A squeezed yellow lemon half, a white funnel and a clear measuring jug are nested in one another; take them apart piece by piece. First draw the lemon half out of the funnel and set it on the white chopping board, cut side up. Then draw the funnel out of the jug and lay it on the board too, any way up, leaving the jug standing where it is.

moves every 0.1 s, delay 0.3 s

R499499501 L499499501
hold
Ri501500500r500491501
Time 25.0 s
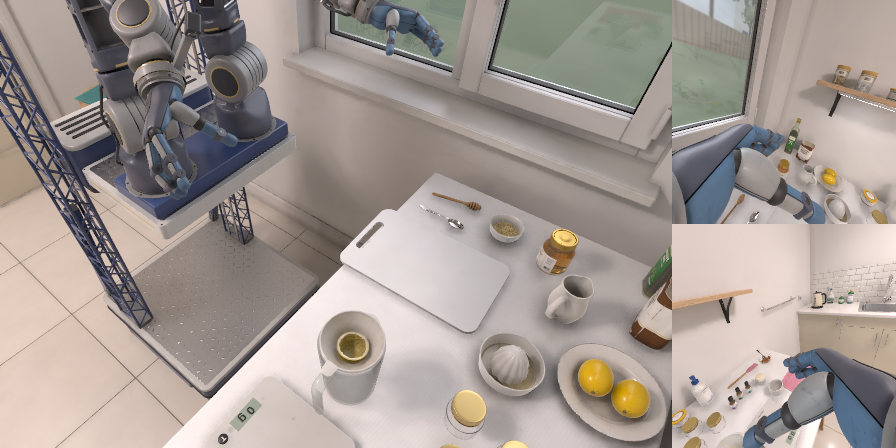C545 R456588365574558465455504411081t513490603i518589604m503590605r489590602e383538466 L534591458525543413404500472080t513510603i518411604m503411605r489410602e427537510

Rm501500500r500464495
Ri502500500m502500500r502446473
Rr502456456
Rr502479460
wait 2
R499500500t500501500i500499500m500499500r500500497
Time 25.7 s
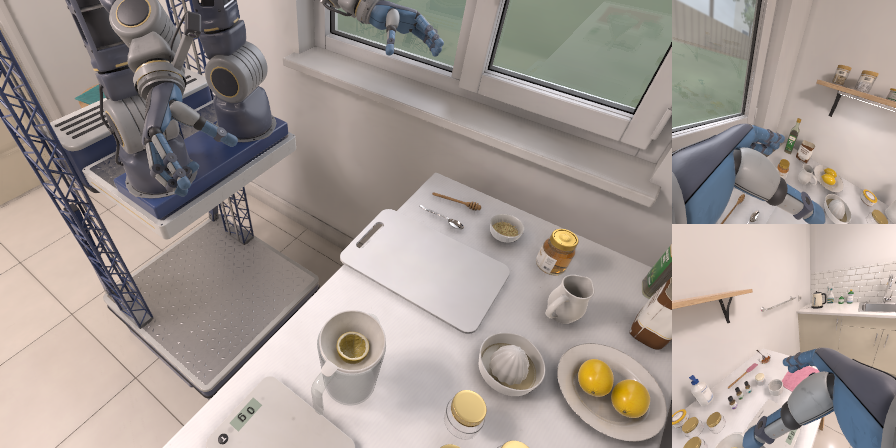C545 R456588365574558465455504411081t513490603i520589604m505590605r491534570e383538466 L534591458525543413404500472080t513510603i518411604m503411605r489410602e427537510

R501503499498498501500t500512501i500485501m500488500
R504506499497496502500
R506509498496494503500t500514501i500487500m500488500
R507511498495493504500t500512500i500489500m500488500
R507512498495493505500t500513500i500488500m500488500
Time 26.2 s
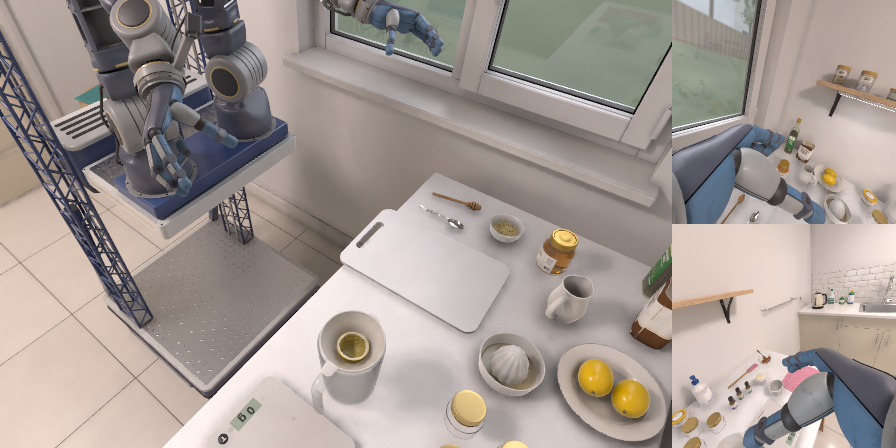C545 R457588365574558465456502410081t513492604i520585605m505587605r491534556e384538466 L534591458525543413404500472080t513510603i518411604m503411605r489410602e427537510

R508514497494492505500t500513500i500489500m500488500
R510515497493490505500t500505500i500495500m500493500
R512517497493489506500t500503500i500497500m500495500
R513519496492488507500t500503500m500496500
R515521495491487508500t500506499i500496499m500496499r500500499
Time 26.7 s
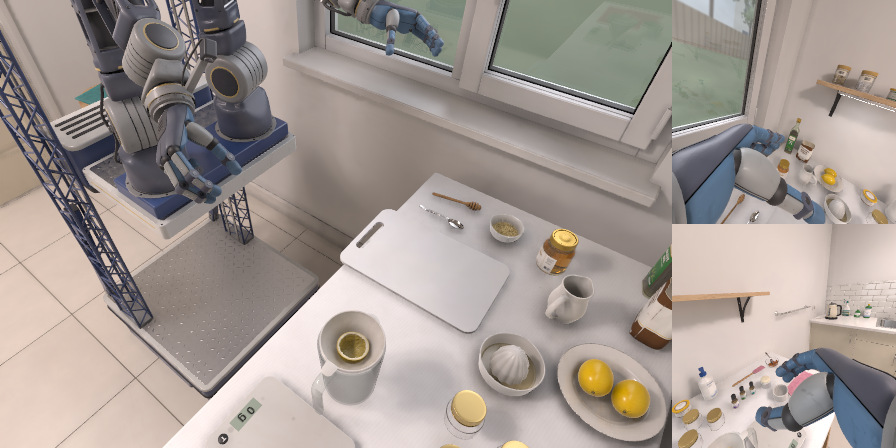C545 R461596363573561470470490405037t513514605i520563605m505565605r491534556e388537458 L534591458525543413404500472080t513510603i518411604m503411605r489410602e427537510

R516523496490486508500t500501500i500499500m500498500r501500500
R516523496490486508500t500501500
R516523496490486508500
R516523495490485508500
R515523496490485508500r499500500
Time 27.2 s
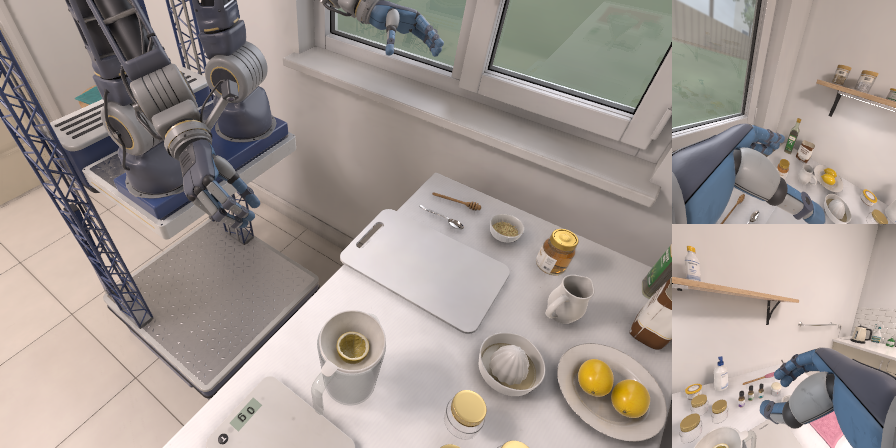C545 R468607361571566476493473404029t513519604i520559605m505560605r492534555e394537448 L534591458525543413404500472080t513510603i518411604m503411605r489410602e427537510

R516523496490486508500
R516523496490486508500
R516523495490486508500
R515523495490486508500
R516523496490486508500
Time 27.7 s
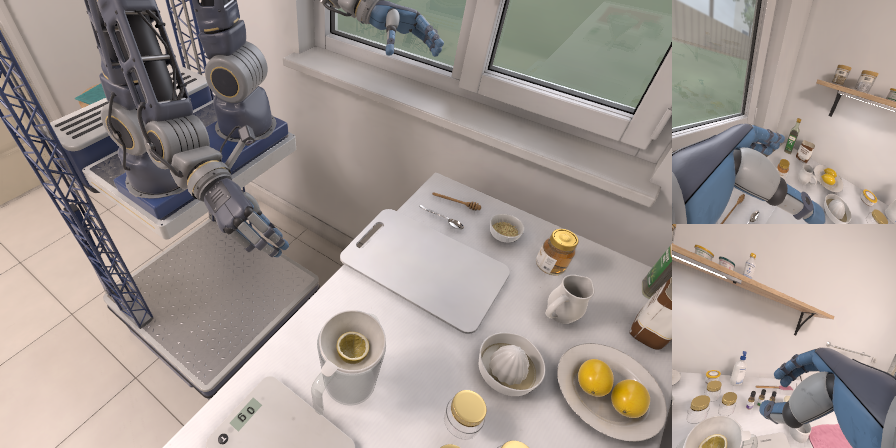C545 R478621358565574482526456414030t513518604i520560605m505560605r491534556e415541434 L534591458525543413404500472080t513510603i518411604m503411605r489410602e427537510

R515523496490486508500
R515523495490486508500
R516523495491486508500
R518525495491486508500
R520528494490487508500
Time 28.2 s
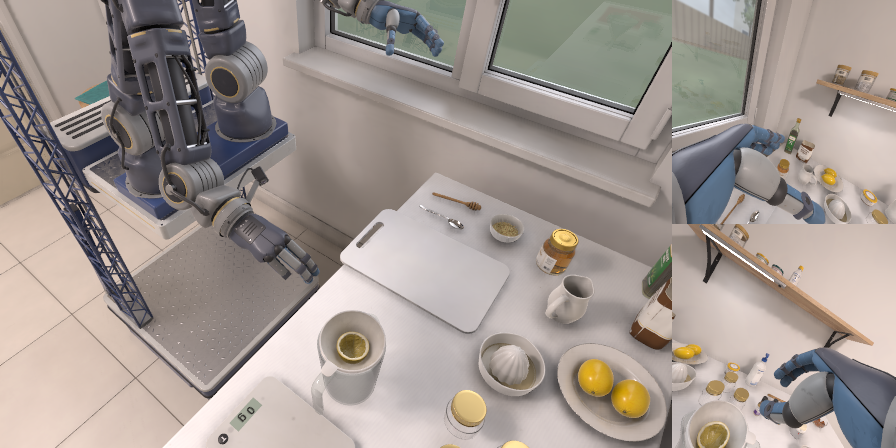C545 R486633356559579484551448431030t513518604i520560605m505560605r491534556e427547425 L534591458525543413404500472080t513510603i518411604m503411605r489410602e427537510

R523532494490487508500
R524532494492489507500
R522529494494491505500
R517521495496494503500
R510514497497496502500
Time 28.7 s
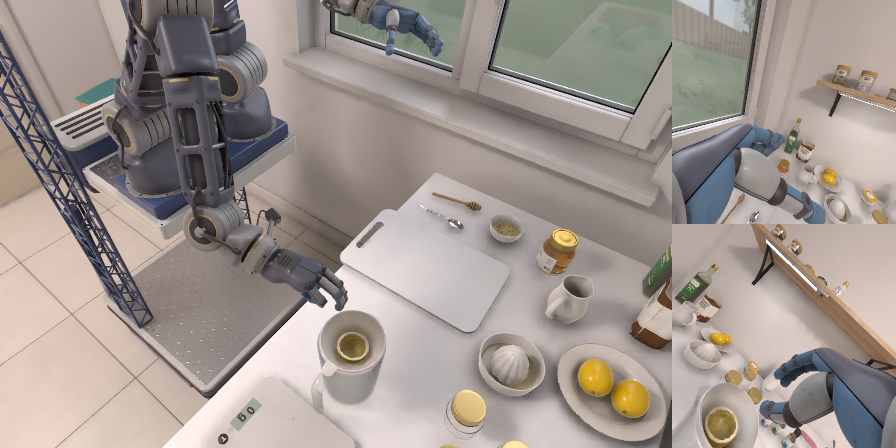C545 R497649352550585483574448457030t513518604i520560605m505560605r491534556e440558415 L534591458525543413404500472080t513510603i518411604m503411605r489410602e427537510

R505506499
hold
hold
hold
hold
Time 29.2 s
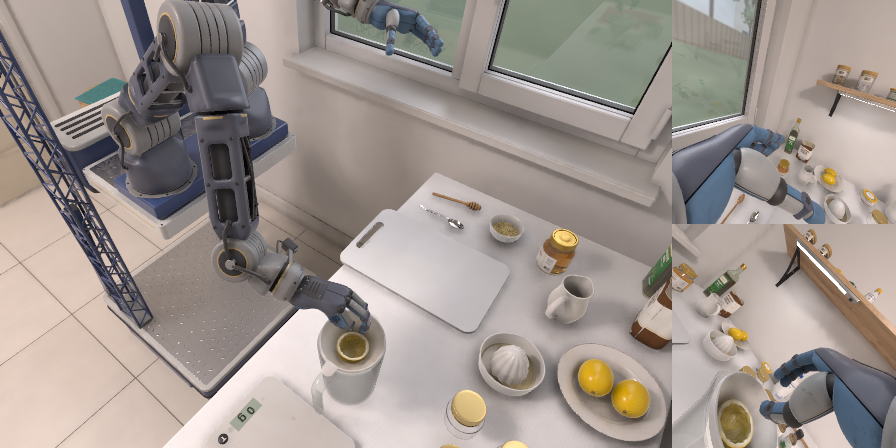C545 R505660350547587482581450469030t513518604i520560605m505560605r491534556e448567409 L534591458525543413404500472080t513510603i518411604m503411605r489410602e426537510

hold
hold
R498498501
hold
hold
R499499500
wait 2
R500503500
R501508500
R503516499
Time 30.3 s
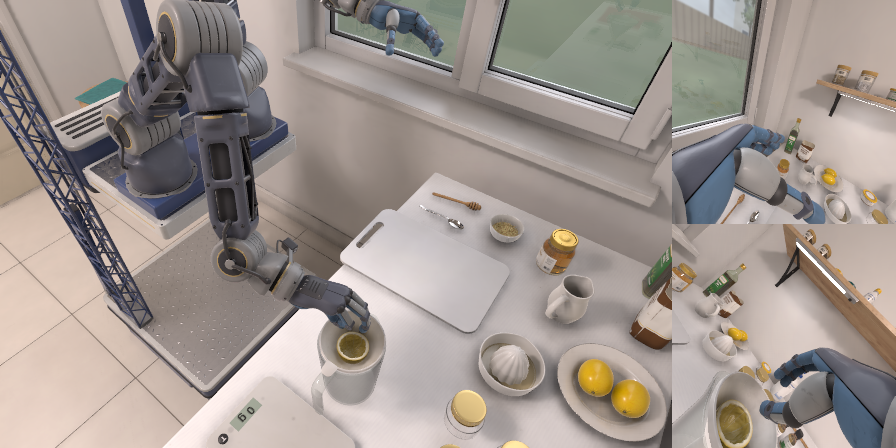C545 R505659350547587482581450469030t513518604i520560605m505560605r491534556e448567410 L534591458525543413404500472080t513510603i518411604m503411605r489410602e427537510

R504523498e514519493
R504525498
R504522499
R502517499500501500500
R500513501
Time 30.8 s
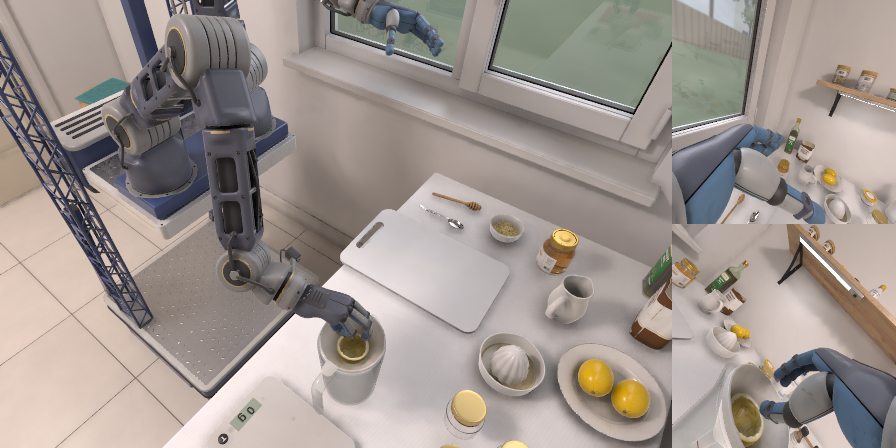C545 R506666349547587482581450469030t513518604i520560605m505560605r491534556e452572407 L534591458525543413404500472080t513510603i518411604m503411605r489410602e427537510

R499510501
R499509500t500503500i500496500m500496500
R500505500t500505500i500495500m500499500
R501503500t500504500i500495500
R501502500t500504500i500500499
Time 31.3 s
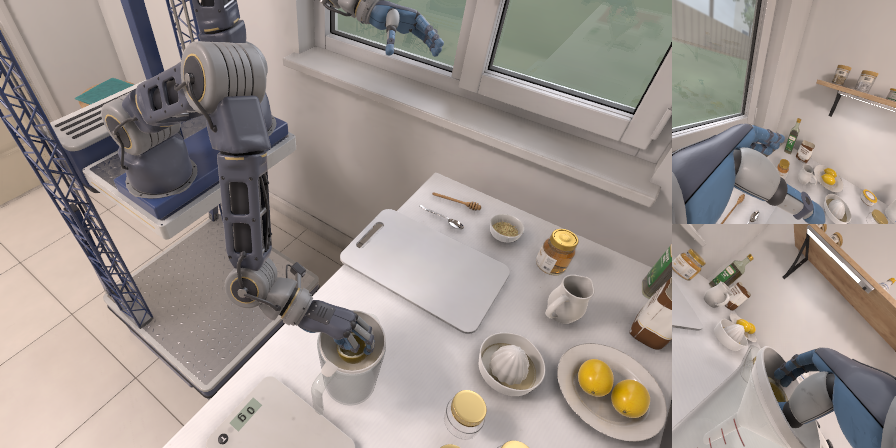C545 R507676349547587482581450469029t513519604i520560605m505560605r491534556e456580404 L534591458525543413404500472080t513510603i518411604m503411605r489410602e426537510

R501501500t500504500
R501499500t500499500i500498500
R502498500t500503499i500495500m500496499r500500499
Rt500508497i499492499m500494498r500500497
R500499500t501511497i499492498m500493498
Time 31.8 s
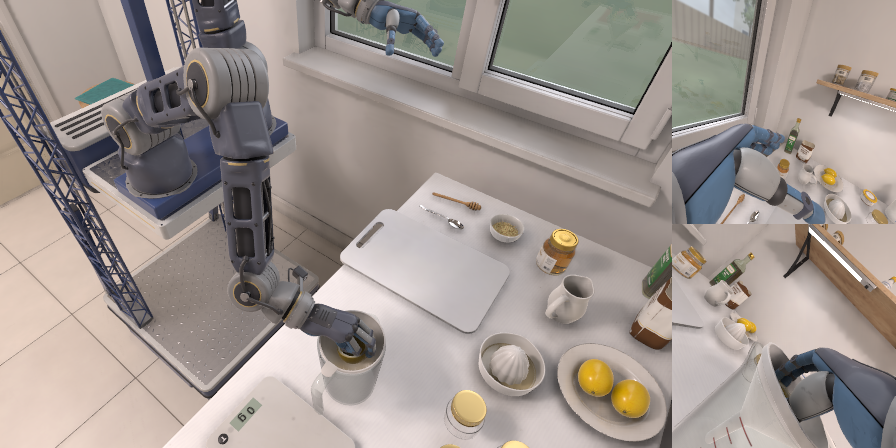C545 R508677348547587482581450469021t513526604i520559605m505560606r491534556e456581404 L534591458525543413404500472080t513510603i518411604m503411605r489410602e426537510

Rt500507498i499495499m500496499
Ri500496499r500500498
Rt500502499m500498499r500500498
Rt500503499i500495499m500497499r500500498
Rr500500498
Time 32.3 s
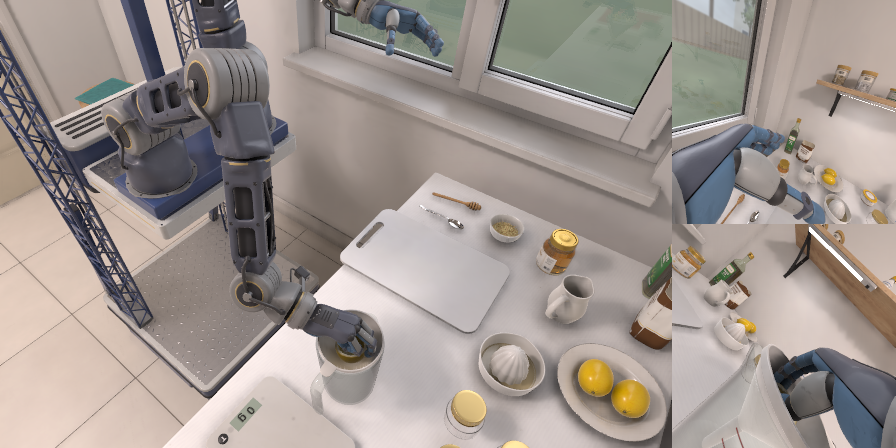C545 R509677348547587482581450469007t514534602i519552604m505554604r491534553e456581404 L534591458525543413404500472080t513510603i518411604m503411605r489410602e426537510

Ri499496499r500501498
Rt500502500i499496499m500497500r500501498
Rt500503500r500501498
Rr500501498
Rt500504499i499495499m500497499
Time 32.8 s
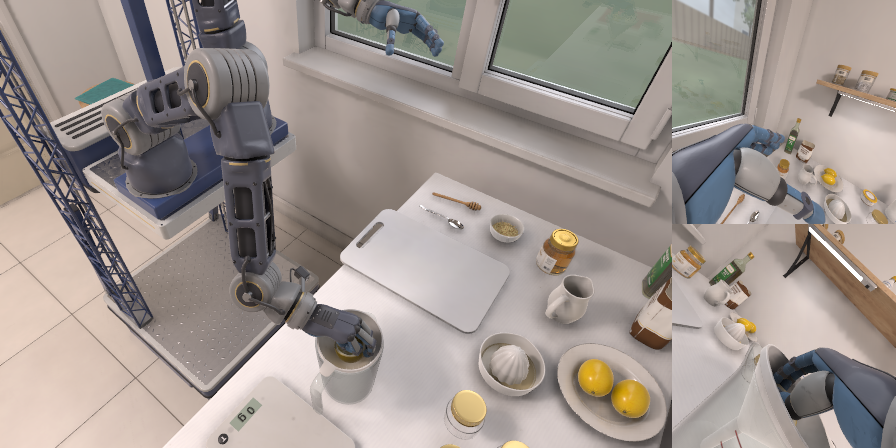C545 R509677348547587482581450469003t513536601i520550604m505552603r491534550e456581404 L534591458525543413404500472080t513510603i518411604m503411605r489410602e426537510

Ri499494499m500496499r500501499
hold
Rt501504498
Rt501505498i499494498m500496498
hold
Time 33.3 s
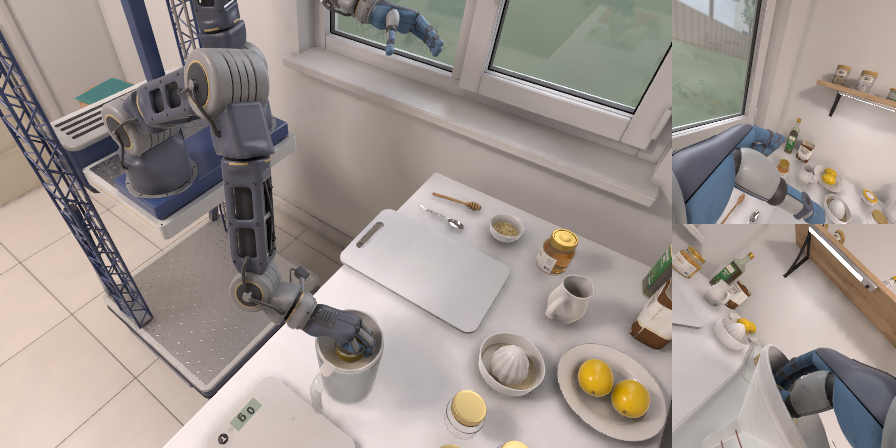C545 R509677348547587482581450469002t513536602i520550605m505552604r491536547e456581404 L534591458525543413404500472080t513510603i518411604m503411605r489410602e426537510

hold
R499496501m499496499
R499493501
R499488500t500504499i500495498m499497499
R500484500t500502500i500497499m500499500
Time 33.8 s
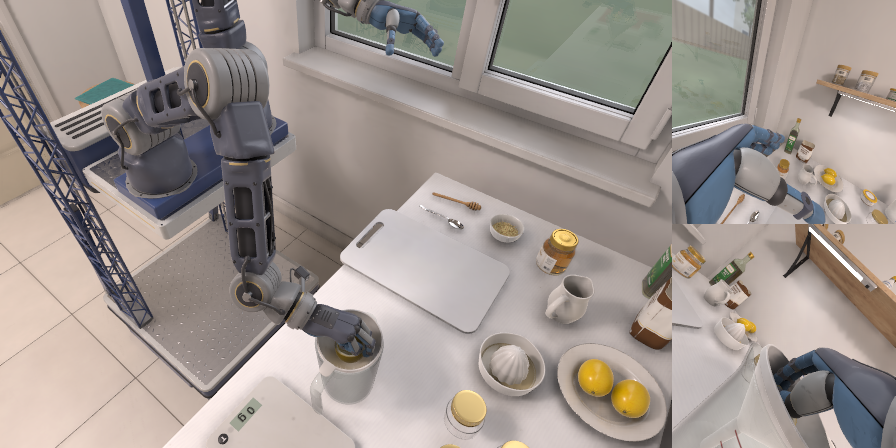C545 R509677348546587482581450469001t513536602i519549605m506551604r491536547e456581404 L534591458525543413404500472080t513510603i518411604m503411605r489410602e426537510

R500475501t500504499
R499466501
R499462500t501505498i500498500e488476514
R499465500t501505498
R500474501
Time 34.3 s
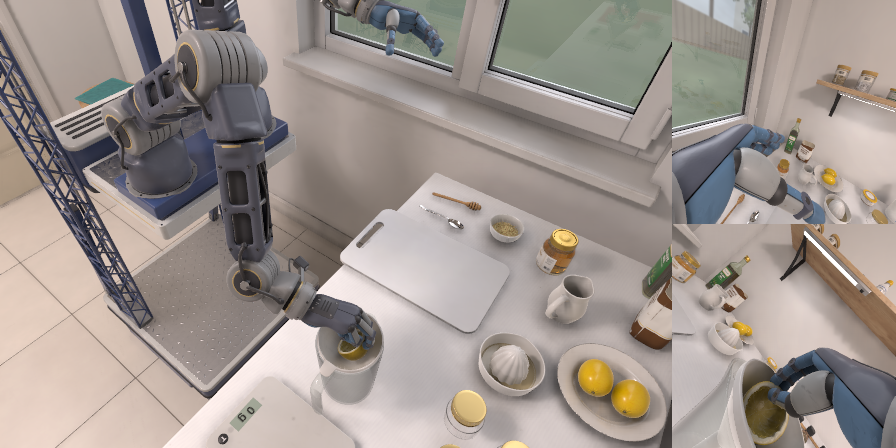C545 R509666348547587482581450469002t513535603i520548604m505550604r491536547e452573407 L534591458525543413404500472080t513510603i518411604m503411605r489410602e426537510

R499483501t501505498
R500492501
R500497501
hold
hold
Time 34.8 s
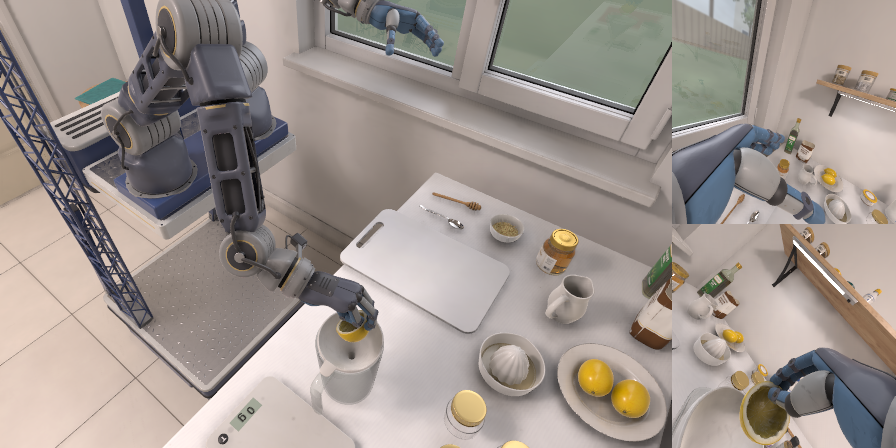C545 R509654348546587482581450468001t513535603i520548605m505550604r491536547e448565411 L534591458525543413404500472080t513510603i518411604m503411605r489410602e426537510

R498504501
R498512502
R498522503
R497528503t501506498
R497526503
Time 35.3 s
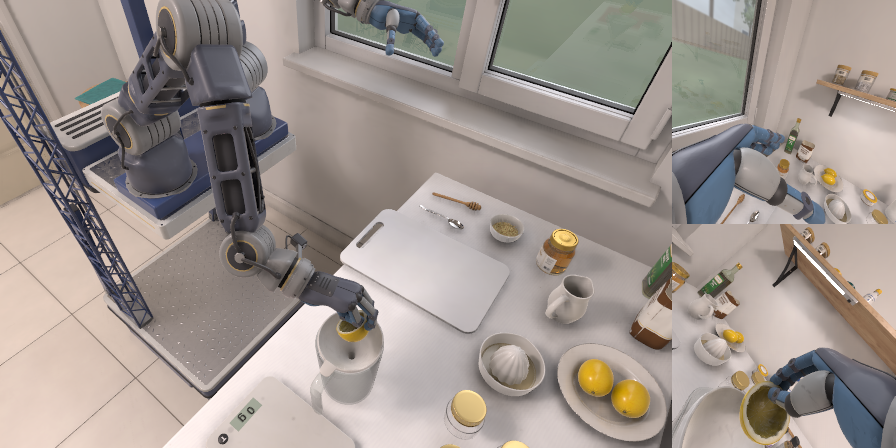C545 R509656348547587482581450469001t513535603i520548605m505550604r491536547e448566411 L534591458525543413404500472080t513510603i518411604m503411605r489410602e427537510

R498521503
R498516502m500498499
R498512501i499497499
R499509500
R499508500t501504499i499498500m500499500
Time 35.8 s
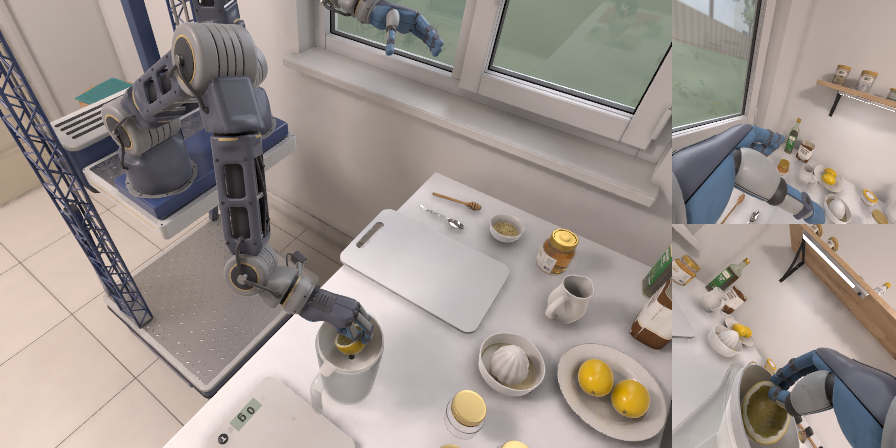C545 R508670350546587482581450469001t513535603i520548605m505550604r491536547e453575406 L534591458525543413404500472080t513510603i518411604m503411605r489410602e426537510

R499504501t500501500i500499500
Rt500499500i500501500m500501500
R500499501t500497500i500503500m500503500
Rt500496500i500504500m500505500
Rm500504500
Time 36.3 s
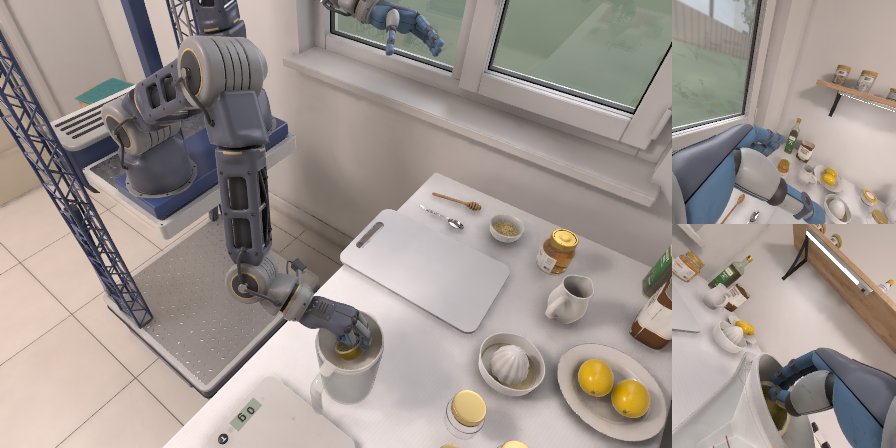C545 R508673350547587482581450469002t513535603i520548606m505550605r491536547e455577405 L534591458525543413404500472080t513510603i518411604m503411605r489410602e426537510

Rt500495501i500503500m500501500r500499503
Rt500494501i500502500r500498505
Ri500502500m500500501r500498506
R500501499t500496501r500499505
R501503498
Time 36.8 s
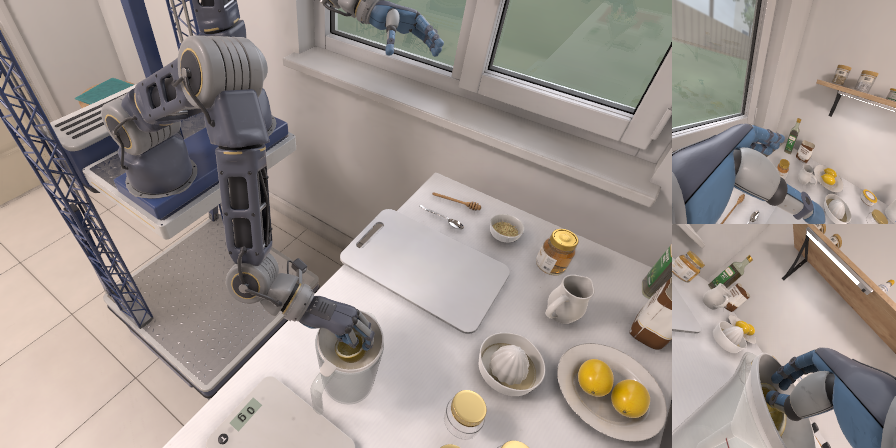C545 R508673350547587482581450469012t513530604i520553605m505554605r491535548e455577405 L534591458525543413404500472080t513510603i518411604m503411605r489410602e426537510

R501503497t500498500r500500502
R501502497e504506499
R500501499
R500500500
hold
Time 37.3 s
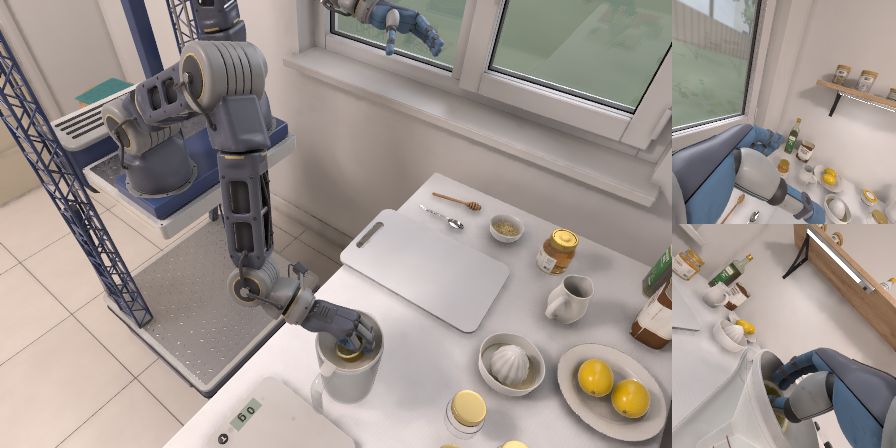C545 R509675348547587482581450468018t513524604i520555606m505555606r491534555e456579404 L534591458525543413404500472080t513510603i518411604m503411605r489410602e426537510

Rt500504500i500494500m500494500
R499499501
Ri500494500m500494500
Rt500504500i500494499m500494499
Ri500494499m500499499
Rt500504500i500499499
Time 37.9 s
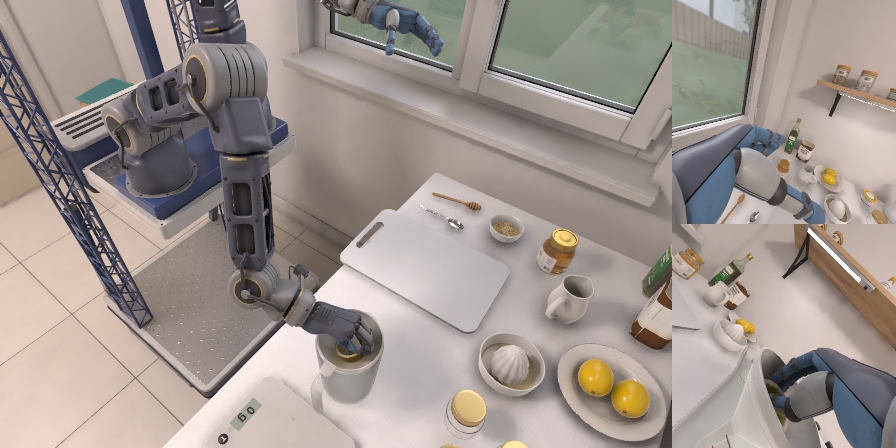C545 R509675348547587482581450469011t513527604i520550606m505550606r491534555e456579404 L534591458525543413404500472080t513510603i518411604m503411605r489410602e426537510

Rt500504500i500501500
Rt500504500
Rt500504500
Rt500501500i499499500
Rt500504498i499496499m500498499
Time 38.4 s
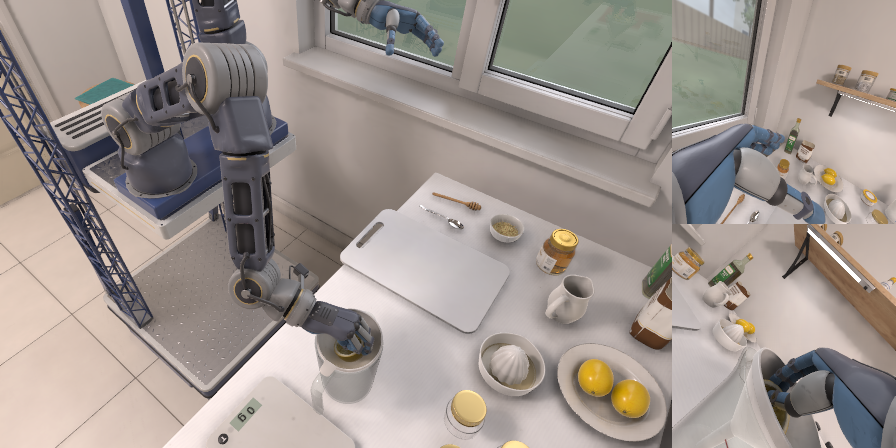C545 R509675348547587482581450469004t513532604i520548605m505549605r491534555e456579404 L534591458525543413404500472080t513510603i518411604m503411605r489410602e426537510

Rt501509496i498494498m500495498r500500497
Rt501508497i499495498m500496498
Ri499495498
Rr500500498
Rr500500498
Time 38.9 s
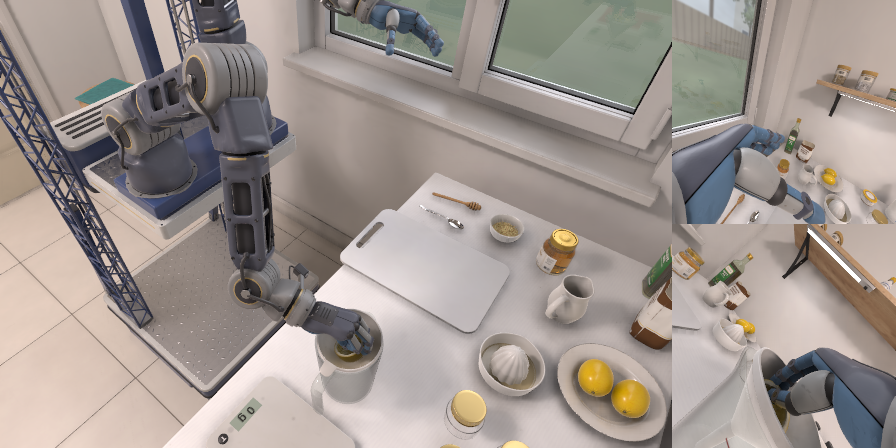C545 R509675348546587482581450469001t513534604i520547605m505548604r491534554e456579404 L534591458525543413404500472080t513510603i518411604m503411605r489410602e426537510

Rt500508497r500500498
Rr500500498
Rm500497499r500501498
Rt501508497r500501498
Ri499495498r500501498
Rt501509497m499496499
R499496500r500501499
R499493500
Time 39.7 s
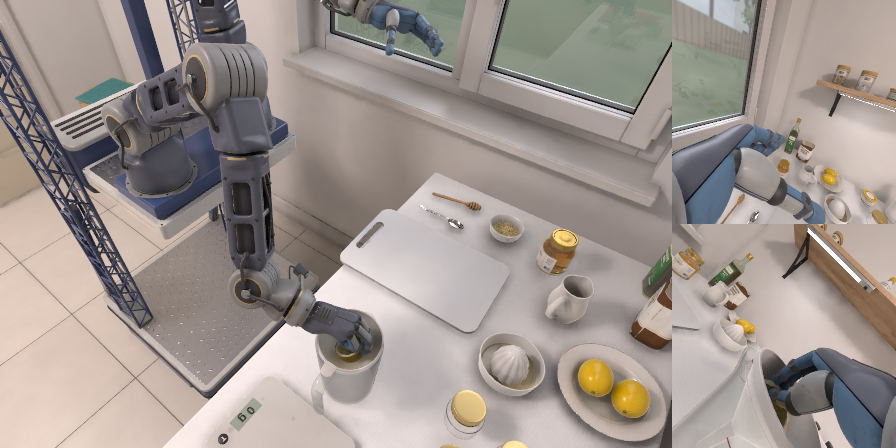C545 R509675348547587482581450469000t513534604i520547605m506548604r491535548e456579404 L534591458525543413404500472080t513510603i518411604m503411605r489410602e426537510

R499488501t501510496i499495498m500496498
R500484501
R500475501t501511496i499495498
R499466500
R499462500
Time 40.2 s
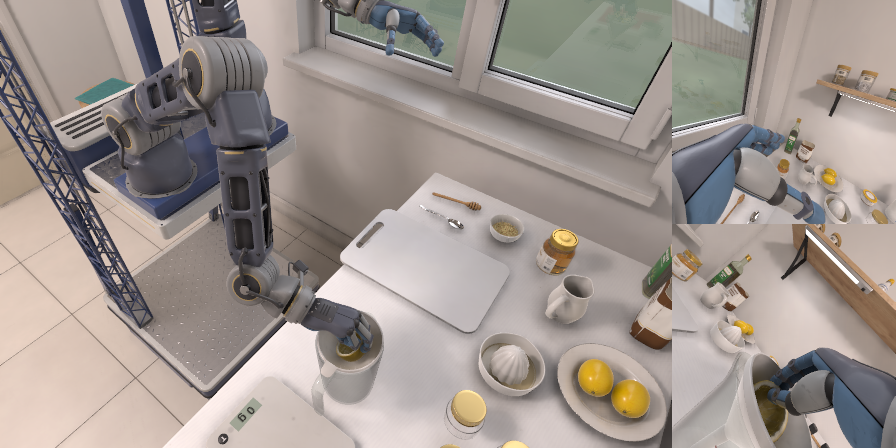C545 R509672348547587482581450469000t513534604i520546605m505547605r491536547e455577405 L534591458525543413404500472080t513510603i518411604m503411605r489410602e426537510

R499465501
R499474501
R499483501
hold
R499497500
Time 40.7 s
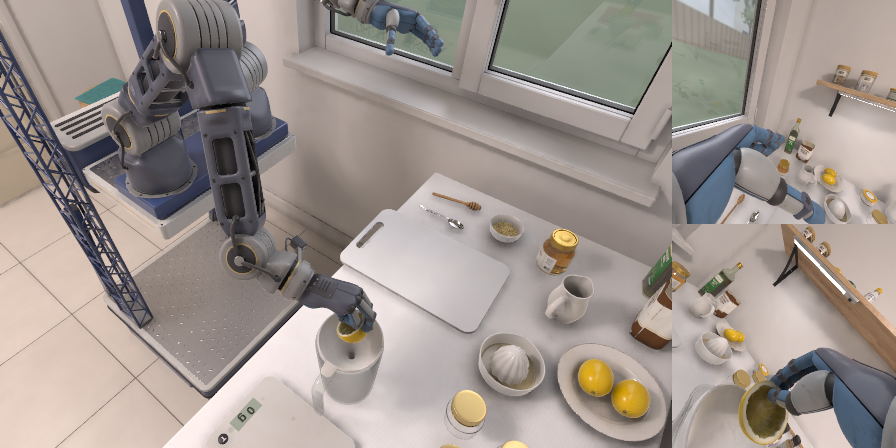C545 R509654348546587482581450469000t512534604i520546605m505547604r491536547e447565411 L534591458525543413404500472080t513510603i518411604m503411605r489410602e426537510

hold
hold
R500499501
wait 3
R503499504500499501500e504501504
R508500509500498502500
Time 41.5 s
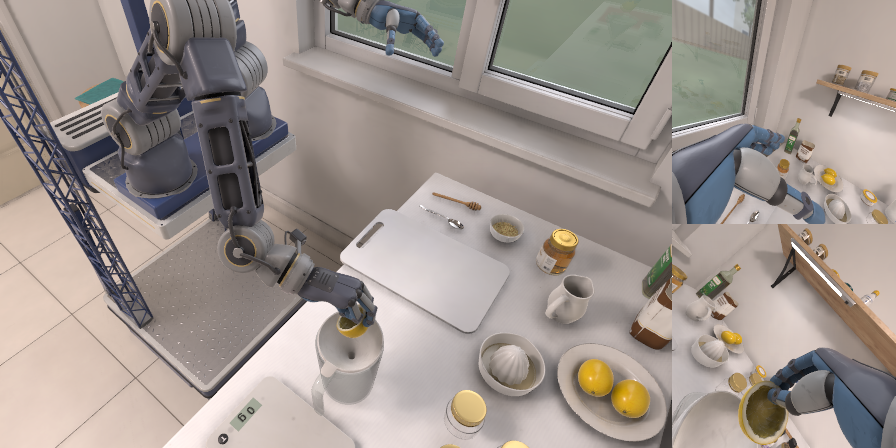C545 R509652348547587482581450469000t512534604i520546605m505547604r491536547e446564412 L534591458525543413404500472080t513510603i518411604m503411605r489410602e426537510

R517500517501496503500
R524500523502495505500
R532501530502494507500
R537502535502493508500
R540502537502492508500
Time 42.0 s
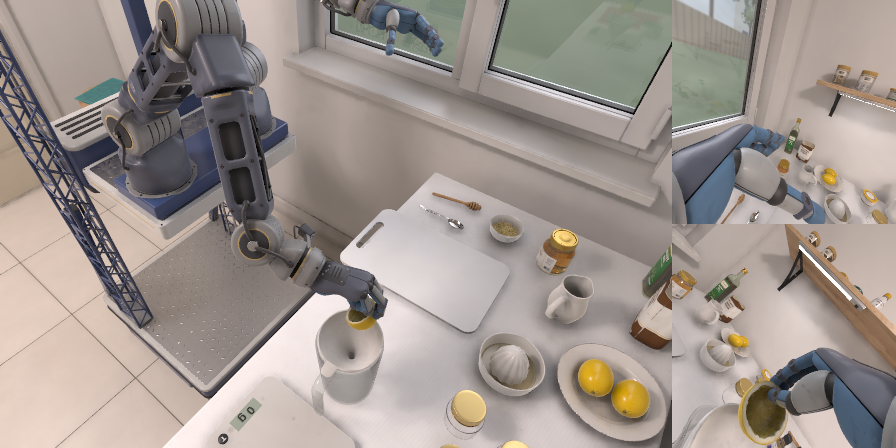C545 R516653355543589486585455472000t512534604i520546605m505547604r491536547e448564415 L534591458525543413404500472080t513510603i518411604m503411605r489410602e426537510

R540502536502492508500e513505513
R539501536502492508500e514507512
R539502537502492508500
R539503536502493508500
R539506536503493508500
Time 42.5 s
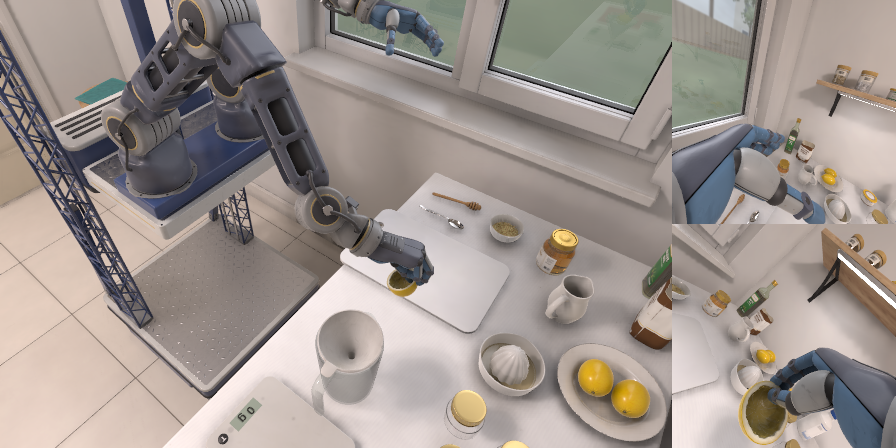C545 R536655374530595495594470484000t512534604i520546605m505547604r491536547e454565422 L534591458525543413404500472080t513510603i518411604m503411605r489410602e426537510

R537514534503492508500
R533524531502492508500
R526535524502493508500
R519543518502493507500
R513549513502494506500
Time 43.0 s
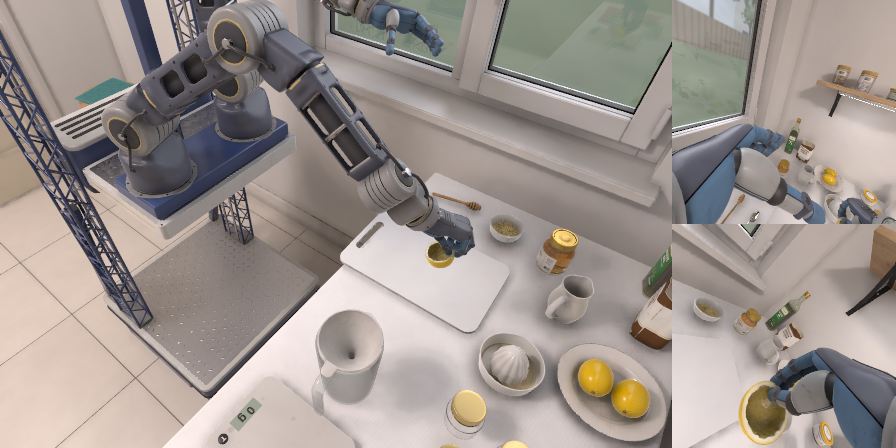C545 R556662393515599502599485497000t512534604i520546605m505547604r491536547e466576428 L534591458525543413404500472080t513510603i518411604m503411605r489410602e426537510

R509550509502495505500
R506545507502496504500
R504537505501497502500
R502526502
R500518500500500500500
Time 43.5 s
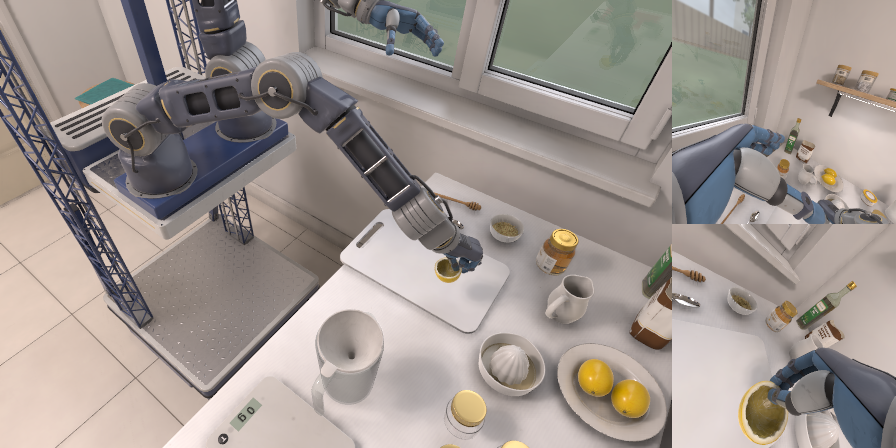C545 R563687400503600507600497507000t512534604i520546605m505547604r491536547e478598428 L534591458525543413404500472080t513510603i518411604m503411605r489410602e426537510

R499511500
R499508501
hold
R499501500
hold
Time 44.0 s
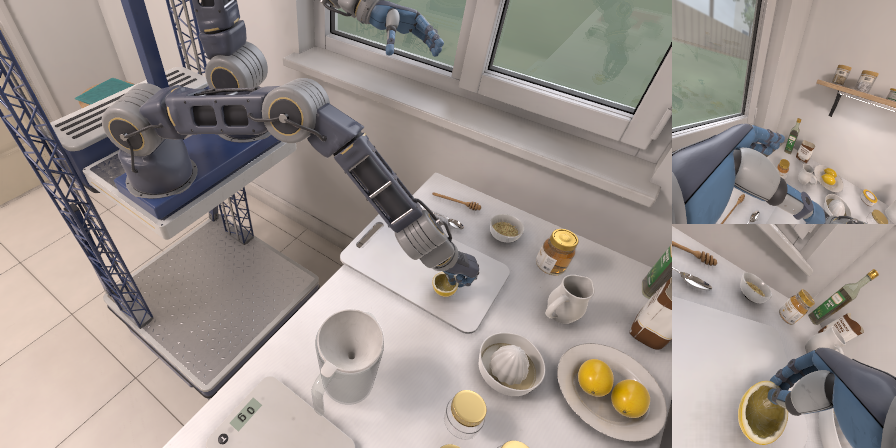C545 R564697401502600507600497508000t512534604i520546605m505547604r491536547e479606427 L534591458525543413404500472080t513510603i518411604m503411605r489410602e426537510

hold
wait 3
Rt501505498i500498499m500497499
Rt500499500i500499500m500499500
Rt500498500i500502500m500502500
Rt500496500i500504500m500505500
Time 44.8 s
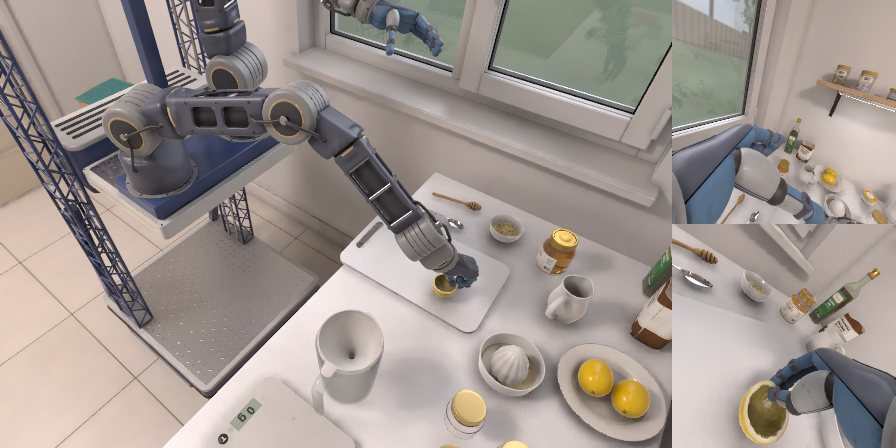C545 R564698400502600507600497508000t512535604i520546605m505547604r491536547e480607426 L534591458525543413404500472080t513510603i518411604m503411605r489410602e426537510

Rt500491500i500509500m500509500r500499502
Rt500491500r500499504
Rm500504500r500498505
Rr500499505
Rr500499504
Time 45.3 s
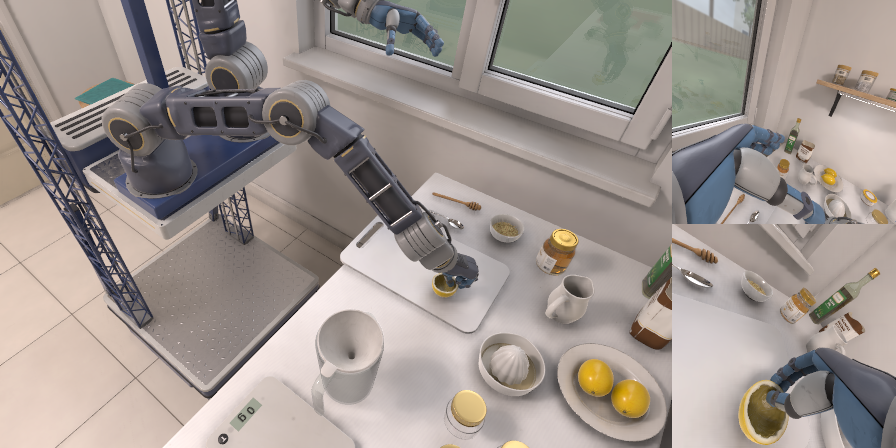C545 R564698400502600507600497508009t512530604i520550605m505552605r491536547e480607426 L534591458525543413404500472080t513510603i518411604m503411605r489410602e426537510

Rr500500503
hold
hold
R500493500
R499486500t500498500i500502500m500502500
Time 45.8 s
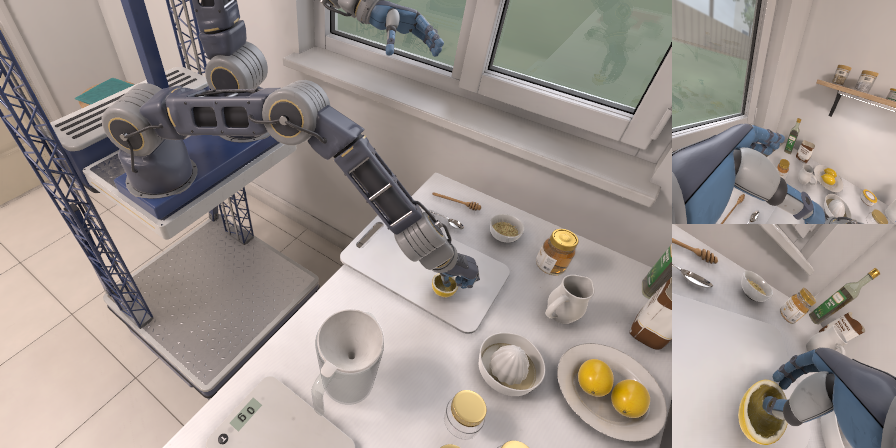C545 R564698400502600507600497508020t512523604i520556605m505556605r491534555e480607426 L534591458525543413404500472080t513510603i518411604m503411605r489410602e426537510

R498475499
R495465497500500498500
R487459490499502494500
R478457482499503491500
R473458476499503489500
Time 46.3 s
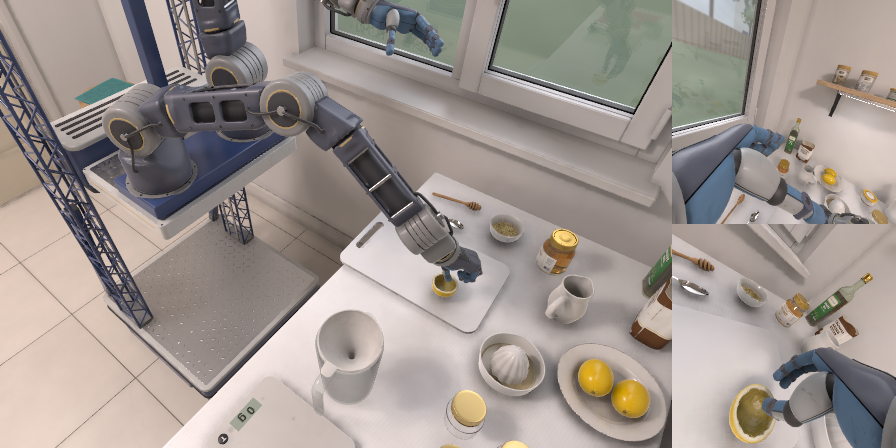C545 R564691400503600507600497508023t512522604i520557605m505558605r491534555e479603427 L534591458525543413404500472080t513510603i518411604m503411605r489410602e426537510

R472460475499503488500
R469464473498504488500
R466468470498503488500
R464475467499503488500
R462481465499503489500
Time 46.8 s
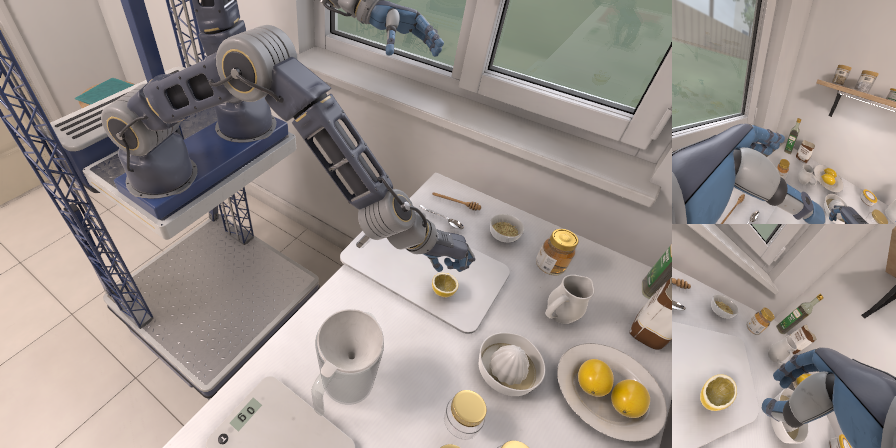C545 R552669389522598504598478503024t512521604i520558605m505558605r491534555e466581420 L534591458525543413404500472080t513510603i518411604m503411605r489410602e426537510

R461489464499503490500
R460495463499502491500
R460498463499502492500
R460499463499502492500
R464500467499502493500
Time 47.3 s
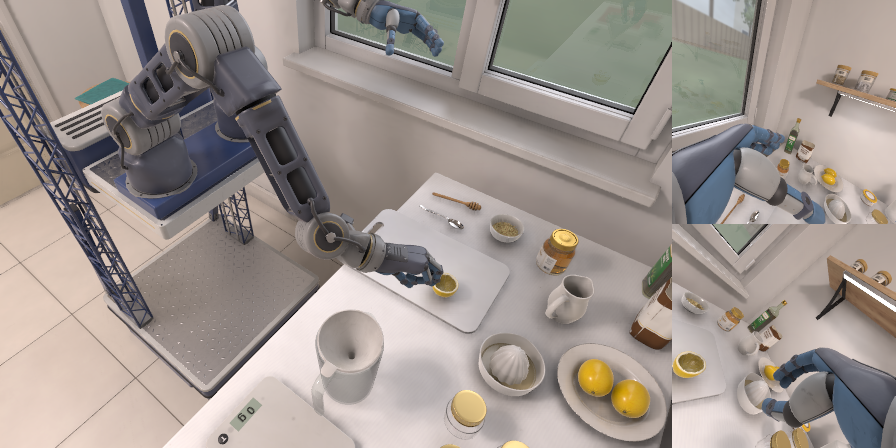C545 R531658368543590500590457497024t512521604i520558605m505558605r491534555e449570407 L534591458525543413404500472080t513510603i518411604m503411605r489410602e426537510

R469500473499502494500
R479500482499501496500
R487500489500501497500
R494499495
hold
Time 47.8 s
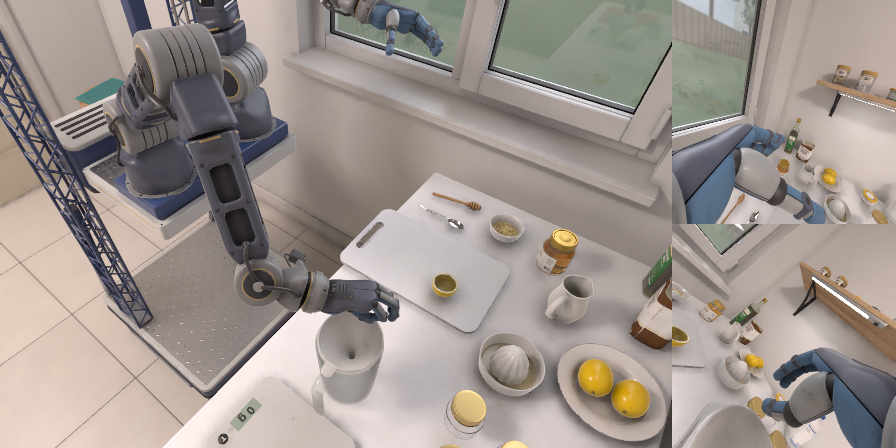C545 R514658351553585497584447495024t512521604i520558605m505558605r491534555e441572397 L534591458525543413404500472080t513510603i518411604m503411605r489410602e426537510

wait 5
R500499501
hold
hold
hold
R501504500
R503510500e508509498
R505518500
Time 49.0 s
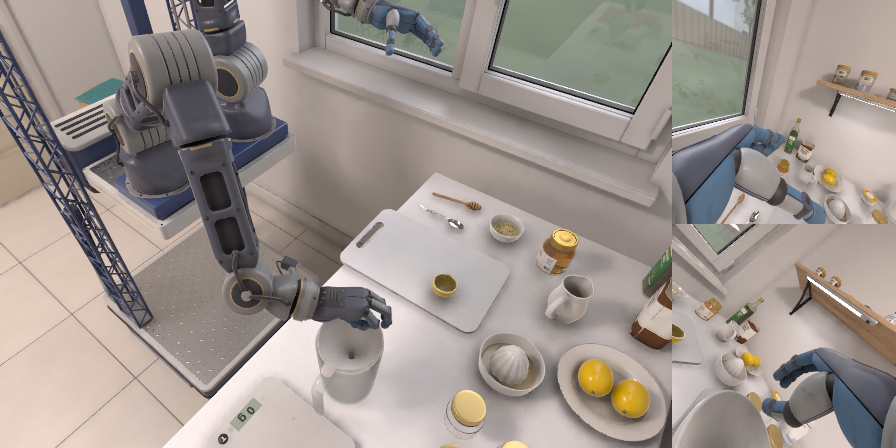C545 R513658350554584497584446495024t512521604i520558605m505558605r491534555e441572396 L534591458525543413404500472080t513510603i518411604m503411605r489410602e426537510

R506524500
R503521500
R499515501
R497511501
R497508501
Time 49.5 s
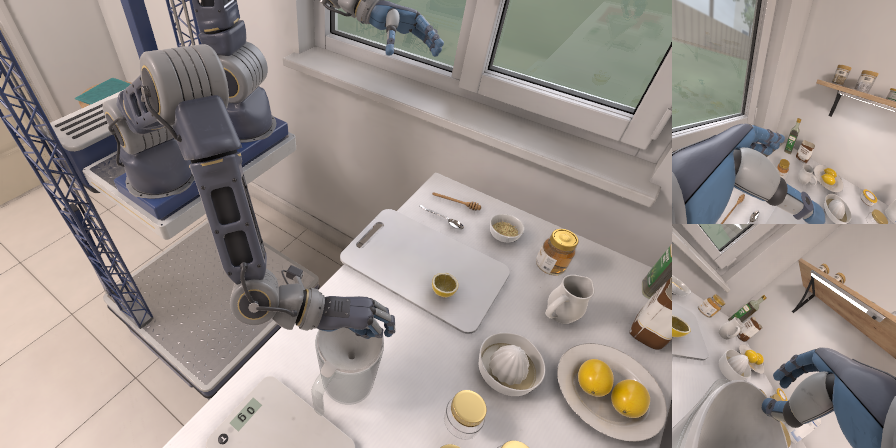C545 R516666349554584497584446495024t512521604i520558605m505558605r491534555e445578394 L534591458525543413404500472080t513510603i518411604m503411605r489410602e426537510

R498504501
Rm500499500
hold
Rt500504500i500496500m500500501
Rm500501500
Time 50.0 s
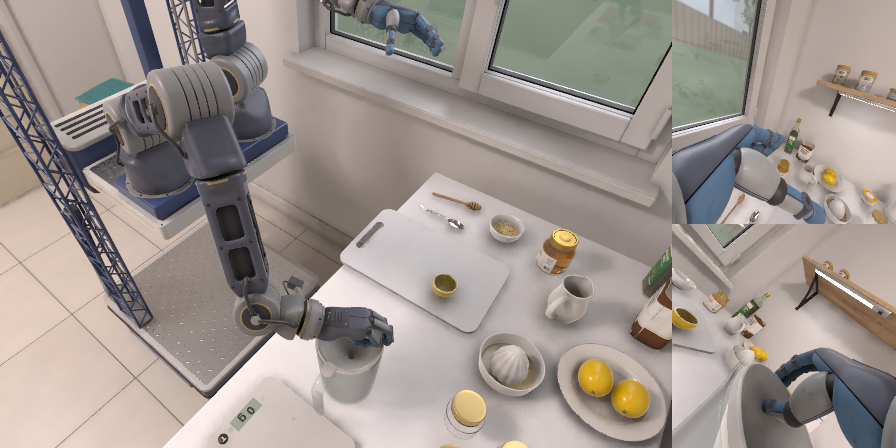C545 R515672350554584497584445495025t512521604i520558605m505559605r491534555e446582392 L534591458525543413404500472080t513510603i518411604m503411605r489410602e426537510

hold
Rt500503500i500501500
hold
Rt500502501
Rt500502501
Rt500503500
Rt500505500
Rt500505500
Rt500504500
Rt500505500
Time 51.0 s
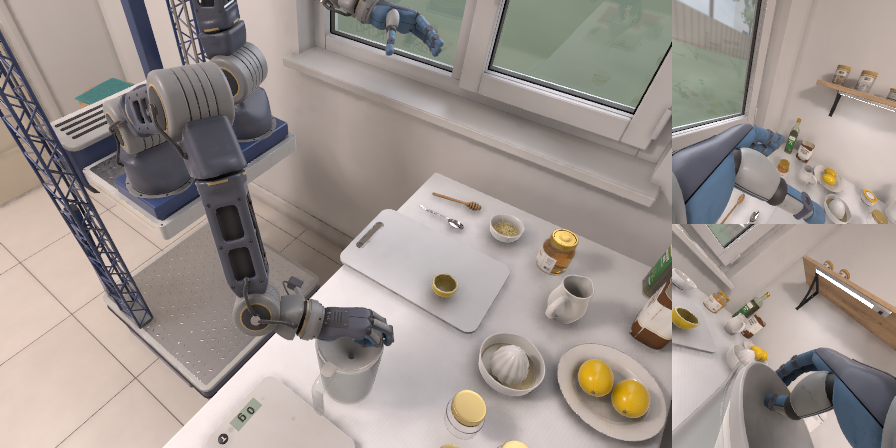C545 R515672350554584497584446494019t513528605i520557605m505560605r491534555e446582392 L534591458525543413404500472080t513510603i518411604m503411605r489410602e426537510

Rt500505500
Rt500502499i500499500m500499500
Rt501506497i499495499m500495499r500500499
Rt501509496i499493499m500493499r500500497
Rt501507498i499495499m500495499
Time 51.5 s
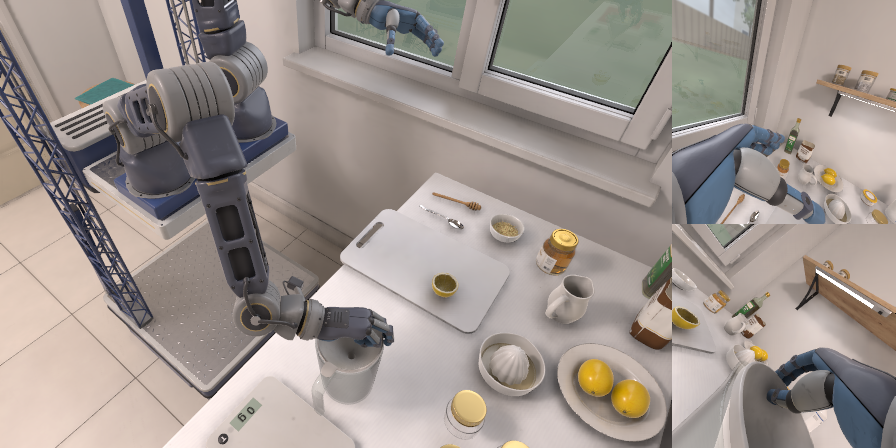C545 R515672350554584497584446494012t513534605i520557605m505560605r491534555e446582392 L534591458525543413404500472080t513510603i518411604m503411605r489410602e426537510

Rt501507498i499495499m500495499
Rm500495498r500500498
Rt502507497i499494498r500500498
Rt502507496i499493498m500494497r500500498
Rt502507497r500500498
Rr500501498
R499499501r500501498
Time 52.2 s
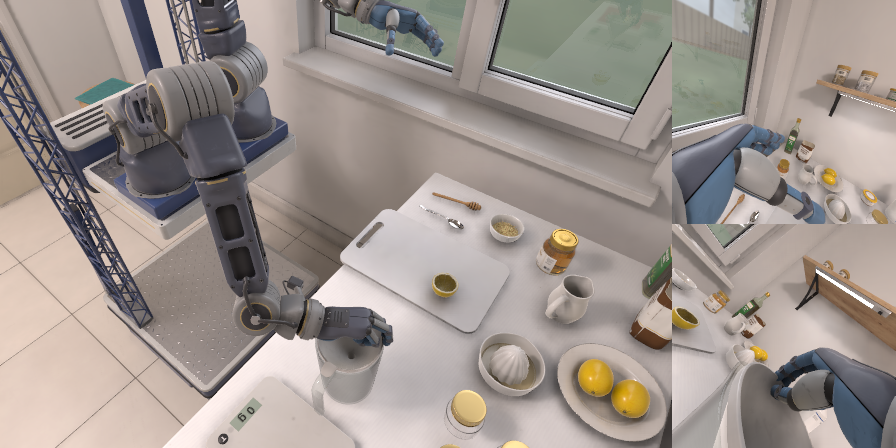C545 R515672349554584497584446495003t512541602i520555605m505558605r491534551e446582392 L534591458525543413404500472080t513510603i518411604m503411605r489410602e426537510

R497495501
R495489501
R493481501r500501499
R490476501
R485473501
R480472502t502505498r500501499
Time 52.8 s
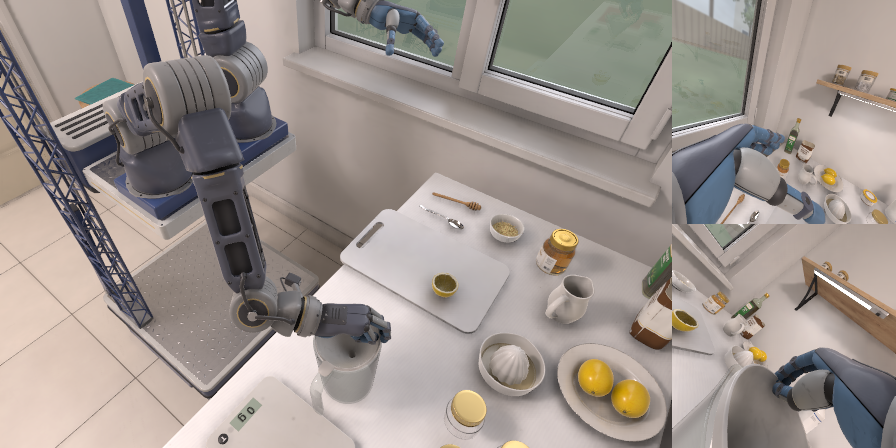C545 R513668350554584497584446495000t512543601i519553605m506556604r491535548e444578393 L534591458525543413404500472080t513510603i518411604m503411605r489410602e426537510

R475471502m499497500
R473470502500499500500t502506497
R475466502
R479462502t501507497m500497499
R485461502
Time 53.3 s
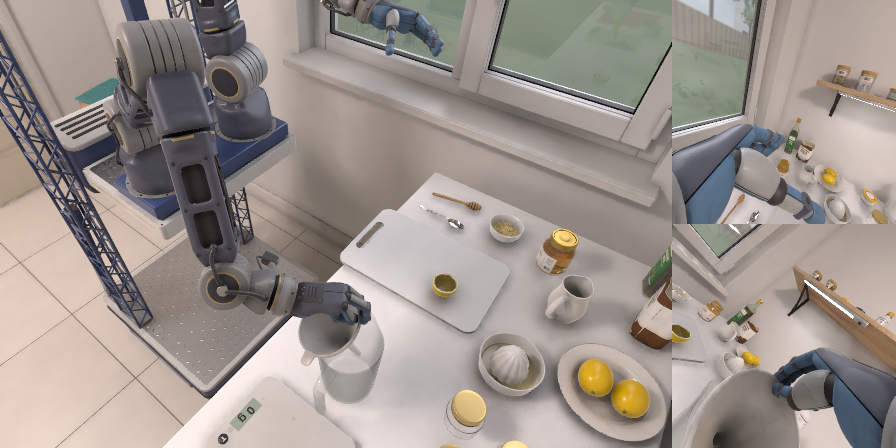C545 R504654350554584497584446495000t512542602i519553605m505555604r491537547e437568397 L534591458525543413404500472080t513510603i518411604m503411605r489410602e426537510

R490462501
R494471501
R496481501
R498491501
hold
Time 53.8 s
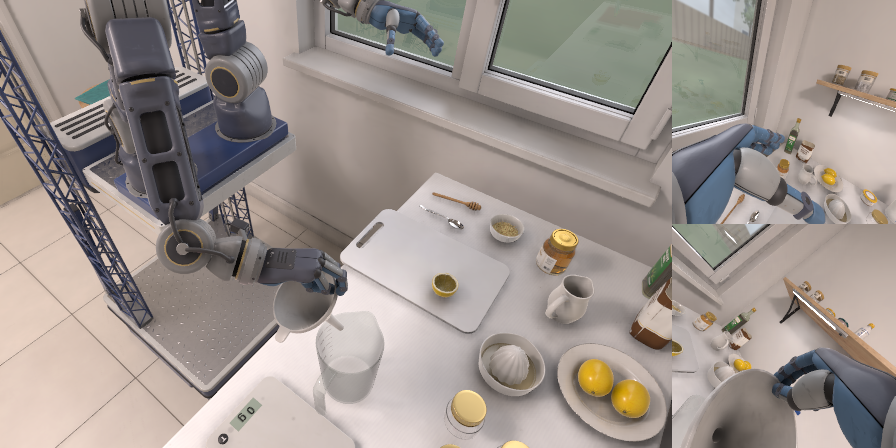C545 R495634351554584497584446495000t512543602i519553605m505555604r491537547e426555407 L534591458525543413404500472080t513510603i518411604m503411605r489410602e426537510

hold
R503500505
R507501512500500499500
R513502522
R519503530500499498500
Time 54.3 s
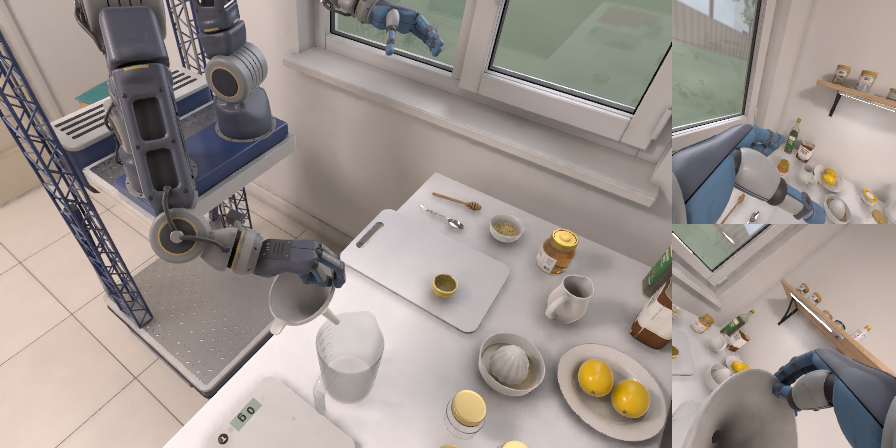C545 R495632351554584497584446495000t512543602i519553605m505555604r491537547e426554408 L534591458525543413404500472080t513510603i518411604m503411605r489410602e426537510

R525504538501499497500e511497514
R528505543501499497500
R529506546501499497500
R529506546501499497500
R529505546500499497500
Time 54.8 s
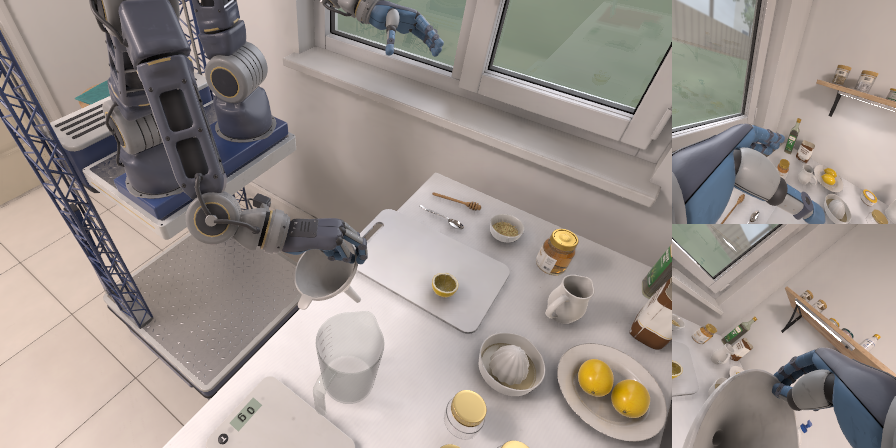C545 R505634366557582498582443495000t512543602i519553605m505555604r491537547e428553412 L534591458525543413404500472080t513510603i518411604m503411605r489410602e426537510

R529505545500499496500
R529506545501499496500
R529507545501498497500
R528509545501498497500
R527515543501499497500
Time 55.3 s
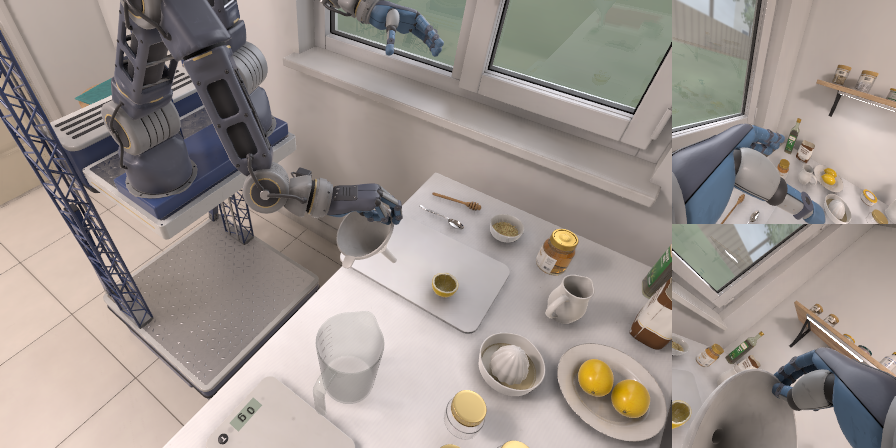C545 R523638393563578501578437496000t512543602i519553605m505555604r491537547e437553421 L534591458525543413404500472080t513510603i518411604m503411605r489410602e426537510

R526523540501499497500e532518510
R524530536500499497500
R520537532500499497500t501508496
R517541528501499497500
R515541525501499497500
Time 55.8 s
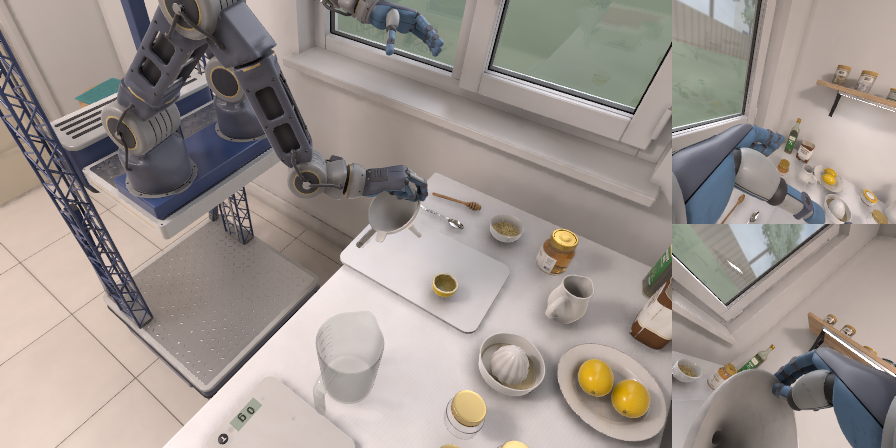C545 R538649416567574504575433497000t512543602i519553605m505555604r491537547e451561427 L534591458525543413404500472080t513510603i518411604m503411605r489410602e427537510

R512538521
R507531512500500499500
R502523505
R499515501
R498511500
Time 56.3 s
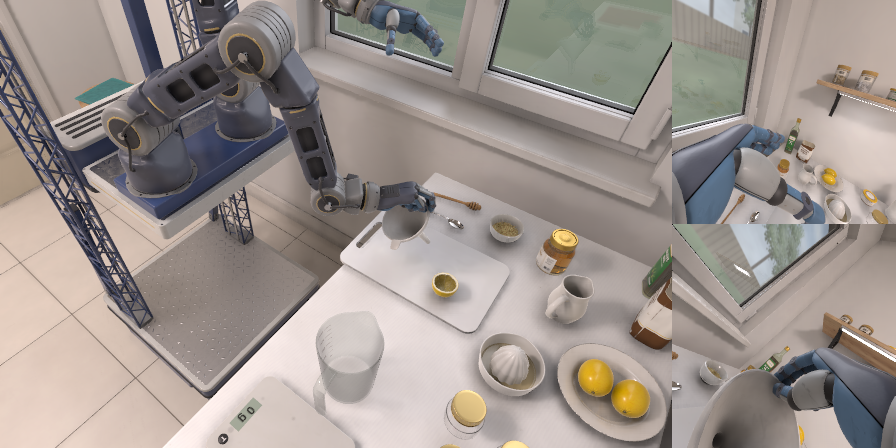C545 R546670427569572505572431497000t511543601i519553605m505555604r491537547e468578428 L534591458525543413404500472080t513510603i518411604m503411605r489410602e427537510

R496508499
R494507499
R492508499
R490511499
R490513499t501504498i499493498m500494498
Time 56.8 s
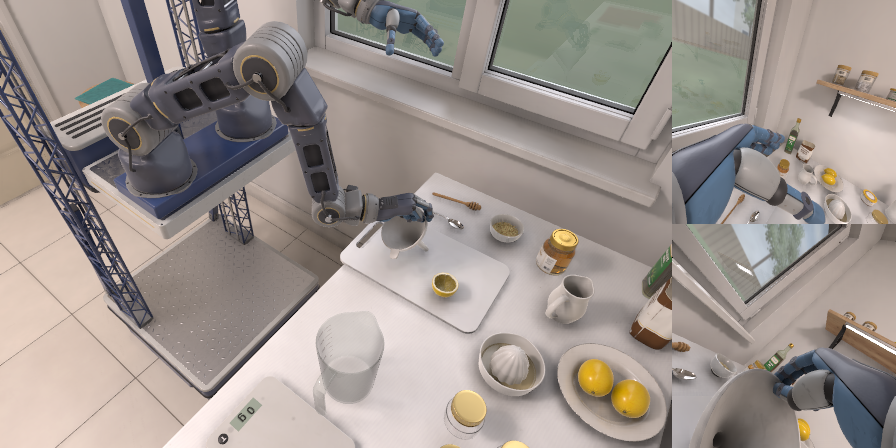C545 R545676427570571505571430497000t511544601i519553605m505556604r491537547e470583426 L534591458525543413404500472080t513510603i518411604m503411605r489410602e427537510

R491511499
R491508499
R493506499t502507497i500495499m500496499
R496504499
R498501500
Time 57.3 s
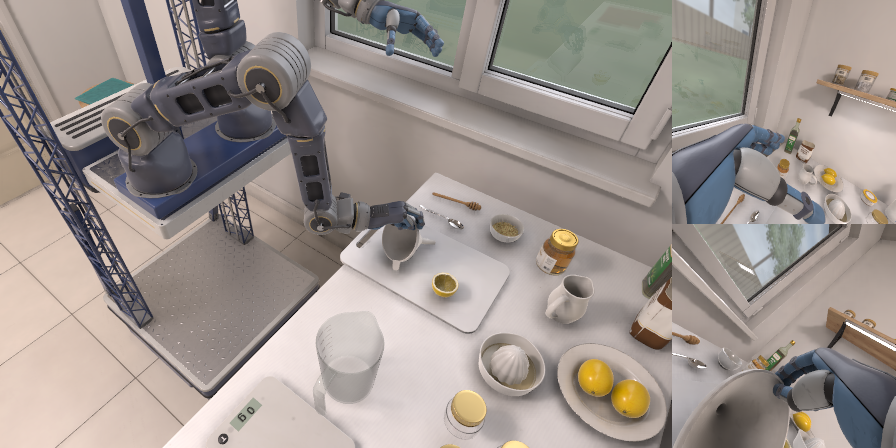C545 R540681426570572505572431497000t511543601i519553605m505555604r491537547e472587425 L534591458525543413404500472080t513510603i518411604m503411605r489410602e427537510

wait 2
Rt501504498i499497499m500498499
Rt500501500i500501500m500500501
Rt500498500i500502500m500502500
Rt500496500i500504500m500504500
Rt500496500i500504500m500504499
Ri500502500m500503500
Rt500498500i500498500m500498500
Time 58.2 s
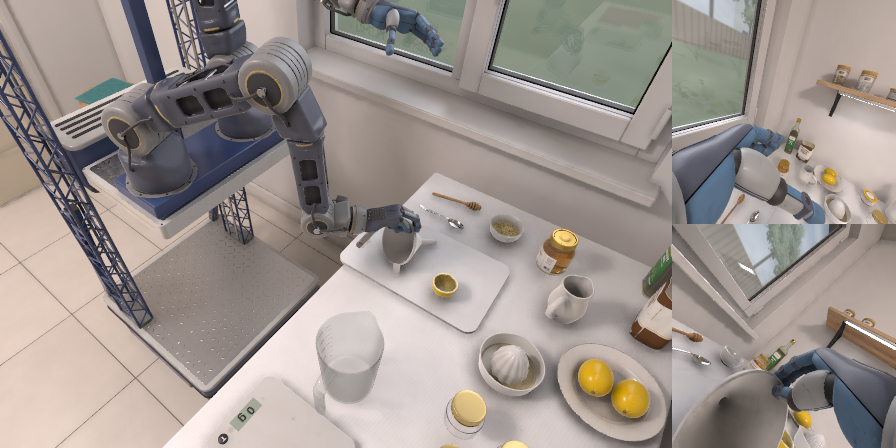C545 R539682426569572505572431497002t511541602i520555605m505556605r491537547e472588424 L534591458525543413404500472080t513510603i518411604m503411605r489410602e427537510

Rt500492501m500495500r500499502
R496497500t501489502i500498500r500498505
R492495499t501489502m500498500r500498505
R486491498r500498505
R480486497r500499503
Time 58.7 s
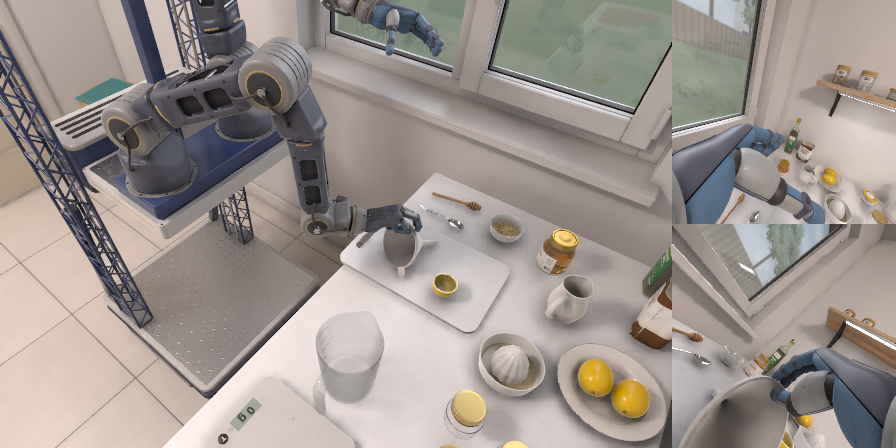C545 R539682426569572505572431497008t511536602i520556605m505557605r491536547e472588424 L534591458525543413404500472080t513510603i518411604m503411605r489410602e427537510

R477479496t500497500r500500503
R478471496e483473503
R480466497
R483464498r500500501
R486469497
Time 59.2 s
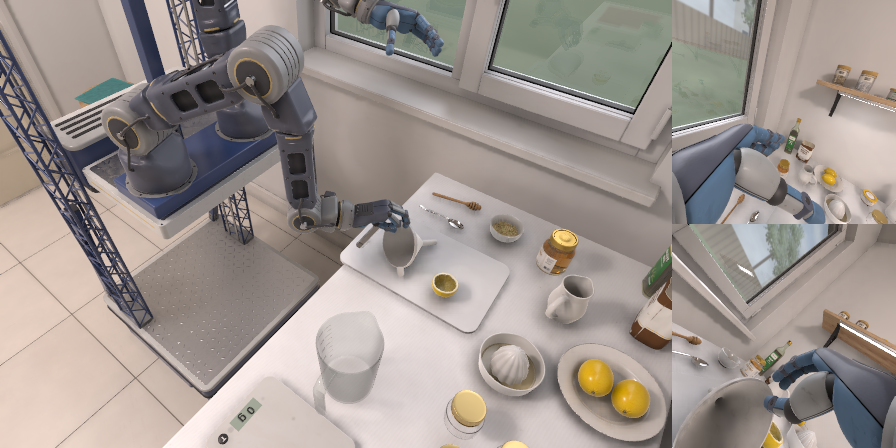C545 R530675424569572505572431497018t512525604i520555605m505555605r491534554e466578423 L534591458525543413404500472080t513510603i518411604m503411605r489410602e427537510

R491479498
R495489499
R497495500
hold
hold
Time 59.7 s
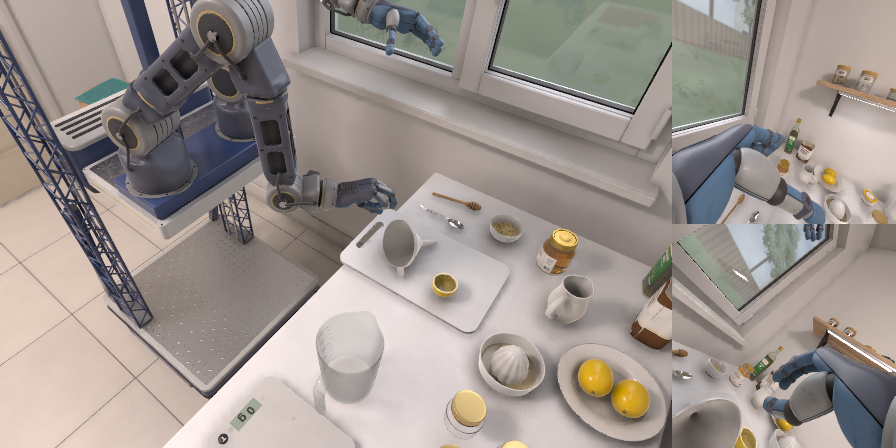C545 R523661423569572505572431497019t512524604i520555605m505555605r491534555e457566425 L534591458525543413404500472080t513510603i518411604m503411605r489410602e427537510

hold
hold
hold
hold
hold
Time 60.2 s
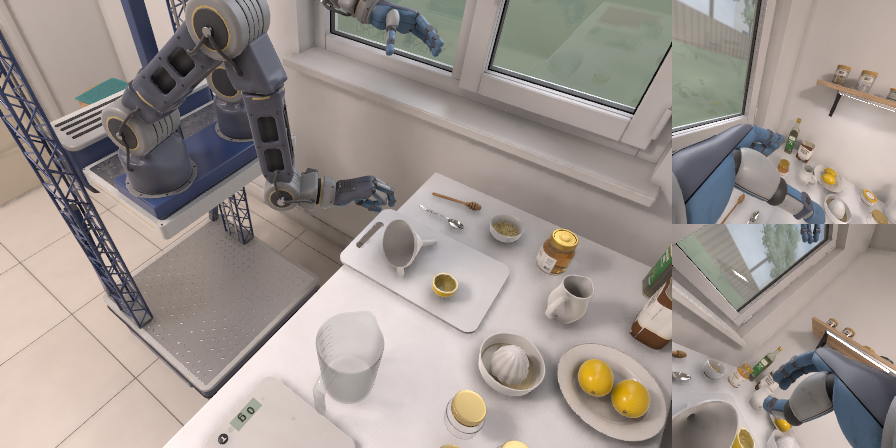C545 R523660423569572505572431497019t512524604i520555605m505555605r491534555e456566425 L534591458525543413404500472080t513510603i518411604m503411605r489410602e427537510

hold
hold
hold
hold
hold
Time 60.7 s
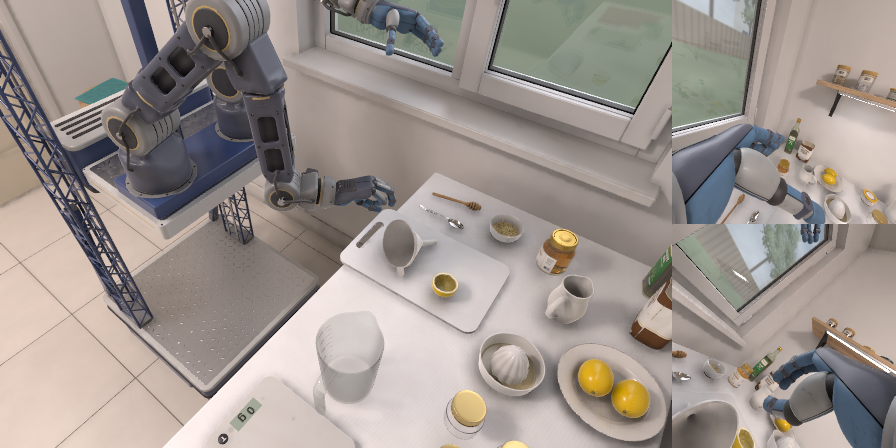C545 R523660423569572505572431497019t512524604i520555605m505555605r491534555e456566425 L534591458525543413404500472080t513510603i518411604m503411605r489410602e426537510

done
